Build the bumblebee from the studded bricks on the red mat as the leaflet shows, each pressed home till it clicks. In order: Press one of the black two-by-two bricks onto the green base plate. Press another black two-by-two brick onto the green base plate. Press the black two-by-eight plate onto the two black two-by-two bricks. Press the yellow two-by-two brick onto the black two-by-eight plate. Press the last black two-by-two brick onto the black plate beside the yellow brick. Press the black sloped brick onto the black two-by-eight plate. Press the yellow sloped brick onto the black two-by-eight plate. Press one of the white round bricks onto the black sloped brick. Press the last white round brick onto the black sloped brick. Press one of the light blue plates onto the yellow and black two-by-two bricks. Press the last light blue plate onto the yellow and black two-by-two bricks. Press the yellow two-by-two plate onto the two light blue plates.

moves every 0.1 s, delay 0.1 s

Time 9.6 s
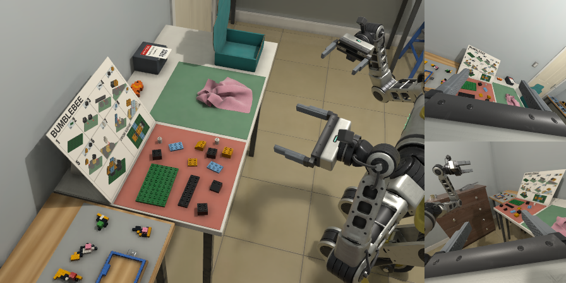C546 R610704533431514429428496570110e681761572 L547669420416509554549468581110e588733369

hold
R500498500 L500498500
R500492500e500492500 L500492500e500492500
R500484500e501484500 L500484500e500484501
R500477500e500478500 L500477500e500477500
R500473500e498474502 L500473500e501472497
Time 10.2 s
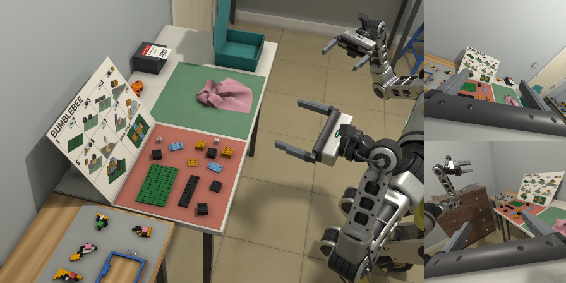C546 R610698533431514429428496570110e681755572 L547663420416509554549468581110e588726368

R500474500e498475502 L500474500e501473497
R500478500e500478500 L501478500e500478499
R500480500e500479499 L500480500e500480501
R500478500e500478500 L500478500e500478500
R500478500e500478500 L500478500e500478500
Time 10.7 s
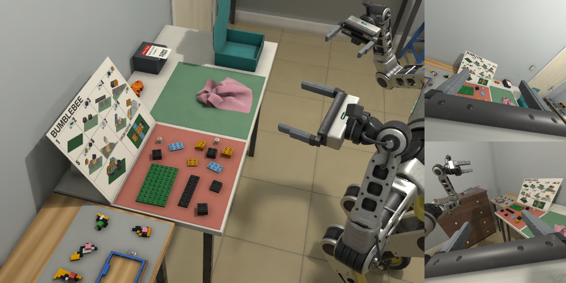C546 R610685533431514429428496570110e680743573 L547650420416509554549468581110e588713367

R500479500e500479500 L500479500e500479501
R500483500e502482498 L500483500e499484502
R500489500e503488497 L500489500e498490504
hold
hold
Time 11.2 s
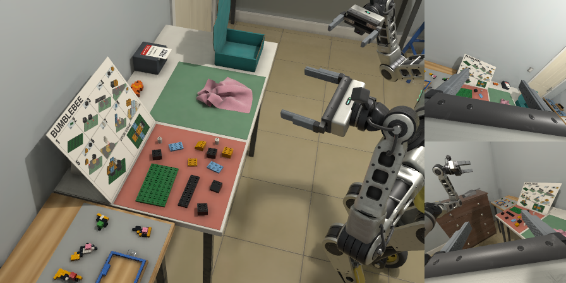C546 R610678533431514429428496570110e681735572 L547642420416509554549468581110e588706369

hold
hold
hold
B500500502
B501500510
B502500521
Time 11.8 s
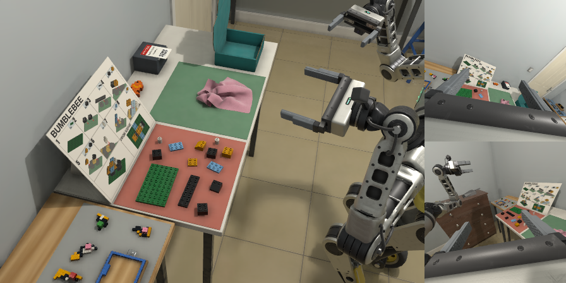C546 R610678533431514429428496569110e680735572 L548642420416509554549468581110e589706368

L500500499 B503500534
R499500499 B504500545
L500500499 B505500554
L500500499 B506500562
B507501569
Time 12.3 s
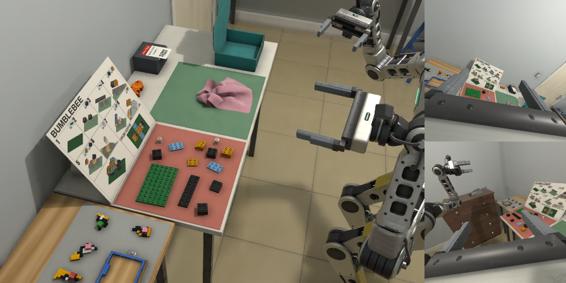C546 R598678522443514419418496557110e658735572 L554642401409508540536468588110e604706355

B507501575
R500500499 L500500499 B507501578
B507500579
B507500578
B507500575
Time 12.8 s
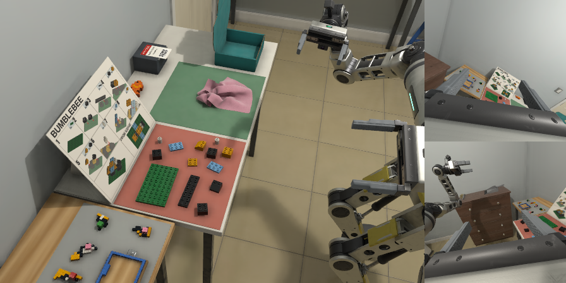C546 R581678499468514406405496532110e624735563 L573642370401508513510468594110e634706340

B507501571
B506501565
B505500557
B504500547
L499500501 B503500536
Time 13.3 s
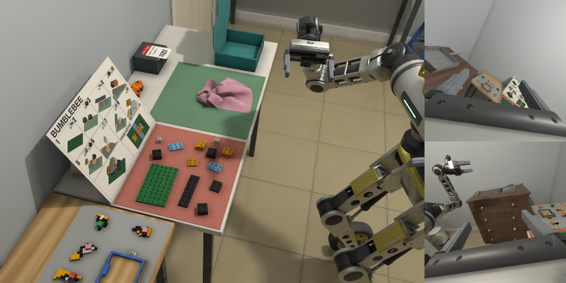C546 R572678476491514401400496508110e600735550 L595642349401508489487468594110e660706334

R500500501 B502500524
L499500501 B501500513
R500500502 B504500504
B514500500
B528500499
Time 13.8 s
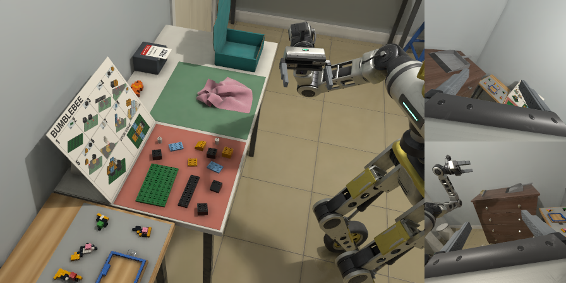C546 R570678470497514401400496502110e594735546 L600642344402508483481468593110e663706334

B542500500
L497501499 B552500500
B559500501
B562500501
B562500501
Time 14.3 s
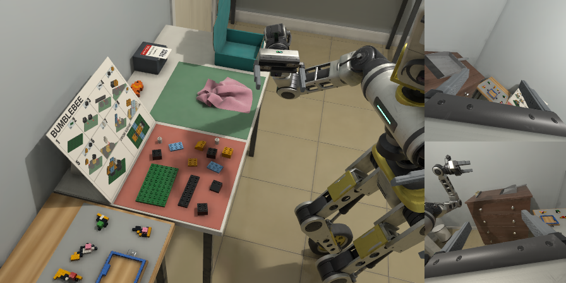C546 R545678465497514401400496502110e566735541 L575642340402508483481468593110e637706329

B559500500
B552500500
B542500500
B530500500
B516500500
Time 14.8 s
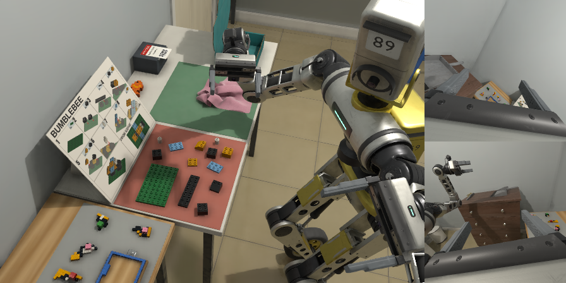C546 R517678460497514401400496502110e541735537 L547643334402509483481468593110e611706324

B505500497
B500500488
B502500475
L498500501 B505500461
R499500501 B507500449
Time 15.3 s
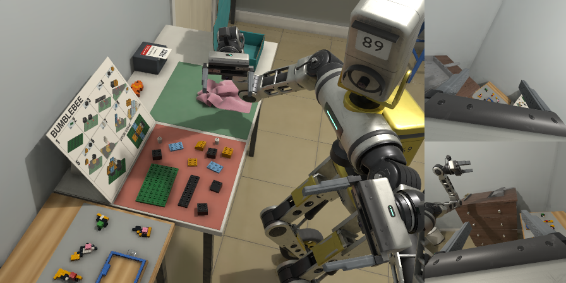C546 R515678464492514401400496507110e545735541 L539642337401508487485468594110e601706324

L499500501 B507500439
R500500501 B508500432
B509499426
L499500500 B509499424
B509499424
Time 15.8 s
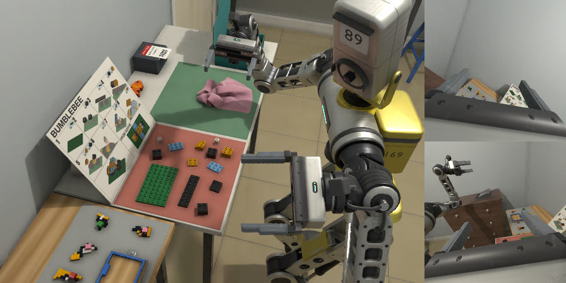C546 R516678488469514406405496531110e565735555 L509643359401509512508468594110e564706331

B508500426
B508500431
B507500439
L501500500 B506499449
B504499461
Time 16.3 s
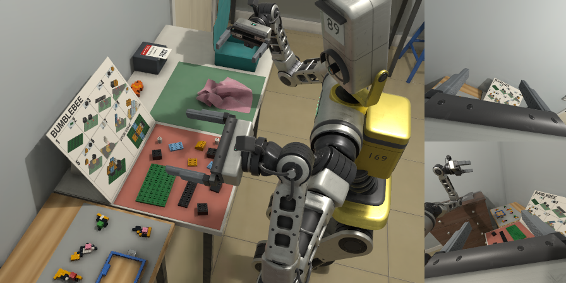C546 R524678511446514417416496554110e587735563 L484642388407509536532468589110e532706346

B503500473
R500500499 L501500499 B502500487
R499500498 L501500498
hold
hold
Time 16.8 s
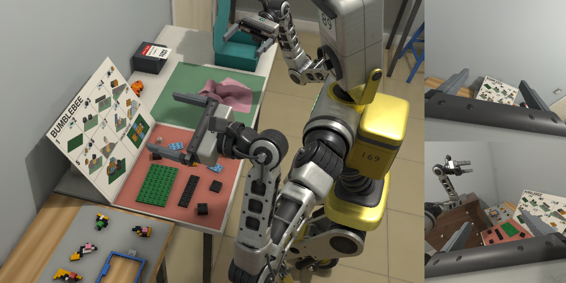C546 R527678516441514421420496559110e591735564 L479642396410509542538468587110e526706350

hold
hold
hold
L499499499501500501500
L497496499502499502500
L495492497504498504500
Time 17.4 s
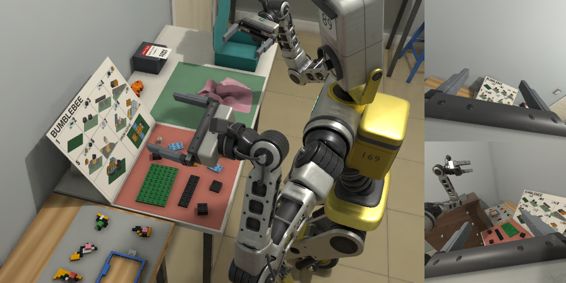C546 R527678516441514421420496559110e591735564 L479642396409507542538468587110e526707350

L494488496506497506500
L492484494508497508500e501504501
L491480492509496510500e502505500
L491477489510495512500e501507501
L491475487511494515500e500509503
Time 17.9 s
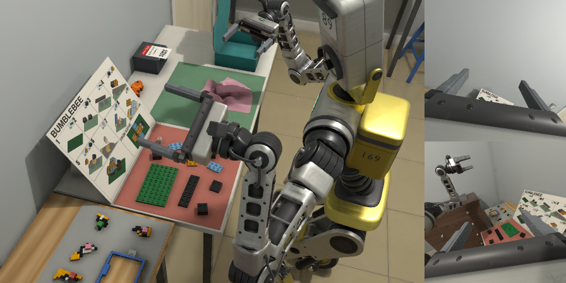C546 R527678516441514421420496559110e591735564 L474632392407487535538460584110e526709351

L492473485512494517500e500510503
L495472484512494519500e501511503
L498472483510494520500e502511503
L501475485508494521500e503512503
L503479489506494522500e505512502
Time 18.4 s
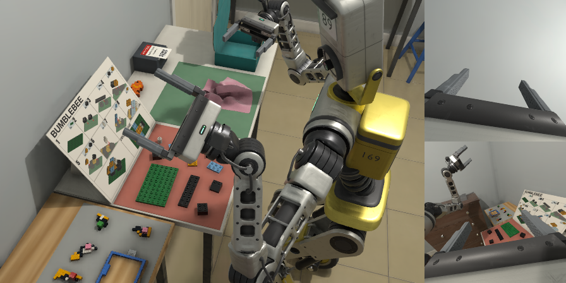C546 R527678516441514421420496559110e591735564 L472618384415451519543458580110e527714352

L503484498503496522500e506512501
L502491509499498521500e508510500
L502500521494500519500e510509498
L503508532489503517500e511508497
L503517543485506515500e511508497
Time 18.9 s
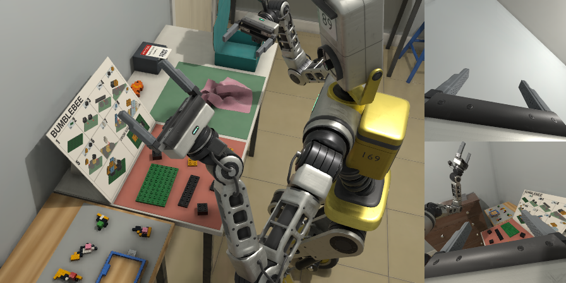C546 R527678516441514421420496559110e591735564 L473615391438424521554479582110e532719351

L502528551480509512500e512506497
L502540558476512509500e513506496
L503552561473514505500e514504495
L503564562471515500500e514503495
L504575558469515496500e514502495
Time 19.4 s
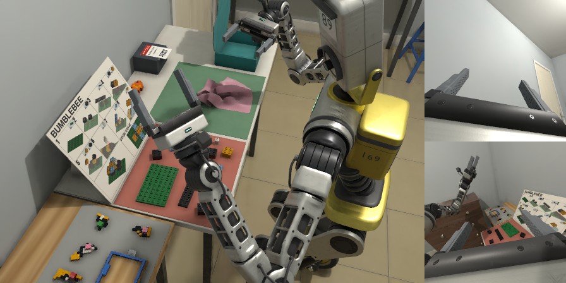C546 R527678516441514421420496559110e591735564 L476639421459435564571520567110e538722349

L505586552467515492500e514501495
L507594544467515489500e514500494
L510598534467513486500e513500495
L513599523467511484500e512499495
L515597512468510483500e511498495
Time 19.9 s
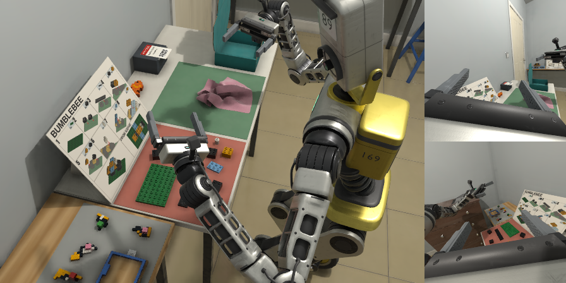C546 R527678516441514421420496559110e591735564 L481688442472492596590533529110e546723347

L517593503469508482500e510497496
L519585495471505483500e509497497
L520576489473504484500e509497496
L519567485476503485500e507496496
L518557482479501487500e506496497
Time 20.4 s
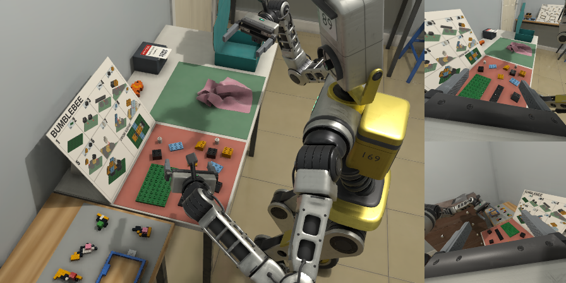C546 R527678516441514421420496559110e591735564 L491732439488546588599514506110e551723345

L516546482481501489500e504497497
L514536484484500491500e503498498
L511527487488500493500e502498499
L508518491492500495500e501498499
L504509495
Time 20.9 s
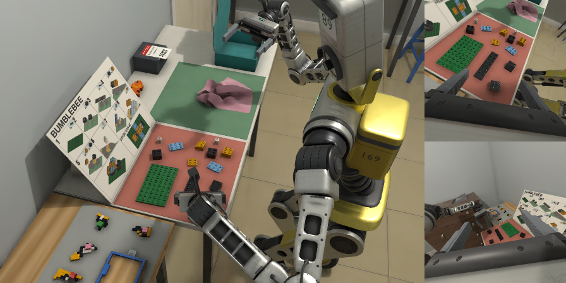C546 R527678516441514421420496559110e591735564 L497750431496568573600501504110e553722344

L501503498498500499500
hold
L500499500500500500500
hold
L501503501500500500460
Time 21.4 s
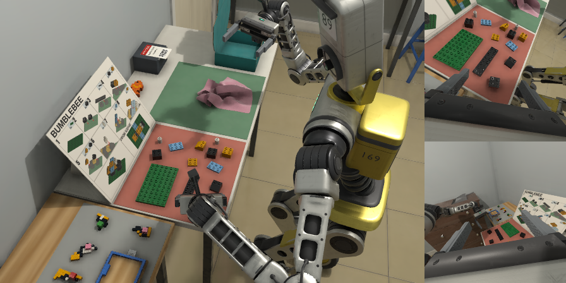C546 R527678516441514421420496559110e591735564 L498751430497570572600500504110e553722344

L501513505500500500460
L502523508500499500460
L503530509500499500478
L503531508
L502527505
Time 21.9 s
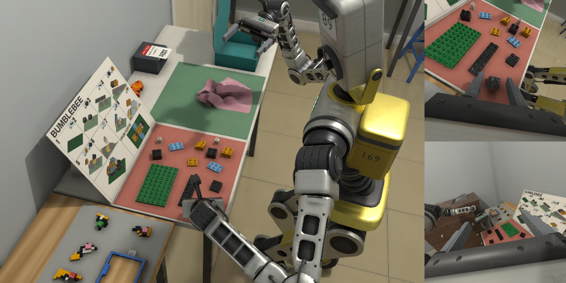C546 R527678516441514421420496559110e591735564 L499763434496570572600500505048e554725345

L501520502
L500511500
hold
L500500500500499500500
L500500500500499500460
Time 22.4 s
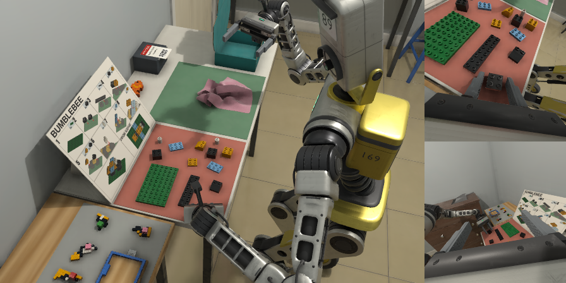C546 R527678516441514421420496559110e591735564 L499768435496570572600500506048e555727346

L500500500500500500460
L500500500500500500467
hold
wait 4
L497490501500501500500
L492481503500502500500
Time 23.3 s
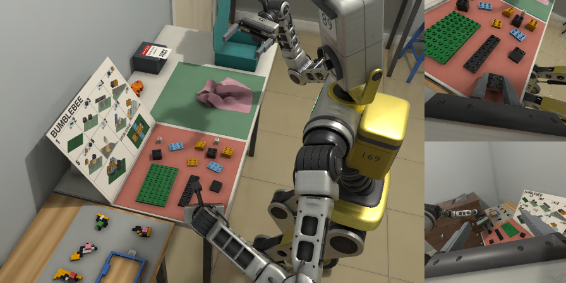C546 R527678516441514421420496559110e591735564 L499768435496570572600500506030e554726346

L480482508500504500500
L469488513500507500500
L461493516500508500500
L459496517501508500500
L459497518501509501500
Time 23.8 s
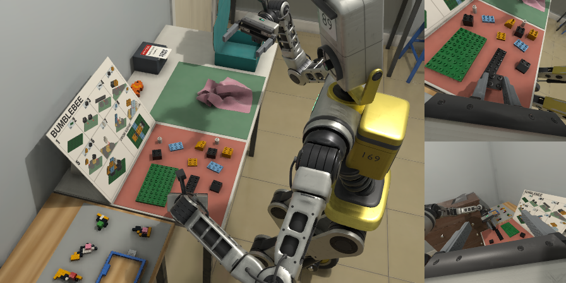C546 R527678516441514421420496559110e591735564 L485761441504570572600499495030e535728355

L458496518500509501500
L458497517500508501500
L461498516500508501500
L472504512500506501500
L483510507499503500500
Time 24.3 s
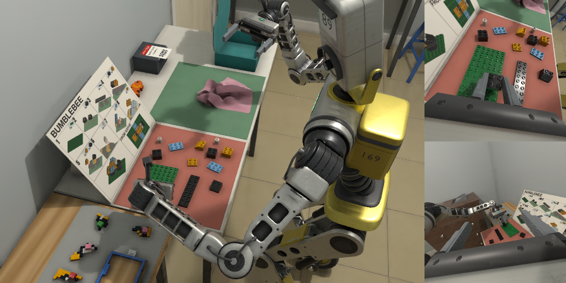C546 R527678516441514421420496560110e591735564 L464760451515569571598500479030e517731376

L493510503
L498506501
hold
hold
L499500500
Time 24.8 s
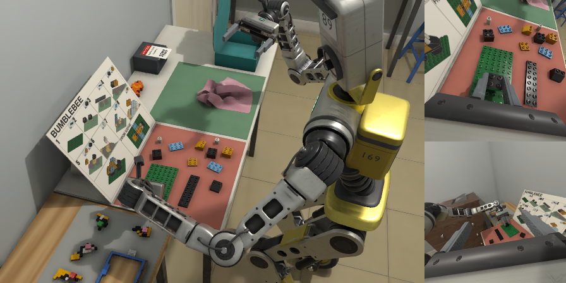C546 R527678516441514421420496559110e591735564 L462764452516570570597500477030e516732378

hold
L500500500
hold
hold
L500503500
L500506500501501500500
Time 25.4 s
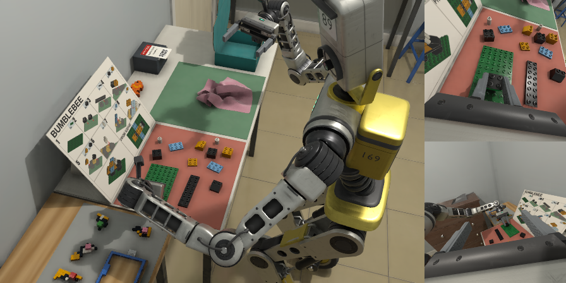C546 R527678516441514421420496559110e591735564 L462764452516570570597500478030e516732379

L500507500
L500506500500500501500
L500506500
L500510500498500500500
L500512500
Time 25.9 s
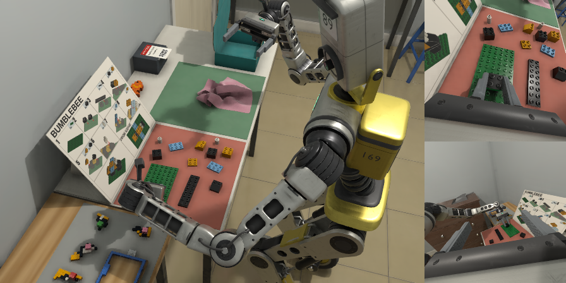C546 R527678516441514421420496559110e591735564 L462766452516569570597501477030e516733379

L500511500
L500511500
L500510500
L501506500499500500500
L501502501500500500500e502504502
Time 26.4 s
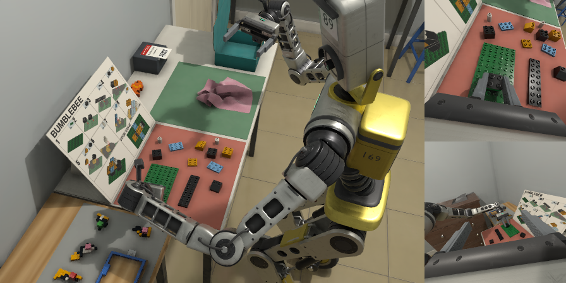C546 R527678516441514421420496559110e591735564 L461767452516569570597500477030e516733379

hold
L500501501
hold
hold
L500501500500500500514
L500501500500500500512
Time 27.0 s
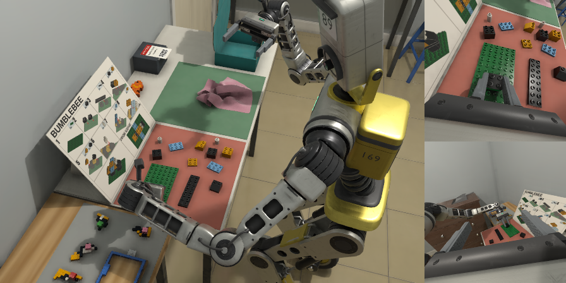C546 R527678516441514421420496559110e591735564 L462767452516569570597500477032e516733380

hold
hold
hold
hold
L500488505501499500500
L499477513501497500500
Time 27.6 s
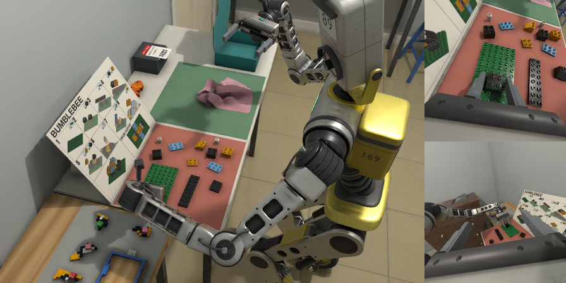C546 R527678516441514421420496559110e591735564 L462765453516569571597500477042e516733380

L498476530501492500503
L497483546502487500504
L496486555503485500500
L495487555504484500500
L496491553503485500500
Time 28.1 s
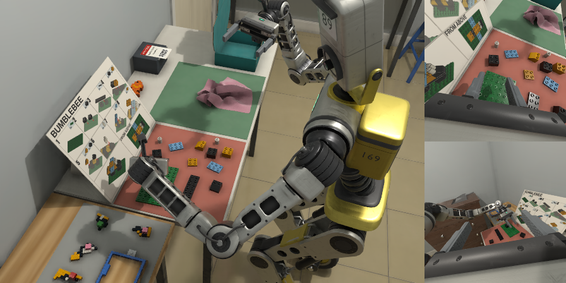C546 R527678516441514421420496559110e591735564 L460756476500566575600500499046e513735388

L497497547503486500500
L498509530502491500500
L499518512501496500500e506511510
L499515502
L500506500
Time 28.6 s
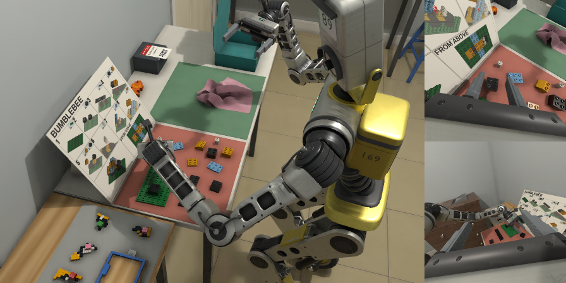C546 R527678516441514421420496559110e591735564 L460760489490564576599500513046e514739397

L500501500
hold
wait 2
L499512503
L498522505
L499522504
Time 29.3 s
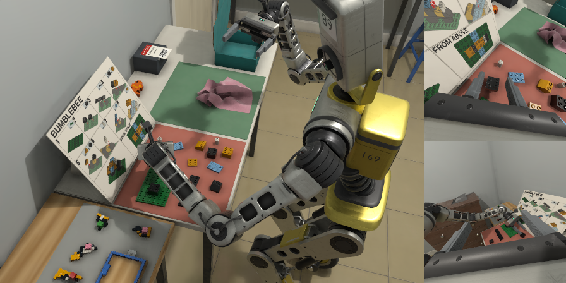C546 R527678516441514421420496559110e591735564 L460763490490564576599500513046e515740398

L499513501500499501500
L500506500
hold
L500500500
L500500500500500500460
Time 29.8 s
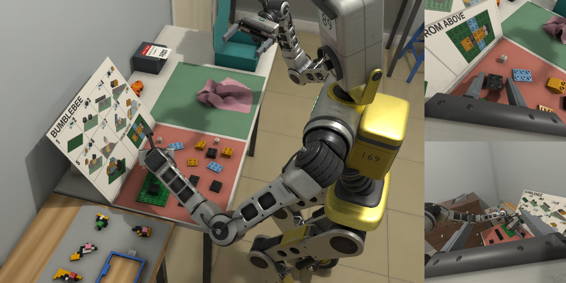C546 R527678516441514421420496559110e591735565 L460768491489564576599501514046e516742398

L500500500500500500460
L500500500500500500465
hold
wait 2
L501490497500502500500
L502480491500504500500
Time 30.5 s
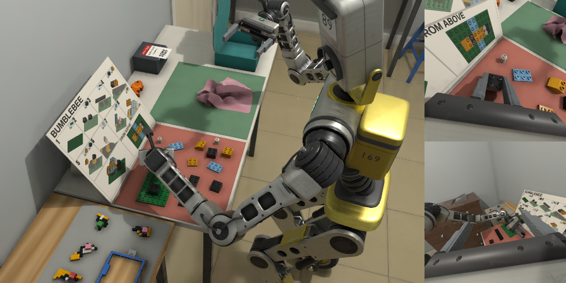C546 R527678516441514421420496559110e591735565 L460767491490564576599501513030e516741398

L506480477500511500500
L511487463500517500500
L512492456500520499500
L512497458500520499500
L509504469501515499500
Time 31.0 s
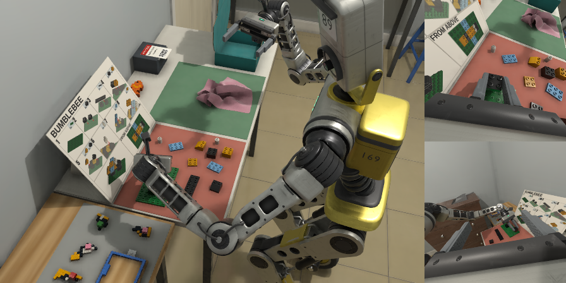C546 R527678516441514421420496559110e591735564 L464760473511564576599500485030e514736387

L506510482501509500500
L503510493500504500500
L501506498
L500503500
hold
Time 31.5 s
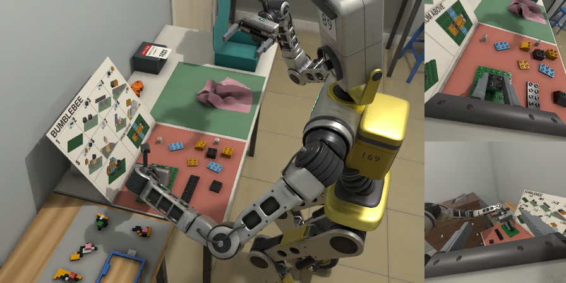C546 R527678516441514421420496559110e591735564 L465763468518564575597500477030e515736386

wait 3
L500502500
L500505500
L500507500
L499506500
L499506500499500500500
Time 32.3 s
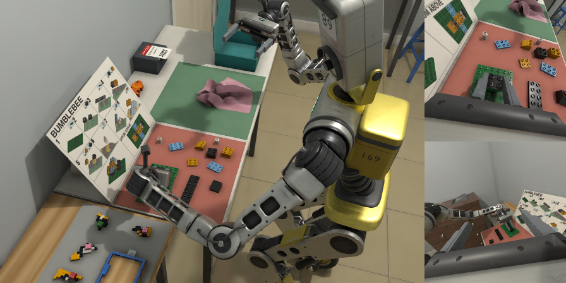C546 R527678516441514421420496559110e591735564 L465766468518563575597500477030e515736386

L500508499
L500511499498500500500
L500512499
L500511499
L500510499
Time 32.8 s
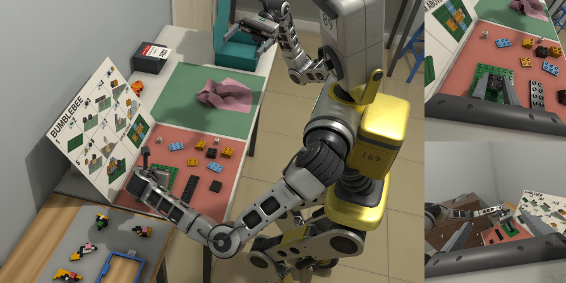C546 R527678516441514421420496559110e591735564 L465766468518564575597501477030e515736387

L500506499
L500502499499500500500
L500501499500500500500
hold
hold
L500501500500500499515
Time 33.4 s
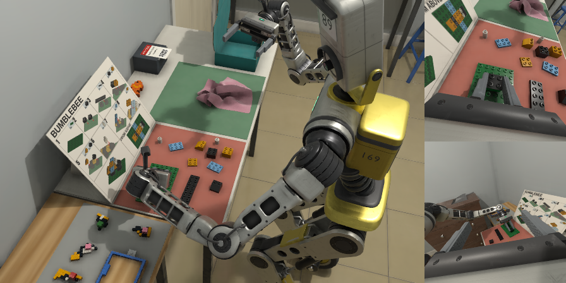C546 R527678516441514421420496559110e591735565 L465766468518564575597501477030e515736386

L500501500500500499513
L500501500500500500500
hold
hold
hold
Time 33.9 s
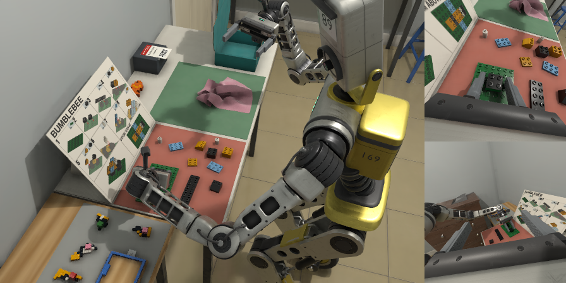C546 R527678516441514421420496559110e591735565 L465767468518564575597500477043e515736386

L500489500e500499501
L502479498
L513477492499501500500
L524481484498502500503
L534489479498503500500
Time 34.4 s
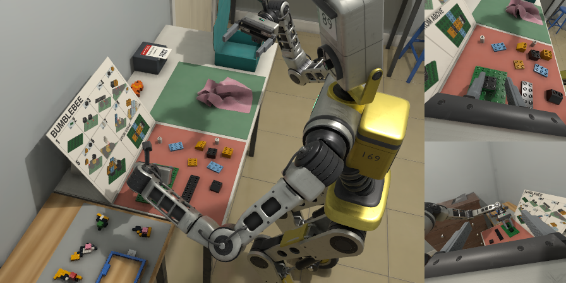C546 R527678516441514421420496559110e591735564 L470758464518565574597500476046e517735381

L537497476498503500500
L537503476497504500500
L534505478498504500500
L524509485499502500500
L513512492499501500500
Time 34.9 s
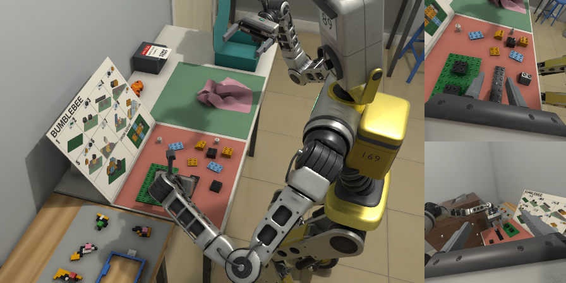C546 R527678516441514421420496559110e591735564 L487759452521568570596500471046e527732364

L505509497
hold
hold
hold
hold
L501512503
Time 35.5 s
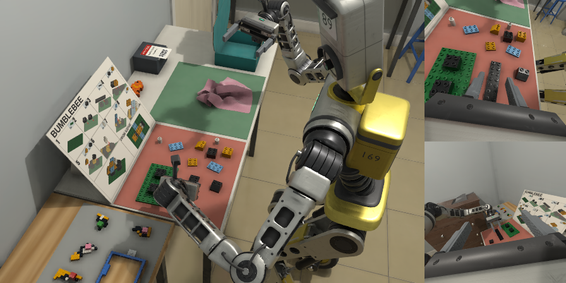C546 R527678516441514421420496559110e591735564 L489761452522568570596500470046e528732363

L501522506
L501521505
L501514502
L500507500
hold
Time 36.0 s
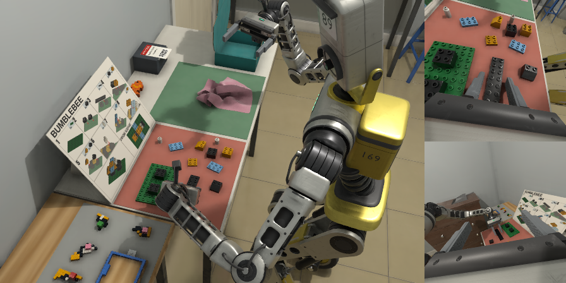C546 R527678516441514421420496559110e591735564 L489770453522568570595500470046e530735365

L500500500
L500500500500500500460e501503502
L500500500500500500460
L500500500500500500465
hold
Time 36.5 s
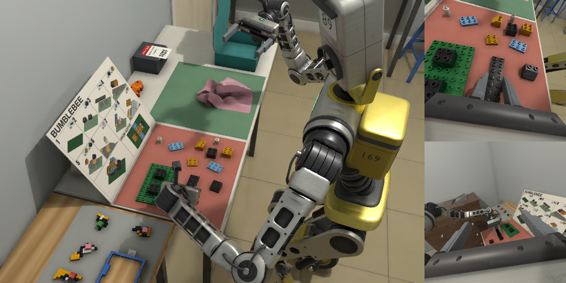C546 R527678516441514421420496559110e591735564 L489770453522568570595500470031e530736366

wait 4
L496488501
L489477502
L474476506500498500500
L460481509500497500500
L453484511500496500500
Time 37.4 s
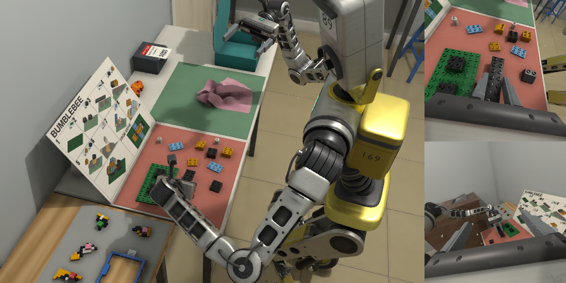C546 R527678516441514421420496559110e591735564 L481762455521568570596500472031e522734371

L454488511500496500500
L466497508
L480506504500498501500
L491509502
L497506501
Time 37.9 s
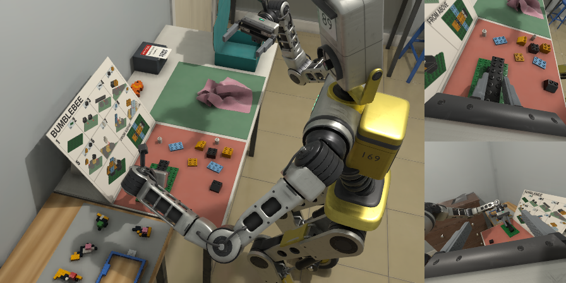C546 R527678516441514421420496559110e591735564 L464760460517568571597500476031e514732382

hold
hold
hold
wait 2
L500503500
L500506500
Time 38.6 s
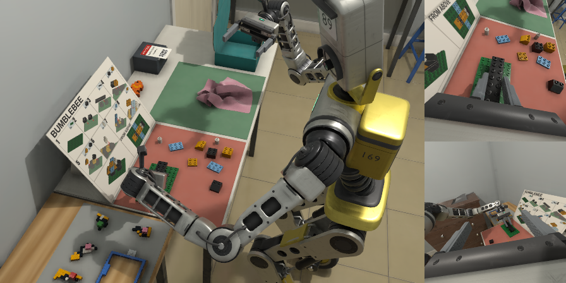C546 R527678516441514421420496559110e591735564 L463761460517568571597500477031e514733382

L500506500
L500505500
L500508500499500500500
L500512499498500500500
L500517499497500500500
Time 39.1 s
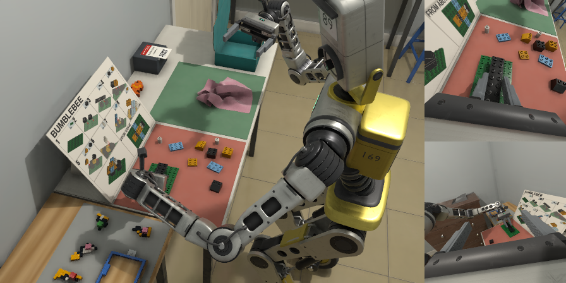C546 R527678516441514421420496559110e591735564 L463763460517568571597501477031e515733382

L500520499
L500518499
L500517499
L500510499498500499500
L500502499499500499500
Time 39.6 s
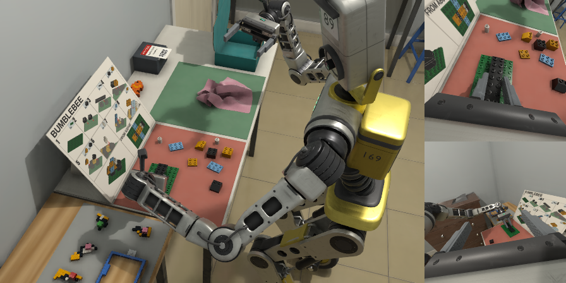C546 R527678516441514421420496559110e592735564 L463764460517568572597501476031e515733383

L500501500
L500500500
hold
hold
L500501500500500500514
L500501500500500500512
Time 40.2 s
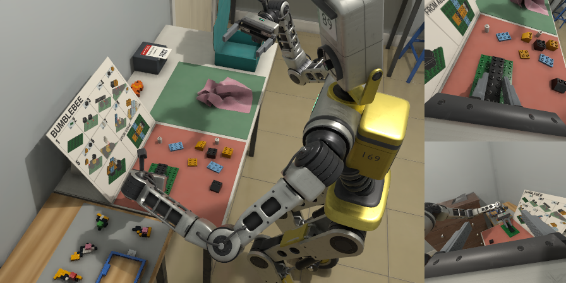C546 R527678516441514421420496559110e591735564 L463764460517568571597500476031e515733382

hold
hold
hold
hold
L500488500
L503476502
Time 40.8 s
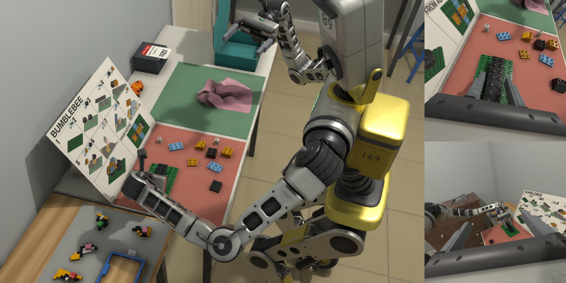C546 R527678516441514421420496559110e591735564 L463762460517568571597500476043e514733382

L516475509500501500500e501499496
L530483518e506505496
L539492523500502500500e509509496
L543498525500503500503
L544502526500503499500
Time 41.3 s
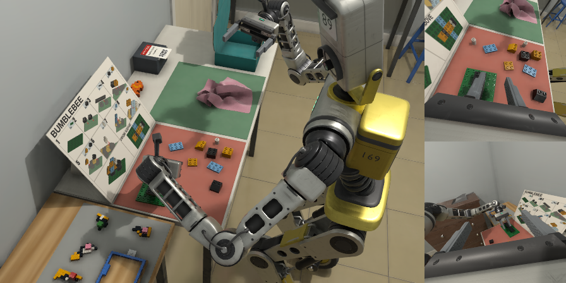C546 R527678516441514421420496559110e591735564 L479754469519568571596500474046e517735380

L544503526500503499500
L544502526500503500500
L544502526501503500500
L544502526501503500500
L543502526500503500503
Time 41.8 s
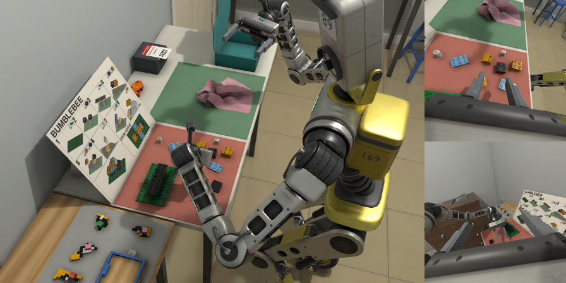C546 R527678516441514421420496559110e591735564 L503756482523568570595500469046e521740382

L542503525500503500500
L539504522500503499500e508514516
L527509516
L515512509
L506509503
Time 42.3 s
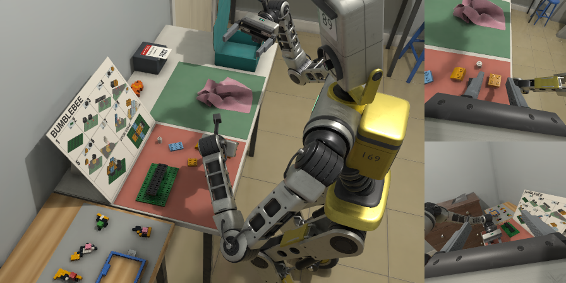C546 R527678516441514421420496559110e591735564 L520759491526568569594499465049e525746388

L502503501
hold
hold
hold
L501512505500500500491
L503522510
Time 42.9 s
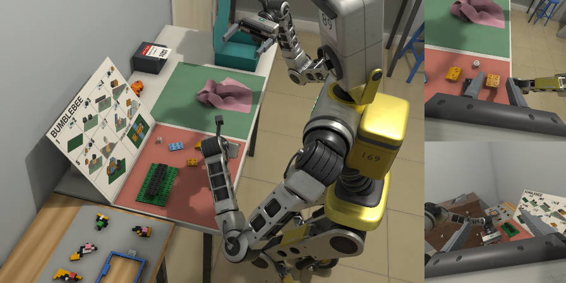C546 R527678516441514421420496559110e591735564 L521762492526568569594500465039e526747389

L503521508
L501513502500500501500
L500506500
hold
hold
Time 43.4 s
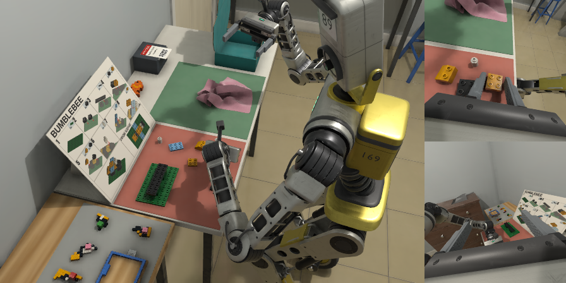C546 R527678516441514421420496559110e591735564 L522768494525568569594500465040e528749389

L500500500500500500460
hold
hold
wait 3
L499488500
L497477498
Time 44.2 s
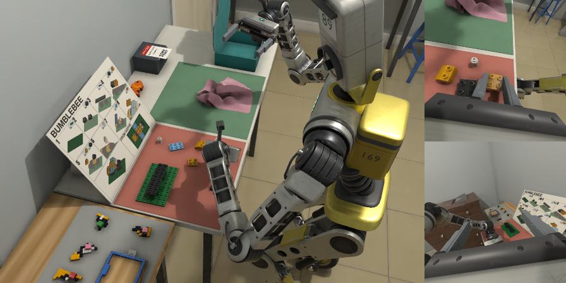C546 R527678516441514421420496559110e591735564 L522768494525568569594500465030e527748390

L484474491
L471478483500499500500
L461485478500498500500
L458492476500497500500
L456496476500497499500
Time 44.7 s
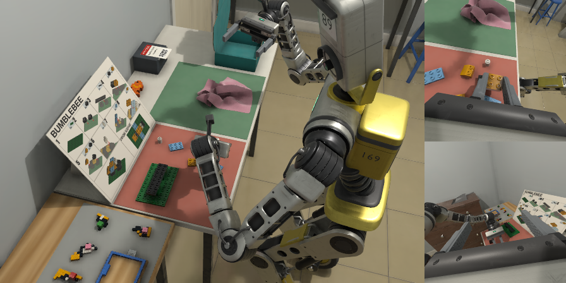C546 R527678516441514421420496559110e591735564 L508757487524568569594500467030e521742385

L456496476500497500500
L456496475500497500500
L456496475500497500500e493491497
L456496475500497500500
L457496476500497501500
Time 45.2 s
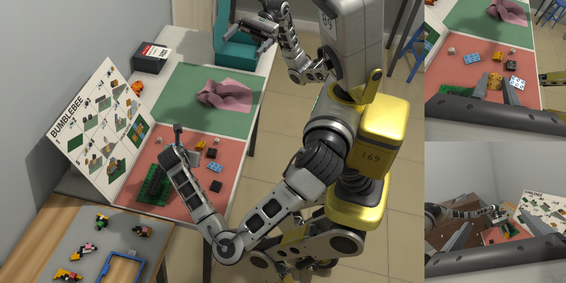C546 R527678516441514421420496559110e591735564 L484755475521568571596500472030e517736382

L457497476500497501500
L461499478
L472505484499498500500
L484511491
L494511497
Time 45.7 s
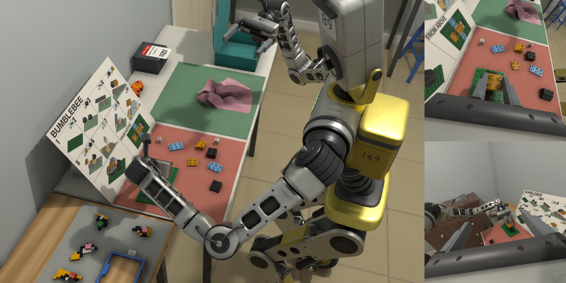C546 R527678516441514421420496559110e591735564 L465755464518568571597500476030e513732384

L498506500
hold
hold
L501500500
hold
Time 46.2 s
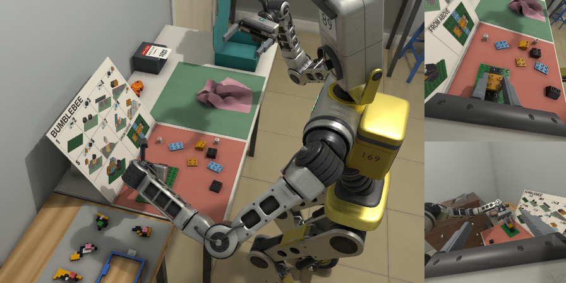C546 R527678516441514421420496559110e591735564 L464757464517568571597500476030e513732384

hold
hold
L500503500
L500506500
L501506500501500500500
L501505500
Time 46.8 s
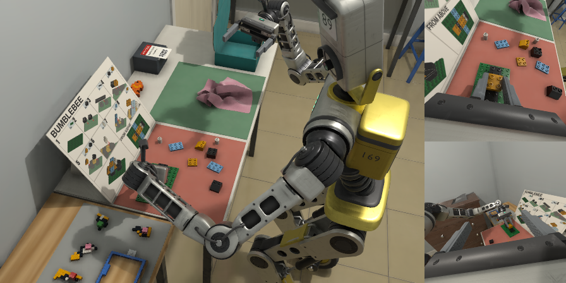C546 R527678516441514421420496559110e591735564 L464759464517568571597500476030e513733384

L500506500500500500500
L500508500498500500500
L500511500
L500512500
hold
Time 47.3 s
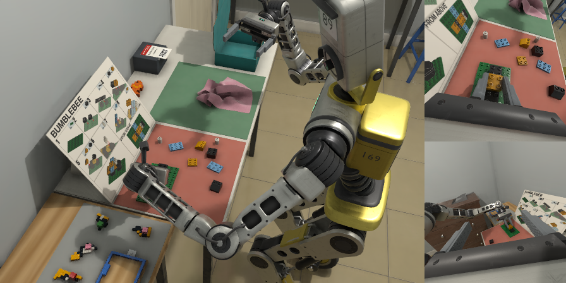C546 R527678516441514421420496559110e591735564 L465760464517568571597501476030e514733384

hold
L500506500
L500502500500500499500
L500501500
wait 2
L500501500500500500515
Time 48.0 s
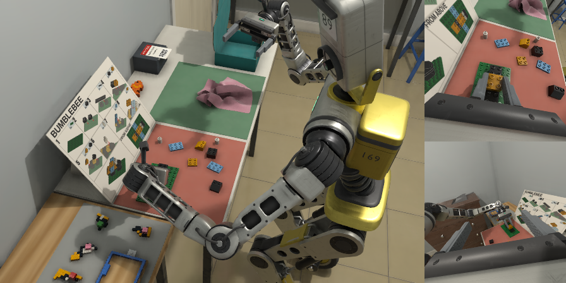C546 R527678516441514421420496559110e591735564 L465760464517568571597500476030e514733384

L500501500500500500512
hold
hold
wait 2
L500487500
L501475502
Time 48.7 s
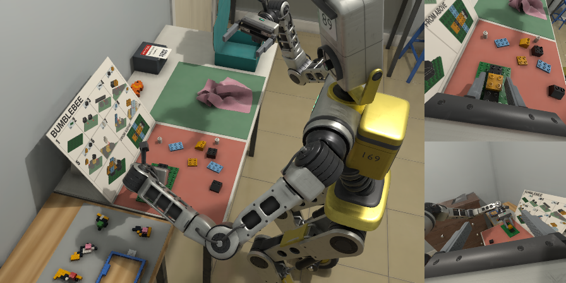C546 R527678516441514421420496559110e591735564 L465759464517568571597500476042e513733384

L509468507
L520471513500500500503
L531485520e505506499
L538501526
L542509529501501499500
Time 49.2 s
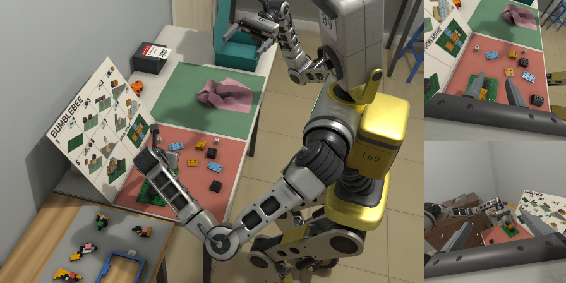C546 R527678516441514421420496559110e591735564 L477749472517568571597501476045e514733383

L542511529
L542511529
L542511528501500500503
L540511527
L536512525501501500500
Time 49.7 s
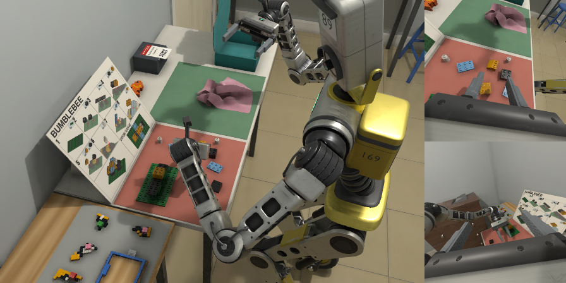C546 R527678516441514421420496559110e591735564 L499754486518567572597500476048e520741385

L526514518
L515515509e510511506
L506510503e507507503
L501504501
hold
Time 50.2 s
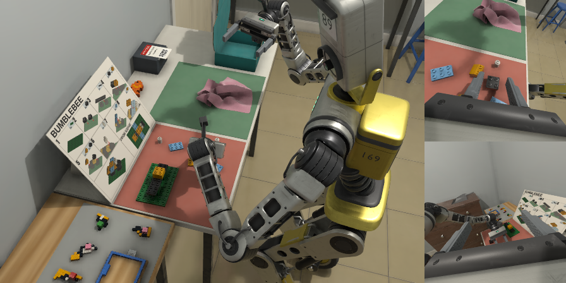C546 R527678516441514421420496559110e591735564 L507760491518567572597501475048e523745388

hold
hold
L500512503500500499492
L501522507
L501521506
L501514502
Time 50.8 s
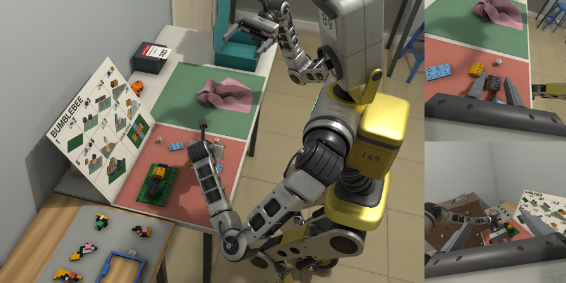C546 R527678516441514421420496559110e591735564 L508766493519567572597499475040e525747389

L500507499
hold
hold
L500500500500499500460
hold
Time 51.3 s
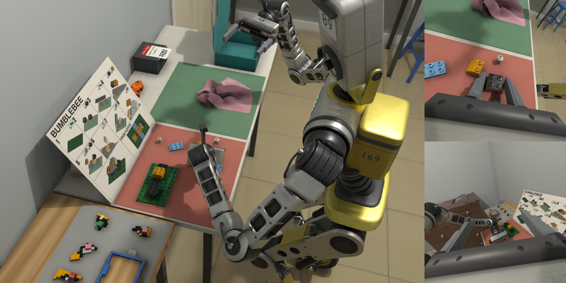C546 R527678516441514421420496559110e591735564 L508768493519567572597500475032e526747389

hold
hold
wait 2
L499486499
L495472496
L482470485
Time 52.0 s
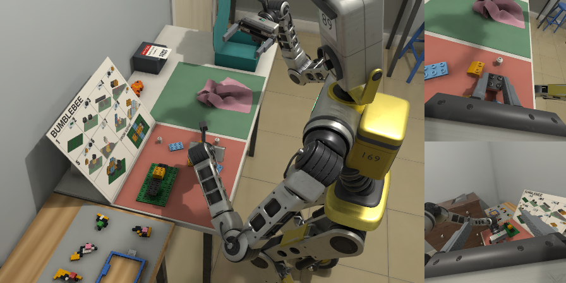C546 R527678516441514421420496559110e591735564 L507762493518567572597500476030e524745389

L470477473
L461484466
L459489464
L458492463
L458492462e494488490
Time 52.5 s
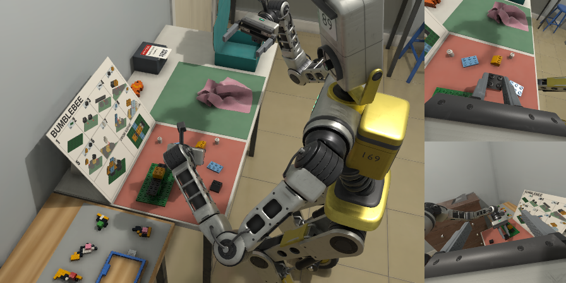C546 R527678516441514421420496559110e591735564 L487754476519566572597499476030e518737381

L458491463
L459492464500499500500
L460496465
L465501468
L477511480
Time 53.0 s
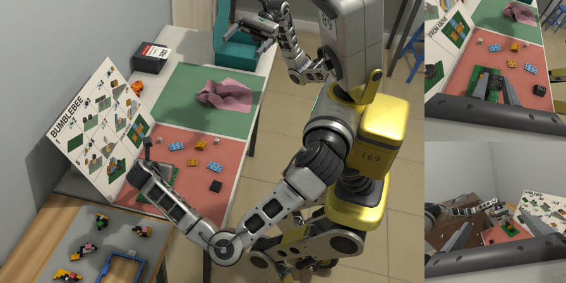C546 R527678516441514421420496559110e591735565 L465751458518566573597499476030e514730379

L490519491
L498517499
L500509500
hold
hold
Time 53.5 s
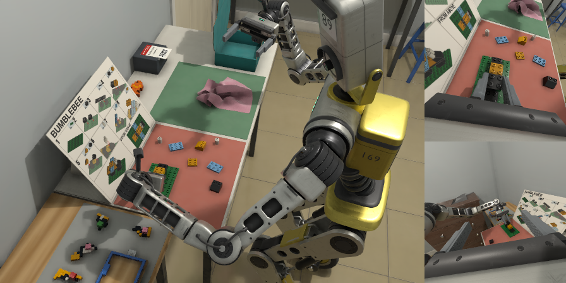C546 R527678516441514421420496559110e591735564 L462757456518566573597500476030e514731379

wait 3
L501503502
L501506504
L501506503
L500505501
L500506500
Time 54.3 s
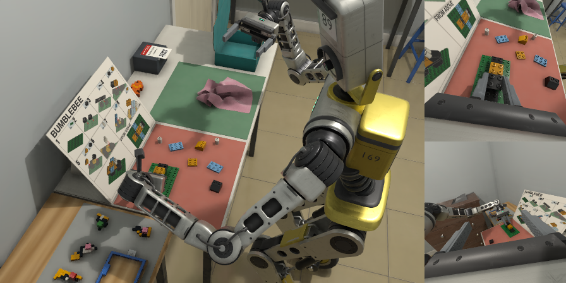C546 R527678516441514421420496559110e591735564 L463759457518566573597500476030e515732380

L500508500499500501500
L500511500498500501500
L500512499
hold
hold
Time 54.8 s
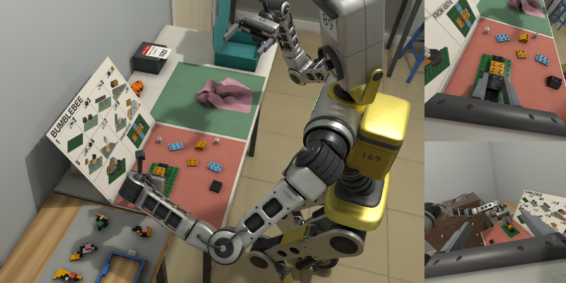C546 R527678516441514421420496559110e591735564 L463760457517566573597501476030e515732380

L500506500
L500502500499500499500
L500501500
L500501500500500500500
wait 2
L500501500500500500514
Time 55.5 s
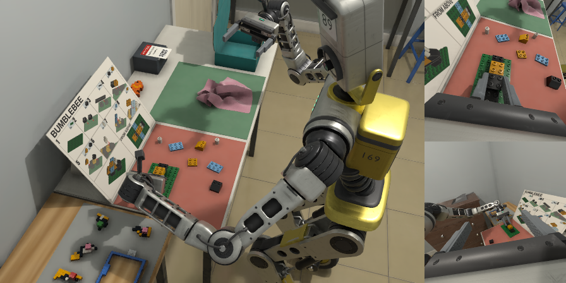C546 R527678516441514421420496559110e591735564 L463760457518566573597500476030e515732380

L500501500500500500513
hold
hold
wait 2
L500485500
L503471500
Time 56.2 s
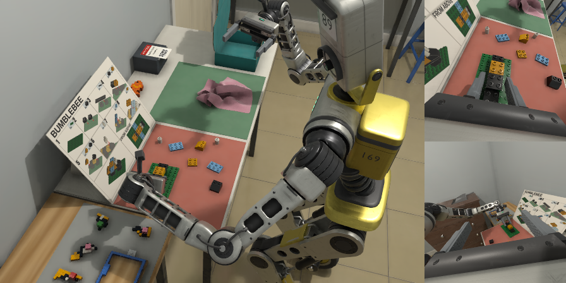C546 R527678516441514421420496559110e591735565 L463760457518566573597500476043e514732380

L516468500499502500500
L533476500499504500500e509498484
L547491500499506500500e518504479
L554506500499507500503
L557513500499507500500
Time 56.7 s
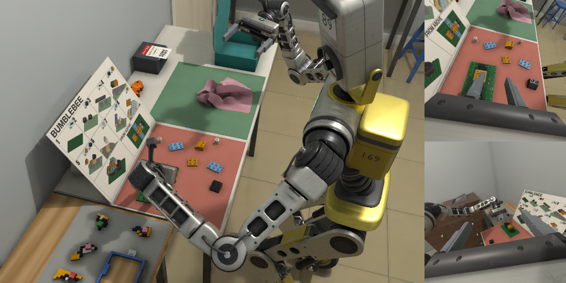C546 R527678516441514421420496559110e591735564 L478749456522568570596500470044e520731370

L557514500499507500500
L556514501499507500500
L552515501499507500500
L538517500499506500500
L522517499
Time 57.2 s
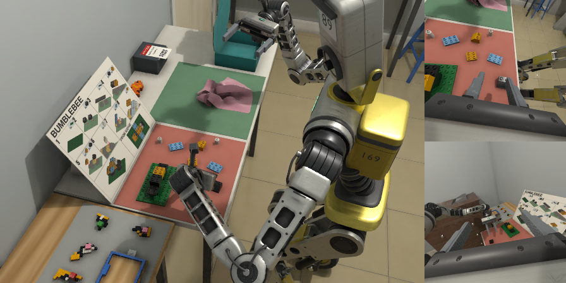C546 R527678516441514421420496559110e591735564 L507757455529569566591500459046e531731360

L509512500
hold
hold
hold
hold
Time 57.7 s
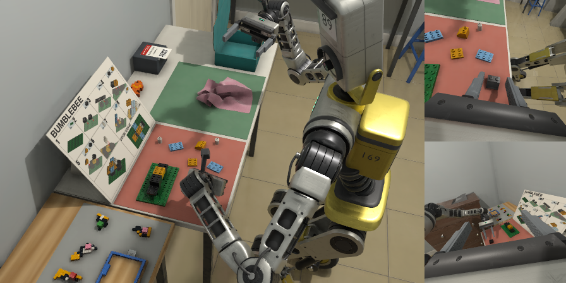C546 R527678516441514421420496559110e591735564 L510761455530570565591500458046e532731359

L502511504
L503522507
L502521505500499500500
L500514501
hold
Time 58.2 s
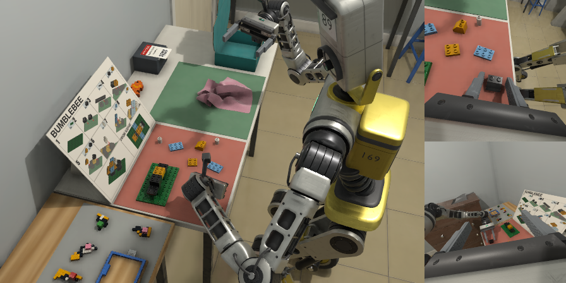C546 R527678516441514421420496559110e591735565 L511768457530569566591500458046e534735361

L500502500
hold
L500500500500500500460
L500500500500500500460
L500500500500500500460
L500500500500500500490
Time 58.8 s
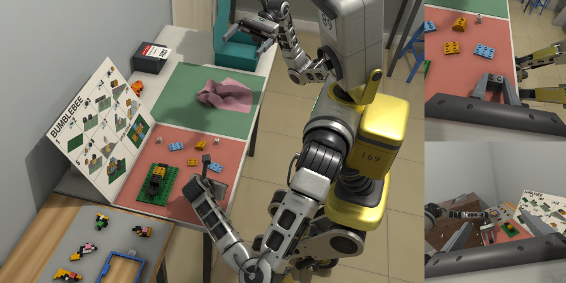C546 R527678516441514421420496559110e591735565 L511769457530569565591500458030e534735361

L500500500500500500490
L500500500500500500490
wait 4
L498489501500497500500
L495479502500492500500e500496497
L489480505500482500500
L484489507500474500500
L481494507500470500500
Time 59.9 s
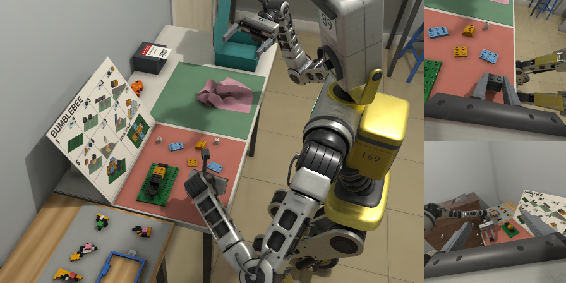C546 R527678516441514421420496559110e591735564 L508762459517570570597500476030e536733359

L480495507500468500500
L480495507501468500500e512515507
L480495506501468500500e513523515
L480496504500468500500
L480496504500468500500
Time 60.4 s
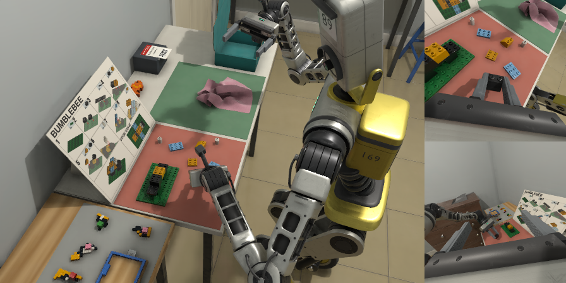C546 R527678516441514421420496559110e591735564 L497760462476569568594500533030e541742364

L480496504500468500500
L482495503500469500500
L487496501499477500500
L493496503500486501500e490503514
L495497505500492501500e461474487
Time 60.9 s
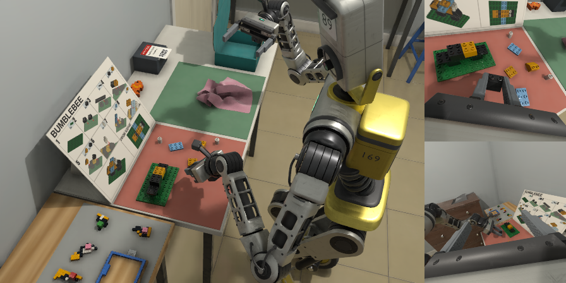C546 R527678516441514421420496559110e591735564 L489757464447569549567500574030e543752379

L496498503500493500500e440449473
L495500499500492499500e438438477
L495501497500491499500e448442489
L494501496500490499500e460451500
L491500497500485499500e465462514
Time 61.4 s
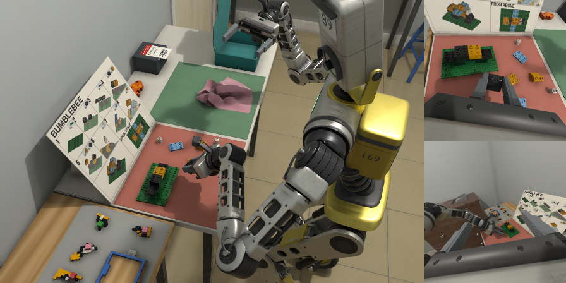C546 R527678516441514421420496559110e591735564 L487757465439569540555500584030e515725372

L488499499500478499500e469478529
L486497501499473499500e475494540
L486496501499470499500e478496545
L486496501500469500500e479490546
L486496501500468500500e481485546
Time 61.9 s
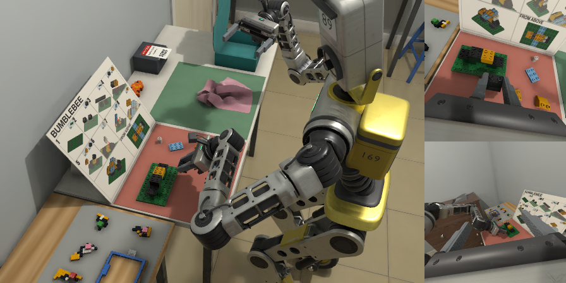C546 R527678516441514421420496559110e591735564 L480755465429570509513500599030e502718392

L487495501500468500500e484483545
L488495501500468500500e487480542
L488495501500468500500e491480541
L489495502500469500500e493475539
L489496503500469500500e495471538
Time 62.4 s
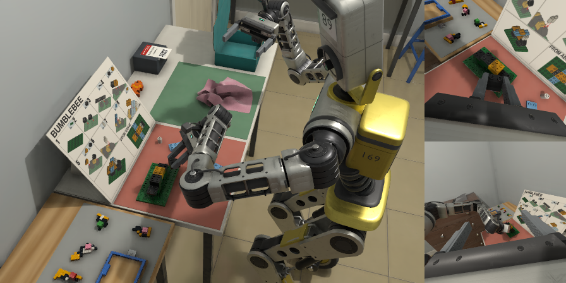C546 R527678516441514421420496559110e591735564 L473753466436569468455500589030e496707415

L490495503500469500500e498471537
L490495503501468500500e502477535
L491495503501468500500e505483535
L491498503500469500500e509489533
L492502504500471500500e511498536
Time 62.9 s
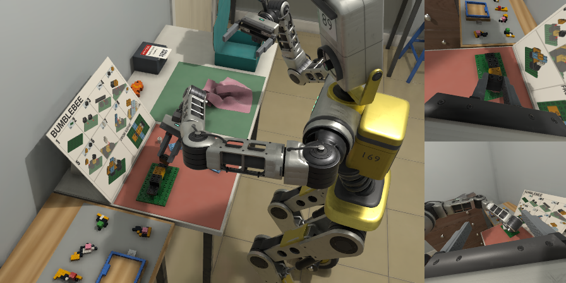C546 R527678516441514421420496559110e591735565 L468751468464569437413500550030e499696434

L494509504500477500500e513503531
L496518502501488500500e509505519
L498518500e504506509
L499513499e501505504
L500505500500500500500
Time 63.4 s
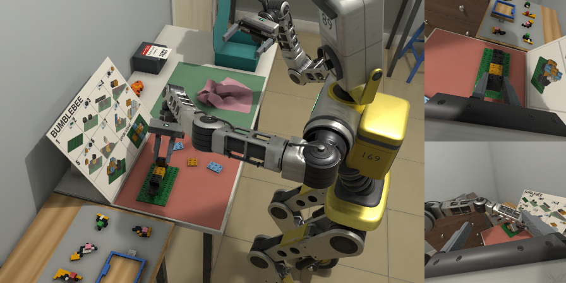C546 R527678516441514421420496559110e591735564 L466757469483570430403500524030e503699444

L500501500
hold
hold
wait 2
L499503498
L499506496
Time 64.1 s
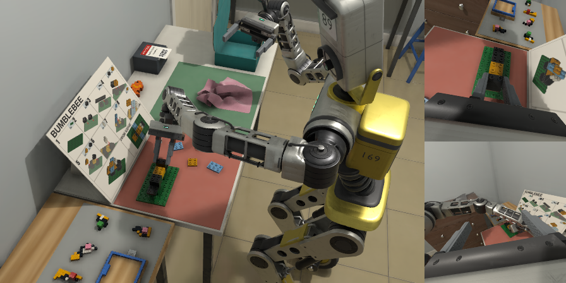C546 R527678516441514421420496559110e591735564 L466758469483570430403500524030e503699444

L499506496
L500505499
L500506500
L500508500501500500500
L500511500
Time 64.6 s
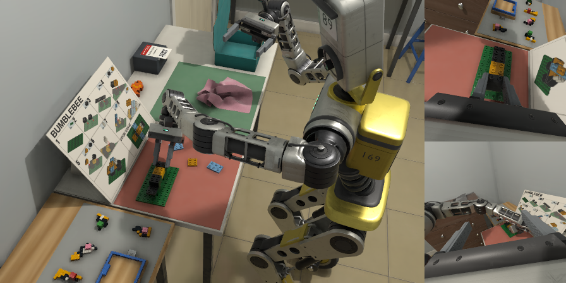C546 R527678516441514421420496559110e591735564 L465761468482569430403500524030e503700444

L500511501502500499500
hold
hold
L500506500501500500500
L500502500
L500501500500500500500
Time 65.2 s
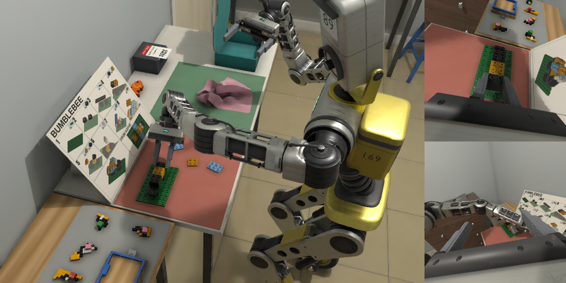C546 R527678516441514421420496559110e591735564 L465761468482569430403500524030e503701444

hold
hold
hold
L500501500500500500514
L500501500500500500512
hold
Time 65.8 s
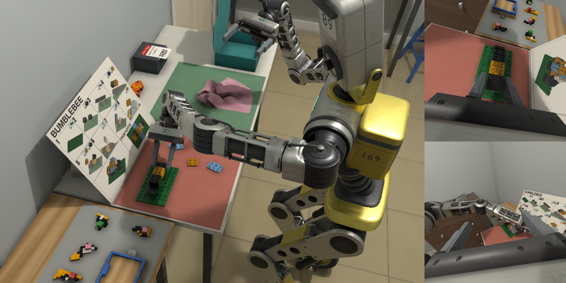C546 R527678516441514421420496559110e591735564 L465761468483569430403500524042e503701444

hold
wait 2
L500485501
L501471502500502500500e495476495
L505466506500510500500e494463492
Re501500500 L510472511500519500500e496461493
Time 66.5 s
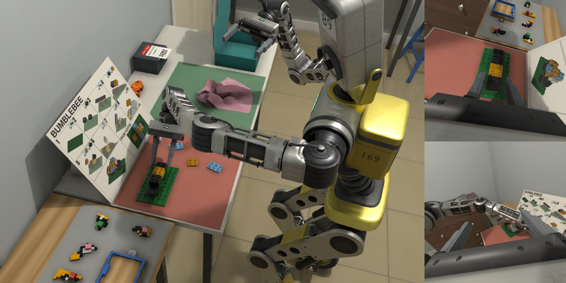C546 R527678516441514421420496559110e592735564 L466753468480569431404500527042e501692442

L515486516499527500500e498471496
L517500519499531500503
L517507521499532500500
L518507522499532501500
L519507524499533501500
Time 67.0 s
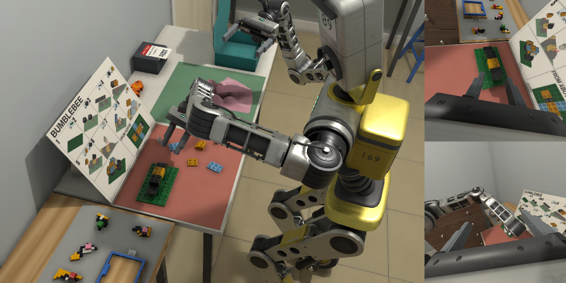C546 R527678516441514421420496559110e591735565 L474750478447568449430500572045e501682440

L519508524500533500500
L519508524500533500500
L520507524500533501500
L522507524500533501500
L522508524500532501503
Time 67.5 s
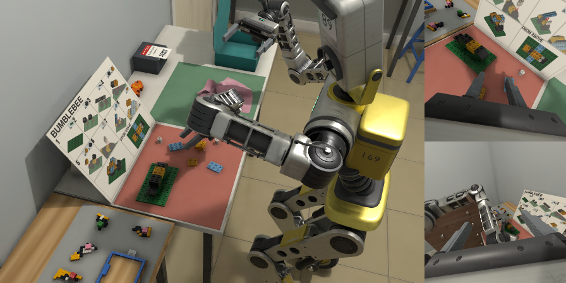C546 R527678516441514421420496559110e591735565 L485753490426567489485500599045e501678440

L522508524500532501500e502494502
L522509523500530501500e501495501
L517512517500522500500e500501501
L510515510500514500500e499507501
L504511505500507500500e500505502
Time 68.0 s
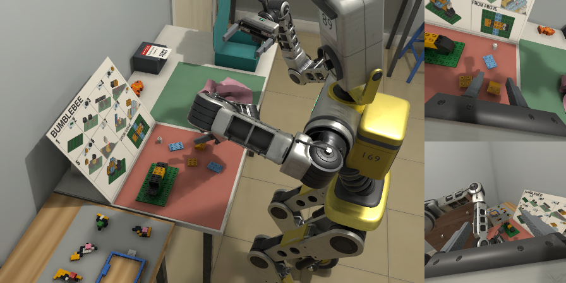C546 R527678516441514421420496559110e592735565 L496759501429566526534500594048e502678441

hold
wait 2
L500500500
hold
hold
L496511501
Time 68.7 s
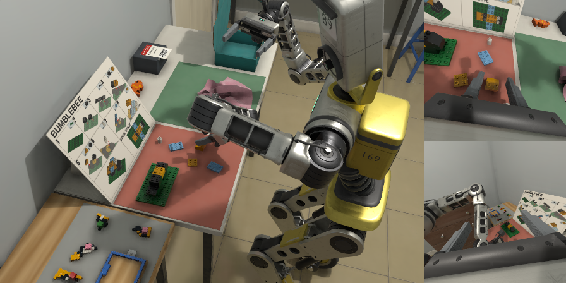C546 R527678516441514421420496559110e592735564 L497761501430565528538500593048e502679441

L493522501500501500500
L494522501
L498514500
L500506500
hold
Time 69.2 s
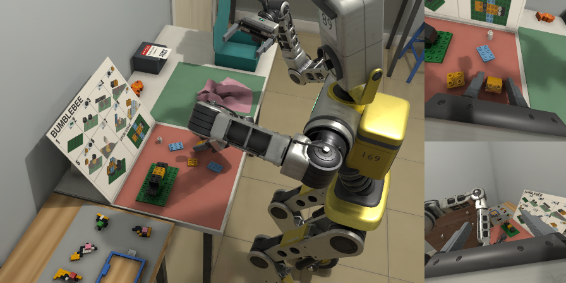C546 R527678516441514421420496559110e591735565 L495769502430565529538500592048e502685442

hold
L501500500500500500460
L500500500500500500460
L500500500500500500469
hold
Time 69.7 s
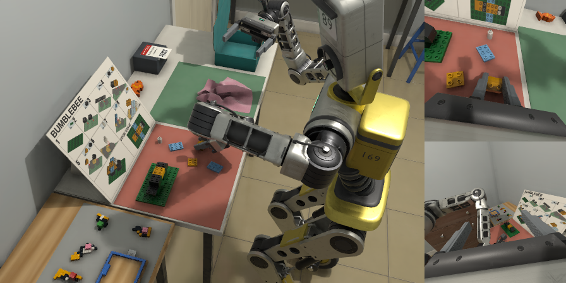C546 R527678516441514421420496559110e592735565 L495769502430565529538500592030e502685442

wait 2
L500487500
L499473498500499500500e499478493
L493464490500492500500e500473491
L487465481500484500500e499476488
L481476472500476500500e498487489
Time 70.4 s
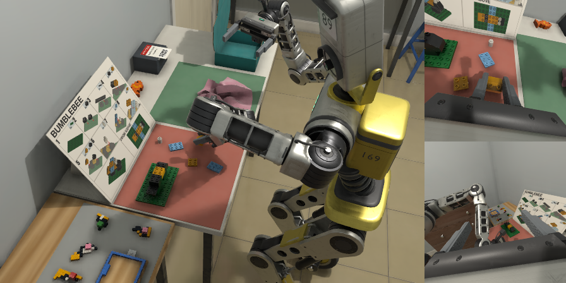C546 R527678516441514421420496559110e591735565 L493758499428565524531500595030e501675438

L478489465500471500500e497497491
L477497462500469500500
L478498462500469500500
L478498462499468500500
L479498462499468500500
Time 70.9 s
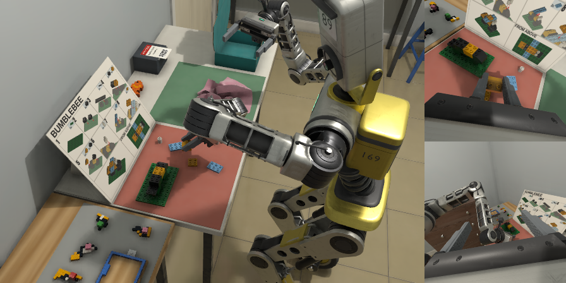C546 R527678516441514421420496559110e591735565 L481752481426566484478499598030e499677433

L480497463500469500500
L480497463500469501500
L481497464500469501500e497505491
L481498464500469500500e497506491
L482498465500469500500e497508491
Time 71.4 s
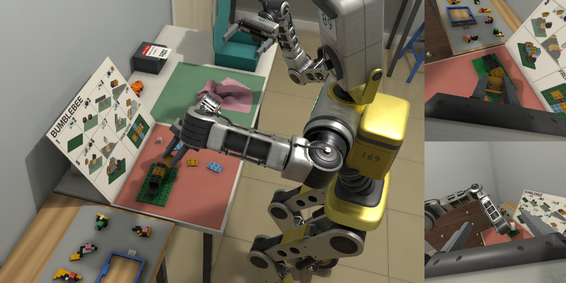C546 R527678516441514421420496559110e592735565 L469751461447565446428499569030e497680427

L482498465499470500500e497510493
L484501468499471500500e499509494
L486507472500474500500
L491515482500484500500
L496519492500494500500
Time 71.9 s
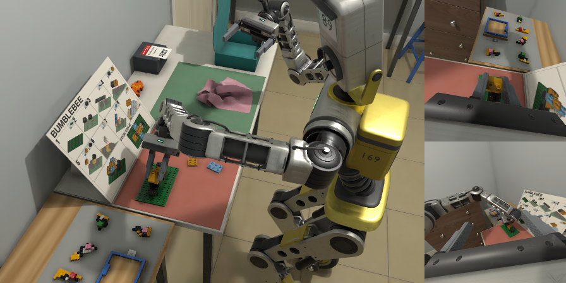C546 R527678516441514421420496559110e591735565 L460753445482565427403500524030e496687425

L500516499
L500508501
hold
hold
hold
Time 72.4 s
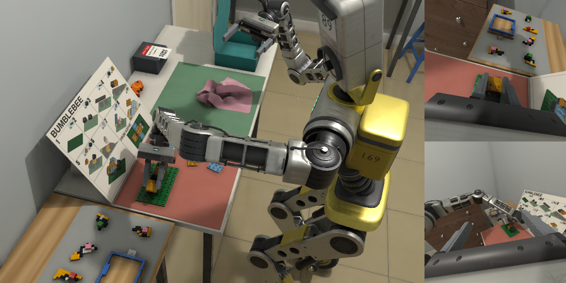C546 R527678516441514421420496559110e591735565 L460758444483565426403500522030e496689426

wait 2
L499503501500501500500
L499506501500502500500
L500506501500502500500
L500505501
L500506501
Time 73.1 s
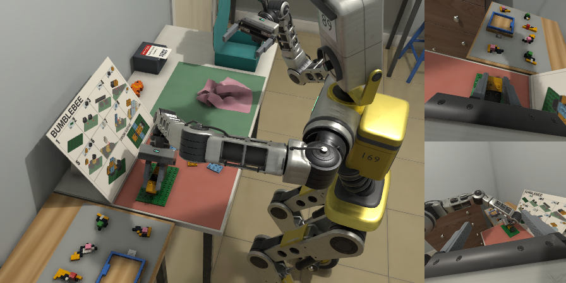C546 R527678516441514421420496559110e591735565 L460760444482565426403500524030e496691427

L500508500501500500500
L500510500
L500510500502500499500
L500510501
hold
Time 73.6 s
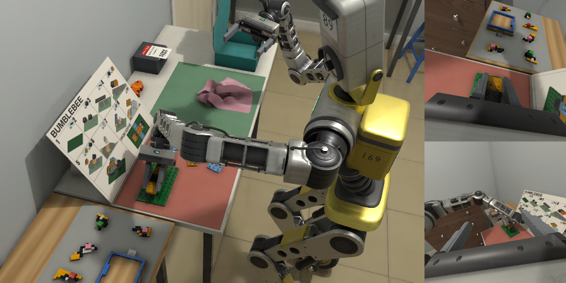C546 R527678516441514421420496559110e591735565 L460761444482565426403500524030e496692427

L500506500501501500500
L500502500500501500500
L500501500
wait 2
L500501500500500500515
L500501500500500500512
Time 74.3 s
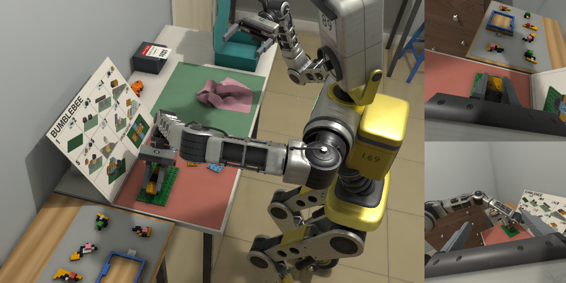C546 R527678516441514421420496559110e591735565 L460761444481565427403500525030e496691427

hold
hold
hold
hold
L500488500
L500475502500501500500
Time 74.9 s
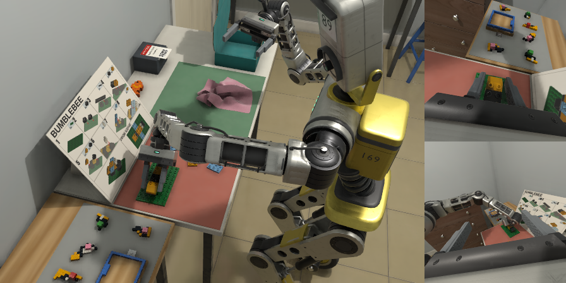C546 R527678516441514421420496559110e591735565 L460760444481565426403500525042e496690426

L499467511500506500500
L499469521500513500497
L498483535499520501500
L498498545499526501500
L498507550499529500500
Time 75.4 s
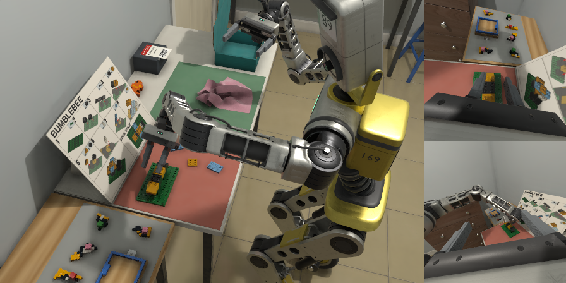C546 R527678516441514421420496559110e591735565 L459748458461565434414500551039e497683431

L498508551499529500497
L499509551500529501500
L499509551500529501500
L500508552500530500500
L500508553500529501496
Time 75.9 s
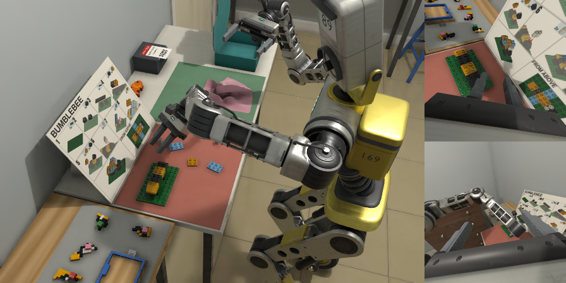C546 R527678516441514421420496559110e591735565 L460753486433564463452500588036e502684443

L500509551500528501500
L501510546500526501500
L501513533500519500500e505505510
L500514519501511500500
L500510508
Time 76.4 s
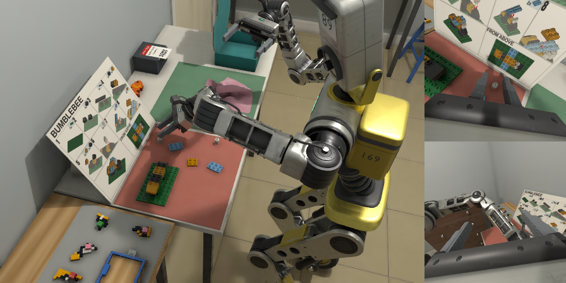C546 R527678516441514421420496559110e591735565 L461759506423563491489500599032e505687449

hold
L500500499500500500500
hold
hold
L499500500
hold
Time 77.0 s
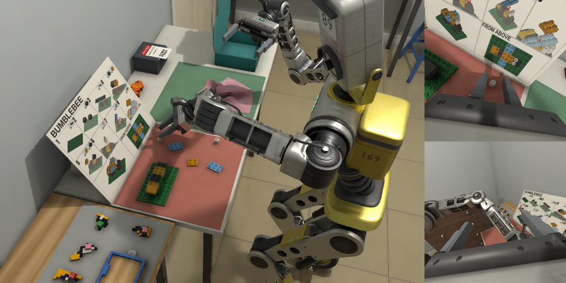C546 R527678516441514421420496559110e591735565 L461760507423563492490500599032e505688449

hold
L497512499
L494522498
L495522499e500522498
L499513500
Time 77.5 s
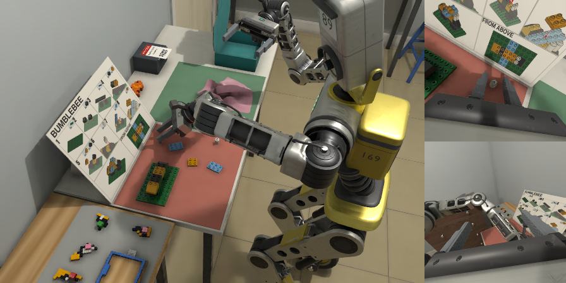C546 R527678516441514421420496559110e591735565 L459765506423563492490500599032e506694449

L500506500
hold
hold
L500500500500500500468
hold
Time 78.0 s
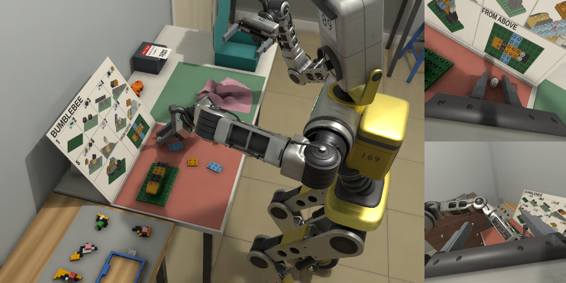C546 R527678516441514421420496559110e591735565 L459768506423563492490500599032e506695449

hold
hold
hold
hold
L500488496
L501476489
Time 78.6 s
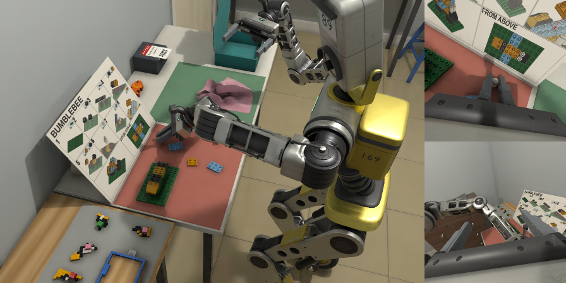C546 R527678516441514421420496559110e591735565 L459766506423563492490500599014e505694449

L503473473
L505477458
L505480450
L505481448
L505482449
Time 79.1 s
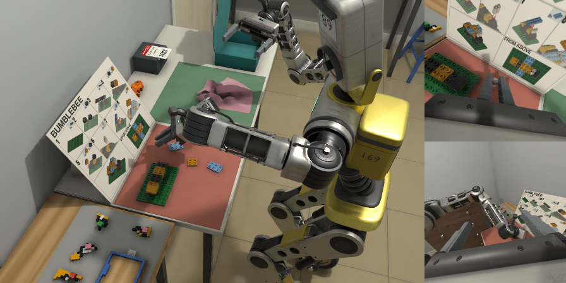C546 R527678516441514421420496559110e591735565 L461754485423563493490500600014e497680429

L505485452e496481457
L504495464e499487471
L503505478e499498484
L501508489e499504494
L500506496
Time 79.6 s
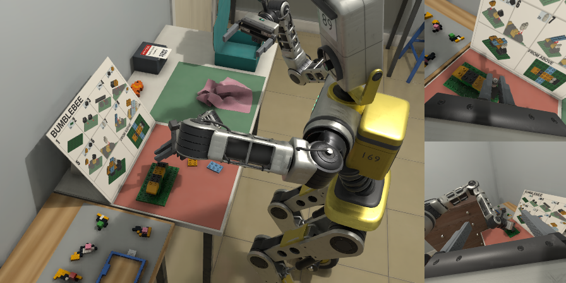C546 R527678516441514421420496559110e591735565 L462752469423563492490500599014e495675415

hold
hold
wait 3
L500503500
L500505500
L499506500
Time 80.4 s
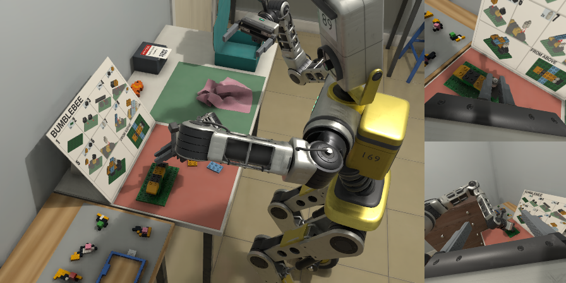C546 R527678516441514421420496559110e591735565 L462753469423563492490500599014e495676415

L500505500
L500505500
L501506500
L501508500
L501509500500500498500
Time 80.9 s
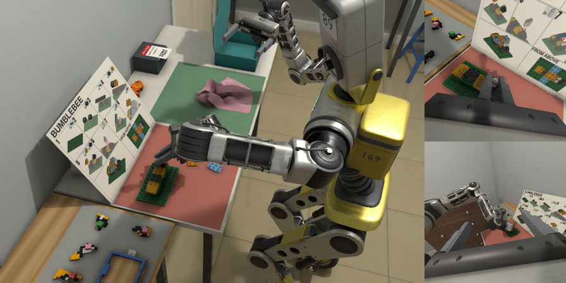C546 R527678516441514421420496559110e591735565 L462754469422562492489500599014e495678416

hold
hold
L501507500500501498500
L500506500
L500505500
hold
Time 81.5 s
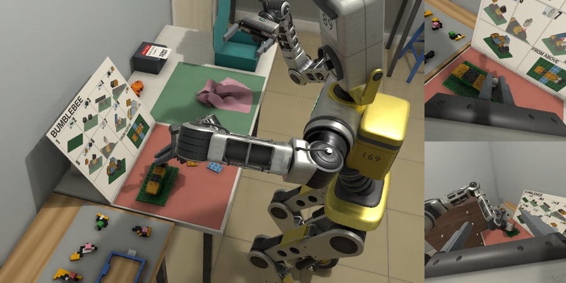C546 R527678516441514421420496559110e591735565 L462754469422562492490500599014e495677416

hold
L501502500
L501499500
L500496500
L500496500
hold
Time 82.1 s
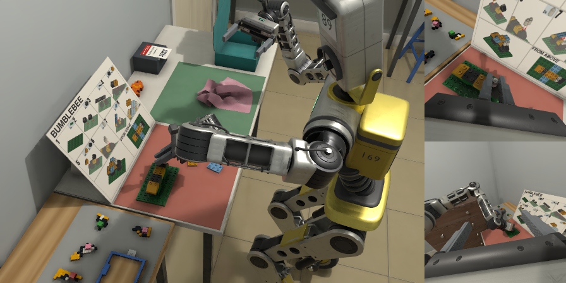C546 R527678516441514421420496559110e591735565 L462753469423563492490500599014e495677415

L500502500
L500504500
L500505500
L500505500
L500505500
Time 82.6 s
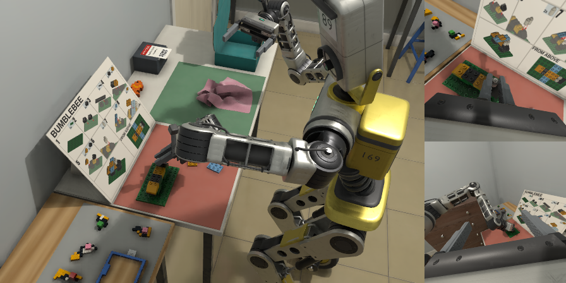C546 R527678516441514421420496559110e591735565 L462754469423563492490500599014e495678415

L500506500
L500505500
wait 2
L500503500
L500501500
hold
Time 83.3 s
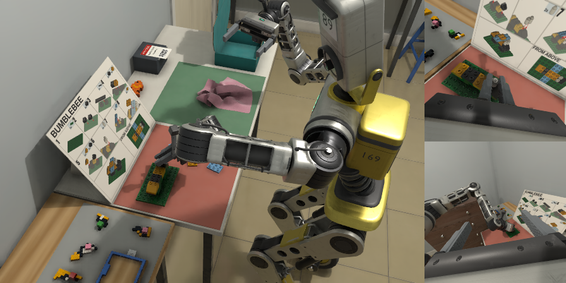C546 R527678516441514421420496559110e591735565 L462755469423563492490500599014e495678416

L500501500500501500500
hold
hold
L500501500500500500515
L500501500500500500513
hold
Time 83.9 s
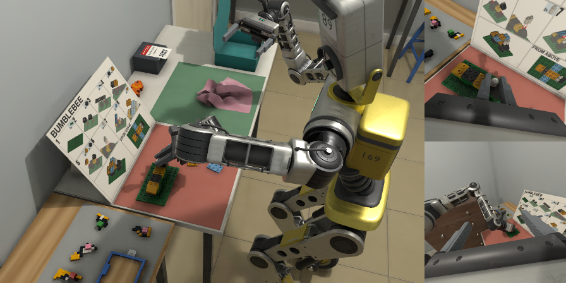C546 R527678516441514421420496559110e591735565 L462755469422563493491500600029e495678415

hold
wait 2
L501486500e502488498
L505475503500501500500e503481497
L518478515500505499500e503484504
L533491527500510498500e502493513
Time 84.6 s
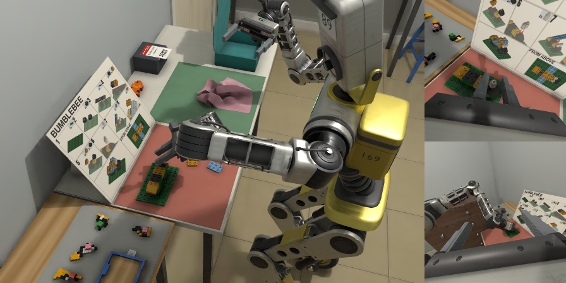C546 R527678516441514421420496559110e592735564 L464749470422563494492500600027e496673415

L541501534500513499500e502499522
L543507535500514499503e503504529
L544510535500514499500e504505531
L544510535500514499500
L544510535500514498500
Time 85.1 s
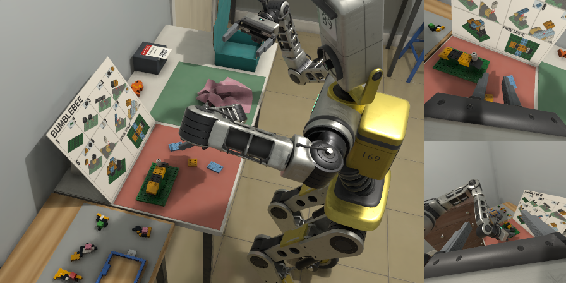C546 R527678516441514421420496559110e591735565 L486751487425565512516500599030e498675430

L543509535500513498500
L543510534500513498500e512509535
L540511531500513499500
L529514522500509499500
L517516513500505499500
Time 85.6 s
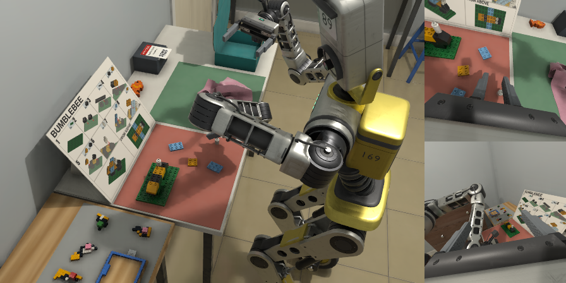C546 R527678516441514421420496559110e592735564 L509756504431566529539500592030e504681446

L507511506500503500500
hold
hold
hold
hold
L497511501
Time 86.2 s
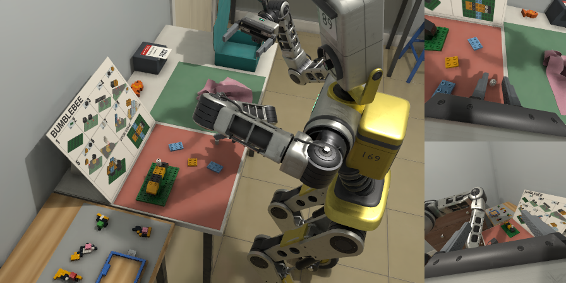C546 R527678516441514421420496559110e592735564 L512760506432567531542500591030e505683448

L494522503
L495522502
L499513501
L501506500
L500502500
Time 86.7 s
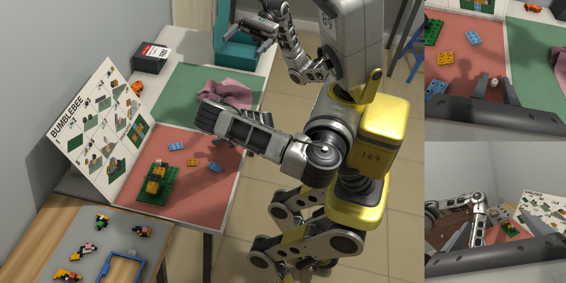C546 R527678516441514421420496559110e592735564 L511768507432567531542500591030e505689449

hold
L500500499500500500470
hold
hold
hold
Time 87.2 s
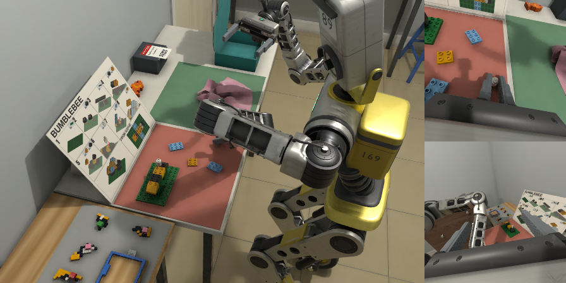C546 R527678516441514421420496559110e592735564 L510768506432567532542500591014e505689449

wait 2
L497489498500499500500e499488498
L492479494500498500500
L481477484500496500500
L471482473499494500500
L464485467500494500500
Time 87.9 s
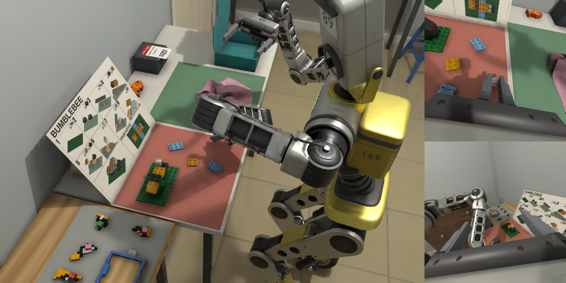C546 R527678516441514421420496559110e592735564 L505760502431567529538500592014e501681441

L463487466500493500500e489483461
L463488466500493500500e492483461
L463488466500493500500e495485463
L462487465500492500500e496486461
L463488465499492500500e498488462
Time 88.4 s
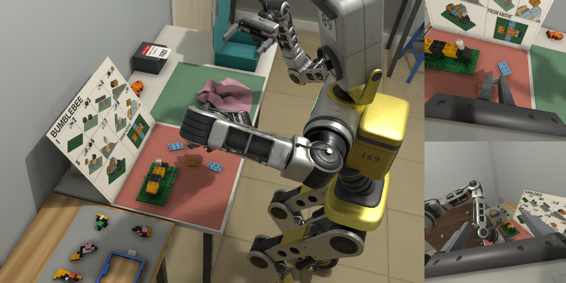C546 R527678516441514421420496559110e591735565 L484753484428567520526499596014e497673420

L464489467499493500500e499497460
L467492470500494501500e499504461
L475500478500495501500e499507474
L485507487
L494508494
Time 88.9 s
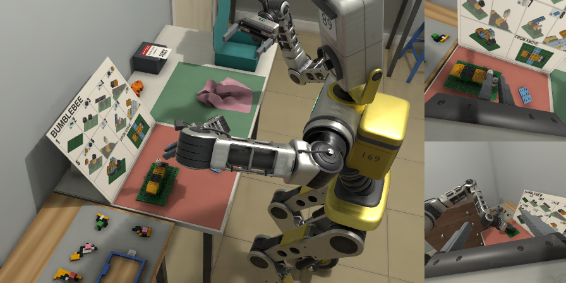C546 R527678516441514421420496559110e591735565 L468750470426567511515500599014e496674405

L499505498
hold
L500501501
hold
hold
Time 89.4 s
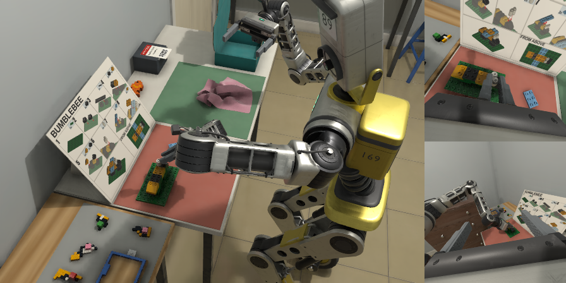C546 R527678516441514421420496559110e591735565 L467752469426566511515500599014e495675405

hold
L499502499
L497505497501501500500e499508492
L498506497e499512491
L499506499e499511494
L500505500e499507498
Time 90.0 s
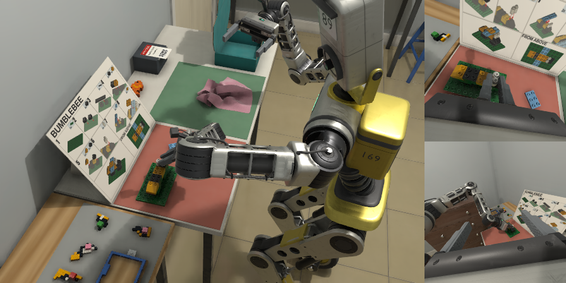C546 R527678516441514421420496559110e591735564 L466754468426566512516500599014e495678402

L500505500500500499500
L500506500
L500506500
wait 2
L501503500
L500501500
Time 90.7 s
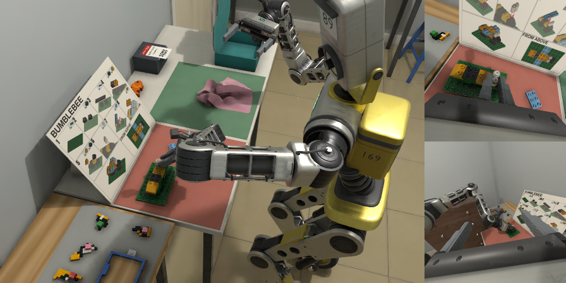C546 R527678516441514421420496559110e592735564 L466755468426566512516499599014e495679402

hold
L500501500500500500500
hold
hold
L501501500500500500514
L501501500500500500512
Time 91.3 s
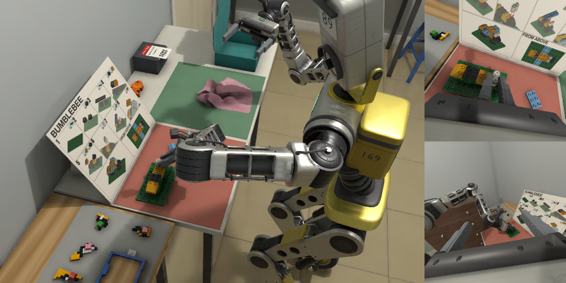C546 R527678516441514421420496559110e592735564 L466755468426566512516500599026e495679402

L500500500
hold
hold
hold
L500489500
L500479503500499500506
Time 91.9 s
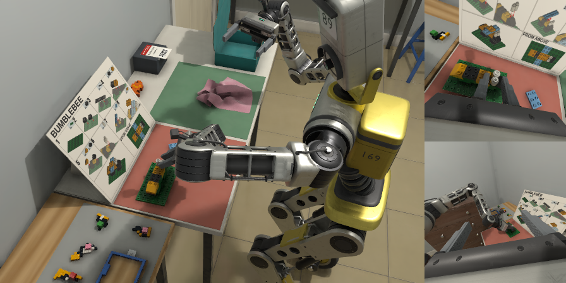C546 R527678516441514421420496559110e592735564 L466754468426566512516499599026e495679402

L502479515500494499500
L505488529500488498505e499495543
L508499539499484498500
L509507542500483498506
L510512542500483498500
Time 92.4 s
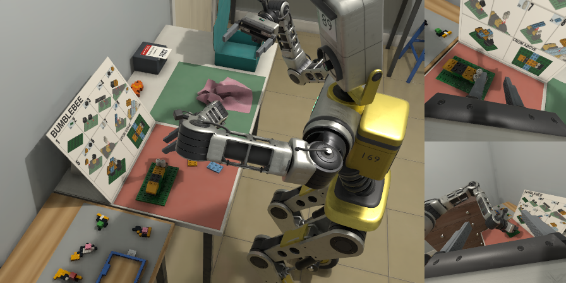C546 R527678516441514421420496559110e591735565 L469749483427568496494500600044e496679423

L510513541500484498504
L510516536501486498500
L507519528501489498500
L503521516501493499500
L501519506
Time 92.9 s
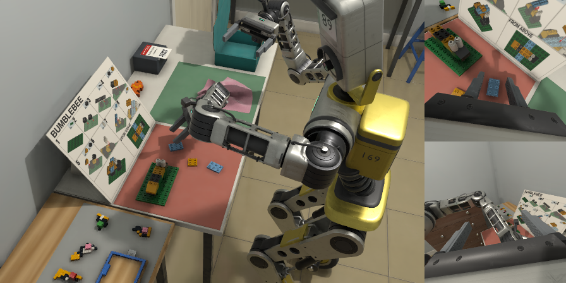C546 R527678516441514421420496559110e591735565 L474759500433571480471500596048e503690445

L500512501
hold
hold
hold
hold
L496512499
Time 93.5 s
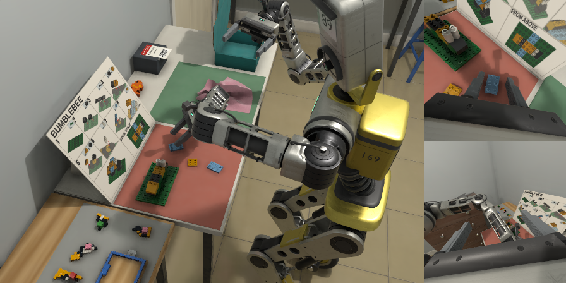C546 R527678516441514421420496559110e591735565 L474762500433571480471499596048e503692446

L494522498499501500500
L496522498
L499513499
L500506500
hold
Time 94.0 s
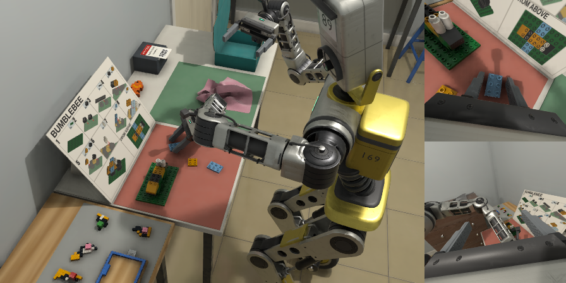C546 R527678516441514421420496559110e591735565 L472770499432571480472500596048e504697447

hold
L500500500500500500460
L500500500500500500460
L500500500500500500467
hold
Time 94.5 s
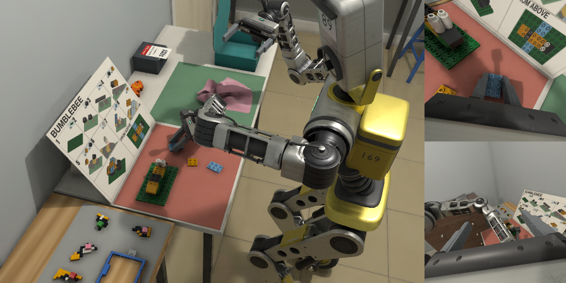C546 R527678516441514421420496559110e591735565 L472770499432571480472500596031e504697447

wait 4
L500487500
L499474497500501500500e495480494
L497467485500505500500
L495469470500511500500
L493473460500515500500
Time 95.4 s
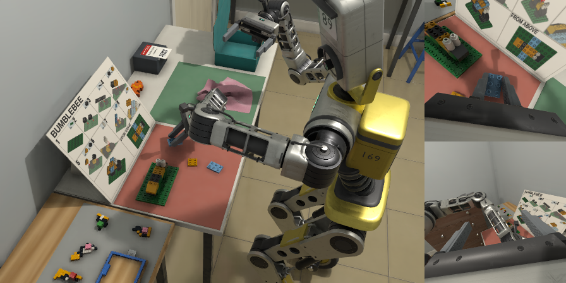C546 R527678516441514421420496559110e592735564 L471758493431571486480500598031e499687437

L493477456500516500500
L494479455500516500500
L494480454500516500500e500477433
L494481454500517500500e508478431
L495484457499516500500
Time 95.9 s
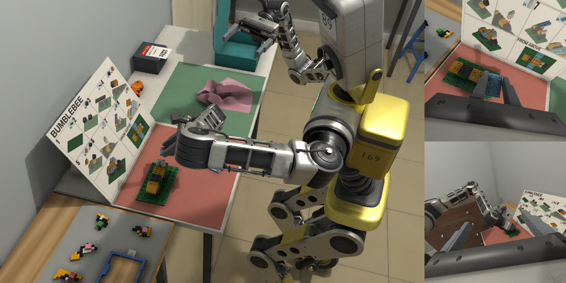C546 R527678516441514421420496559110e591735565 L467746469429570508511500599031e496674402

L497499467499512499500
L497515478500508499500e507519464
L498524489500504500500
L499523496
L500515500
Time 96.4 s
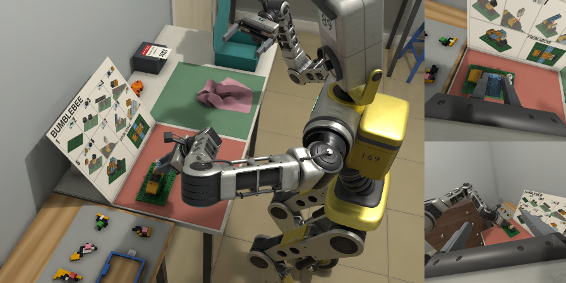C546 R527678516441514421420496559110e591735565 L465752459432571517524500597031e498680386

L500507501
L500503500
hold
L500500500
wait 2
L500502499
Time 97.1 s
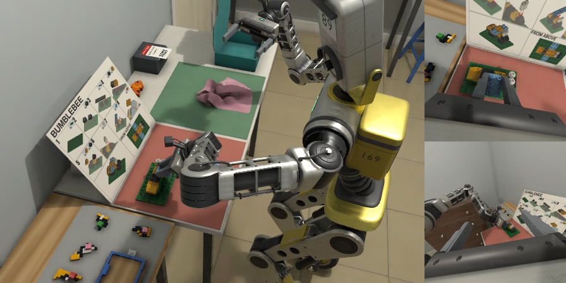C546 R527678516441514421420496559110e591735565 L465754459432571517524500597031e498681386

L500505497
L500506497
L500505499
L500504500
L500503500
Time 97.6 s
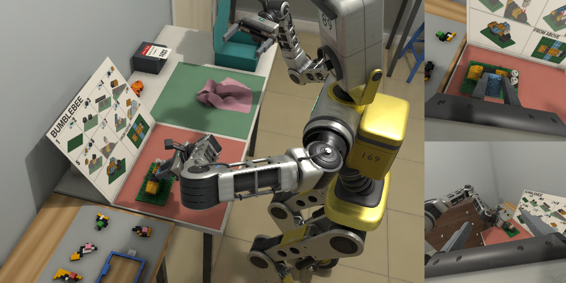C546 R527678516441514421420496559110e591735565 L465756458431571517524500597031e498682386

hold
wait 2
L500504500
L500505500
L500506500500500498500
hold
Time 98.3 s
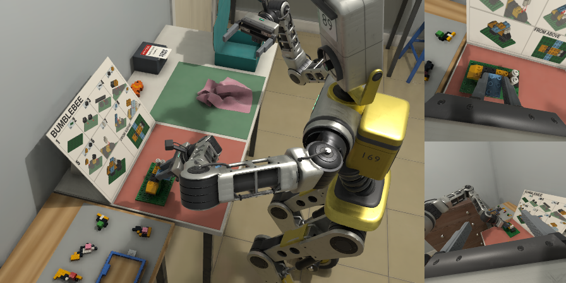C546 R527678516441514421420496559110e591735565 L465757458431571517524500597031e498683386

hold
hold
L500503500
L500501500
hold
hold
L500501500500500500500
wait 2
L500501500500500499514
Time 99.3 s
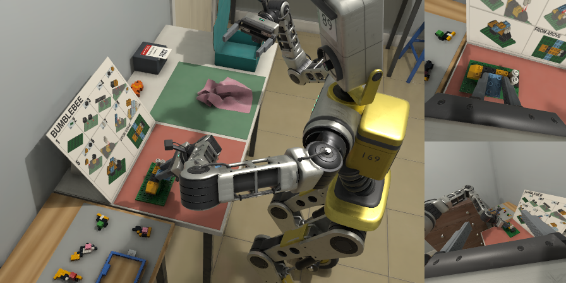C546 R527678516441514421420496559110e591735565 L465757458432571517524500597031e498683386

L500501500500500499504
L499500500500500500500
hold
hold
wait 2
L501486501
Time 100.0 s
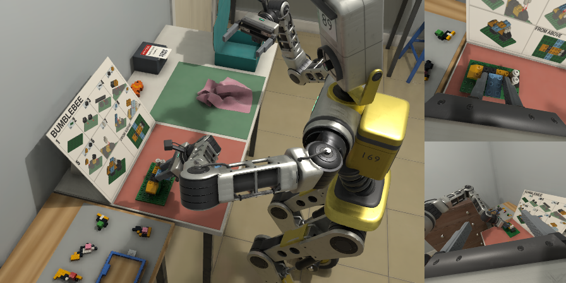C546 R527678516441514421420496559110e591735565 L465757458432571517524500597035e498683386

L505475502500501500503e503485497
L521480509500504499500e501486501
L538493517499508497503e498493510
L548503521499510496500e495500517
L550509522499510496504e492504523
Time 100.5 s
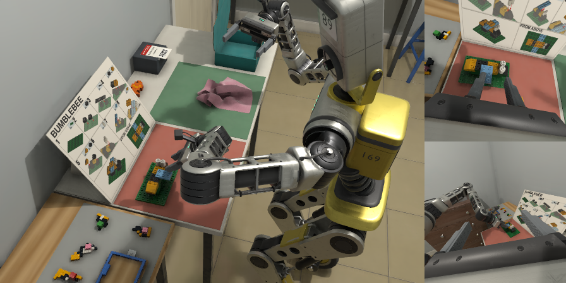C546 R527678516441514421420496559110e591735565 L479751464436574523533500594041e498678389

L550512522499509497500e490507529
L550513522498509497500e491510536
L549513521498509497500e492511537
L545514519499509496503e495511536
L532516514499507497500e497514527
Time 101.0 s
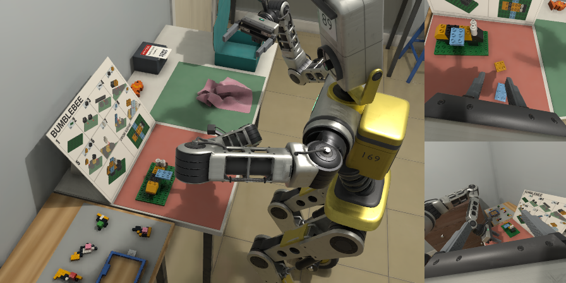C546 R527678516441514421420496559110e591735565 L506757474445578531549500587048e494683407

L519517508e498515519
L508511503500502500500
L502504501500501500500
hold
hold
hold
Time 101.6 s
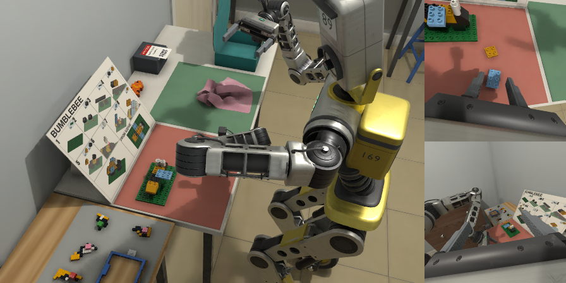C546 R527678516441514421420496559110e592735564 L511762476447579532552500585048e494687412

L497511501
L495522502
L497522502
L499513501
L500506500
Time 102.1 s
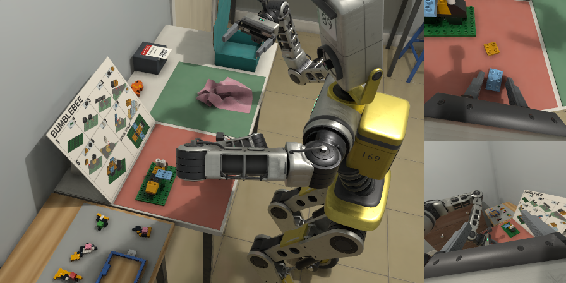C546 R527678516441514421420496559110e592735564 L509770477447579532552500585048e494693413

hold
hold
L500500500500500500460
L500500500500500500460
L500500500500500500460
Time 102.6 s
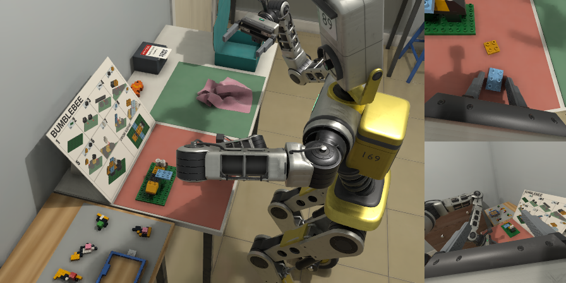C546 R527678516441514421420496559110e592735564 L509770477447579532552500585031e494693413

L500500500500500500490
L500500500500500500490
L500500500500500500490
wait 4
L500485500e499486499
L498471499e500475494
L487462495500498500500e501468482
L473463491500495500500
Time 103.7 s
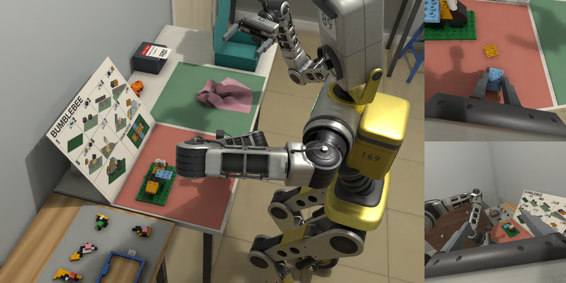C546 R527678516441514421420496559110e591735565 L509762477447579532552500585031e494685410

L459472487500493500500
L450485484500492500500
L445490482500491500500e508490468
L445491481500491500500e508491473
L446490482500491500500e507493478
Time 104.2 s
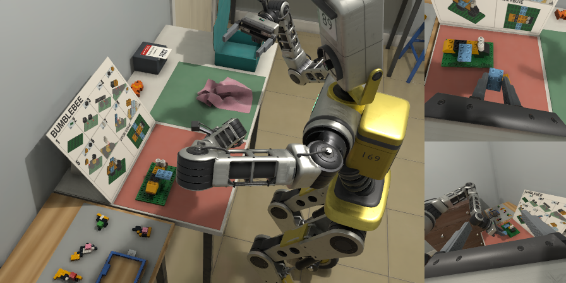C546 R527678516441514421420496559110e591735565 L484751470444579524540500592031e497676392

L446491481500491500500e506495483
L448495482500491501500e504497489
L454500484500492501500
L471510490
L488519496500498500500
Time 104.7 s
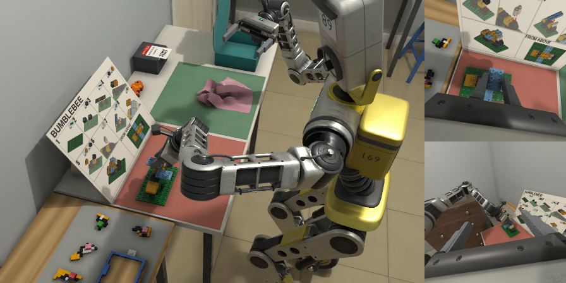C546 R527678516441514421420496559110e591735565 L457749461440579516525500597031e498677387

L498517499
L500508500
L500502500
hold
hold
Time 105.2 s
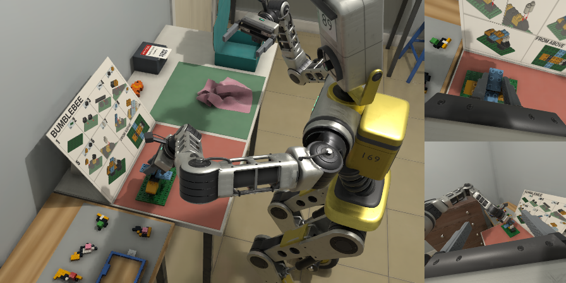C546 R527678516441514421420496559110e591735565 L456754461440579515524500597031e498679388

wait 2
L500503500
L501506500
L501505499
L502502499
L502502499
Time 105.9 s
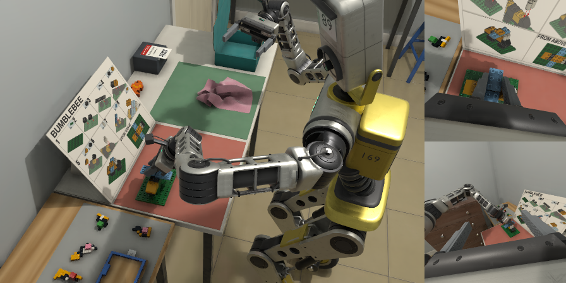C546 R527678516441514421420496559110e591735565 L456756461440579515524500597031e497680388

L501504500
hold
L500503500
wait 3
L500504500
L500505500
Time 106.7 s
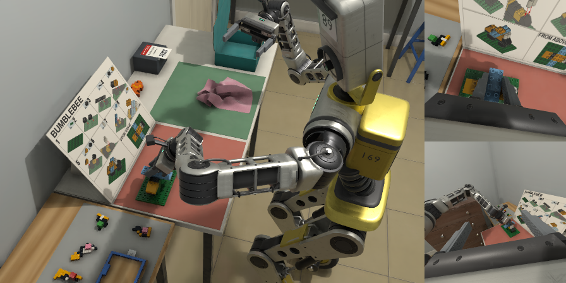C546 R527678516441514421420496559110e591735565 L457757461440579515524500597031e497681388

L500505500
hold
L500504500
hold
L500503500500500500500
L500501500
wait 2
L500501500500500500514
L500501500500500500504
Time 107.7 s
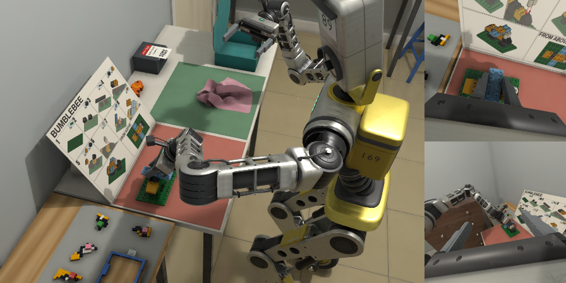C546 R527678516441514421420496559110e591735565 L457757461440578515524500597031e497681389

hold
hold
hold
hold
L500486500e502489497
L502473501500500500503
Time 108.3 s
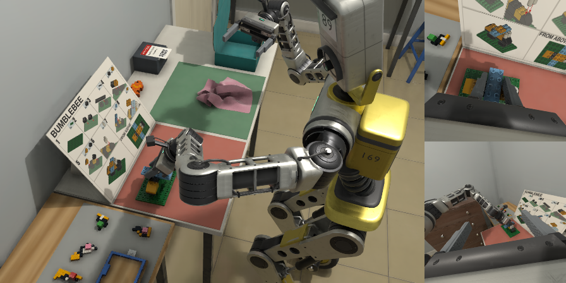C546 R527678516441514421420496559110e591735565 L457757461440579515524500597035e497680388

L511470508500498502500
L523478516501495503503
L532493524501492505500
L538509527500491506503e489504546
L540518528500491506500
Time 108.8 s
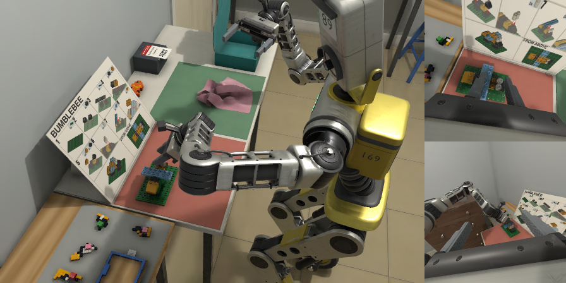C546 R527678516441514421420496559110e591735565 L468747468435575511516500599044e496677399

L540519527501491506503
L539519526501492505500
L536519525500493505500
L526520518500494504500e505521543
L515519510e504514526
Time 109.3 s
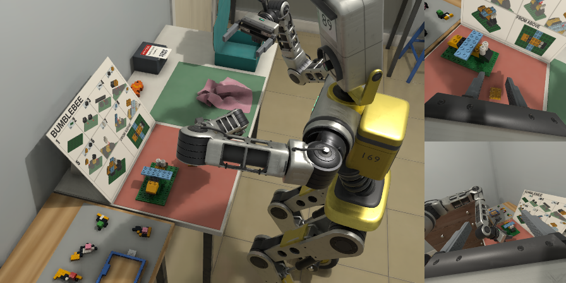C546 R527678516441514421420496559110e591735565 L488757481426568501501500600047e496688427

L506512503500499501500e502507510
Le501505503
hold
hold
L500500500
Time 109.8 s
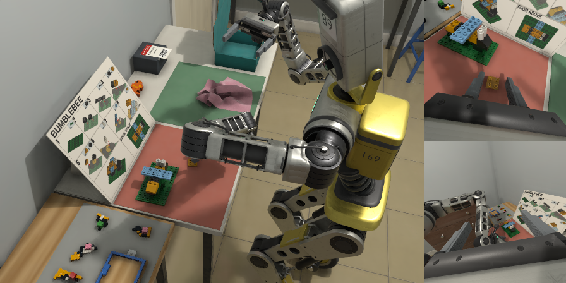C546 R527678516441514421420496559110e591735565 L491761482425567500499500600047e497690430

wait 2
L496512500500499499500
L493522499
L495522499
L498513500
L500506500
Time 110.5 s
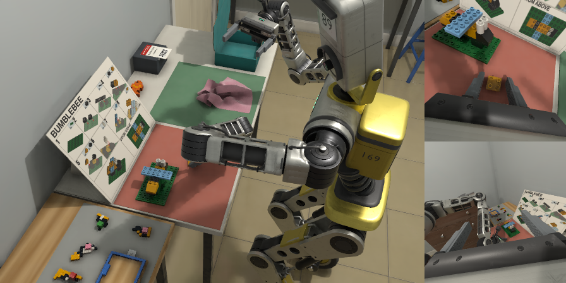C546 R527678516441514421420496559110e591735565 L489769482426567499499500600047e497695430

L500502500
hold
L500500500500500500460
L500500500500500500460
L500500500500500500465
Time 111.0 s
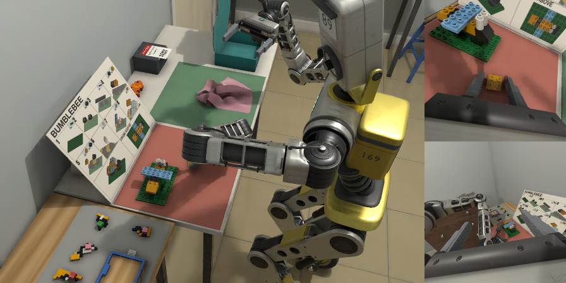C546 R527678516441514421420496559110e591735565 L489770482426567499499500600031e497695430

hold
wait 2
L499486500
L497471497
L486463488500503500500e495469476
L474464478499507500500e495464460
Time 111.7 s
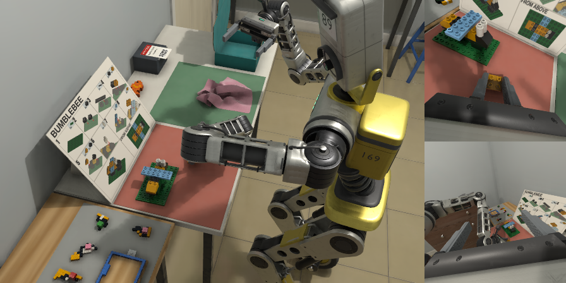C546 R527678516441514421420496559110e591735565 L488762481426567500499500600031e495688425

L467467471500509500500e498467446
L465471469500510500500e503473440
L463473469500510500500e508477437
L464476470500510500500e513483441
L470491474500508500500e512494455
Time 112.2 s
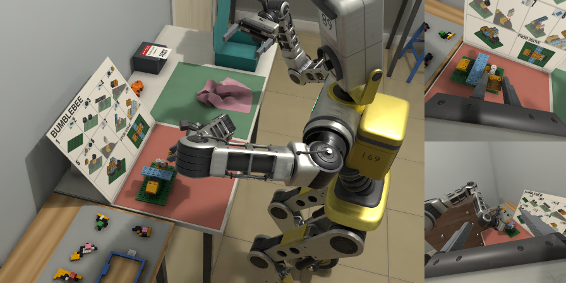C546 R527678516441514421420496559110e592735564 L469745466427567512516500599031e497674394

L478508481500506500500e508509468
L488519490e501520485
L496522496500501500500e498520496
L499516499
L500509500
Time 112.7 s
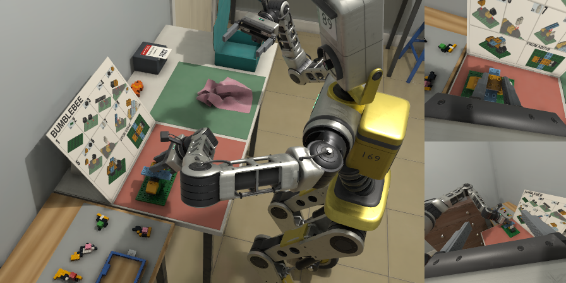C546 R527678516441514421420496559110e592735565 L461751460428568518524500597031e498681386

hold
hold
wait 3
L500503500
L500506500
L500507500
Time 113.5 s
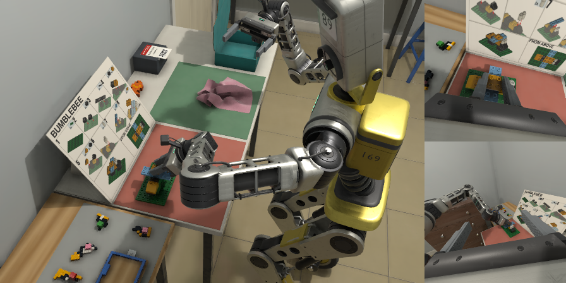C546 R527678516441514421420496559110e592735565 L461753460428568518524500597031e498682387

L500505500
L501506500500501500500
L501508500
L501511500499500498500
L501512500499500497500
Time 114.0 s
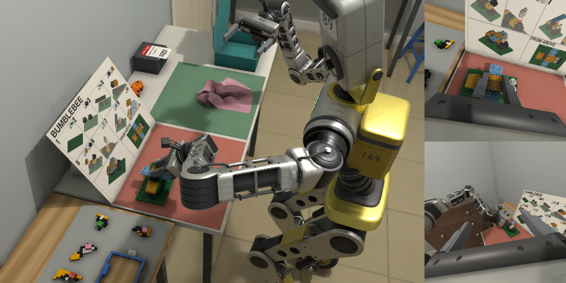C546 R527678516441514421420496559110e592735564 L461755460428567518524500597031e497683387

hold
hold
L501506500500500498500
L501502500500500499500
L501501500
hold
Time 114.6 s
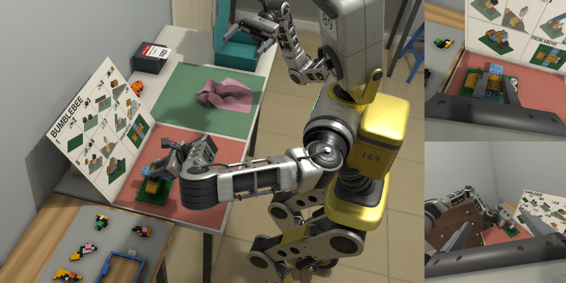C546 R527678516441514421420496559110e591735565 L461755460428567518524500597031e498684387

hold
L500501500500500499515
L500501500500500499504
hold
hold
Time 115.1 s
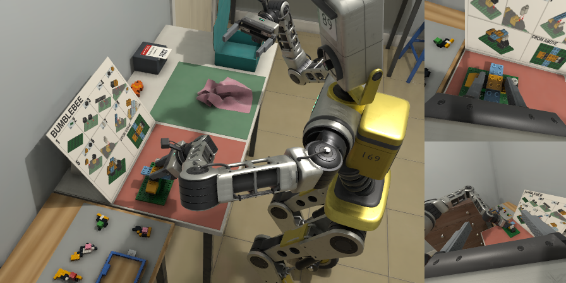C546 R527678516441514421420496559110e591735565 L461756460428567518524500597035e498684387

hold
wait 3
L501487499
L502474496500500500510e505484492
L505468484e512480477
L510469470499500498510e520486462
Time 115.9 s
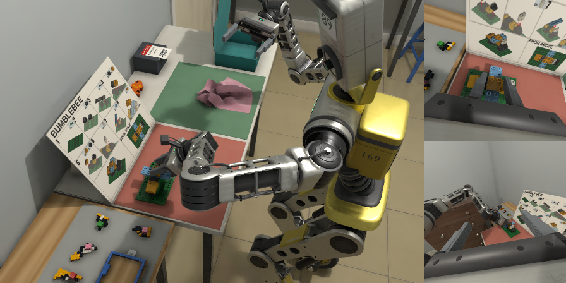C546 R527678516441514421420496559110e592735565 L461748458428567518524500597045e500678382

L513474460499500497500e528501450
L514479458499500497505
L512485465
L508489475500500499500
L504495487
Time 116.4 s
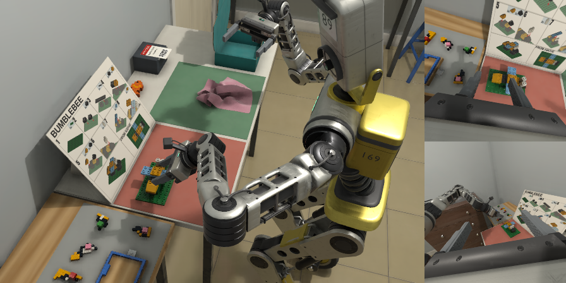C546 R527678516441514421420496559110e592735565 L467737439431570517524500597060e514680359

hold
hold
hold
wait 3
L500500499
hold
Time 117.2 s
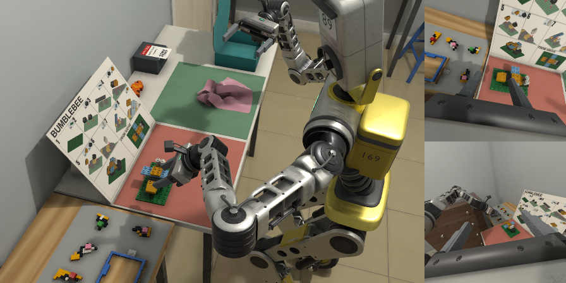C546 R527678516441514421420496559110e591735565 L468736437431571517524500597060e515680358

L500500500
hold
hold
hold
hold
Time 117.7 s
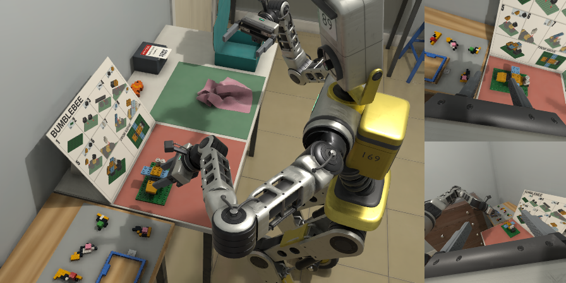C546 R527678516441514421420496559110e591735565 L468736437431571517524500597060e515680358

hold
hold
hold
hold
hold
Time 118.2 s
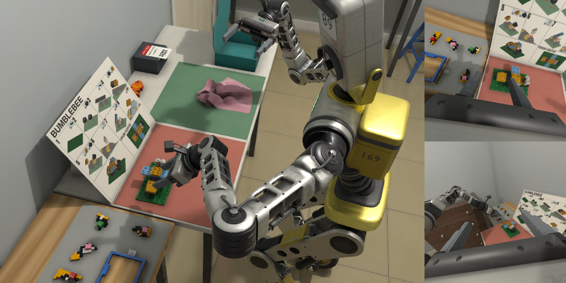C546 R527678516441514421420496559110e591735565 L468736437431571517524500597060e515680358

done
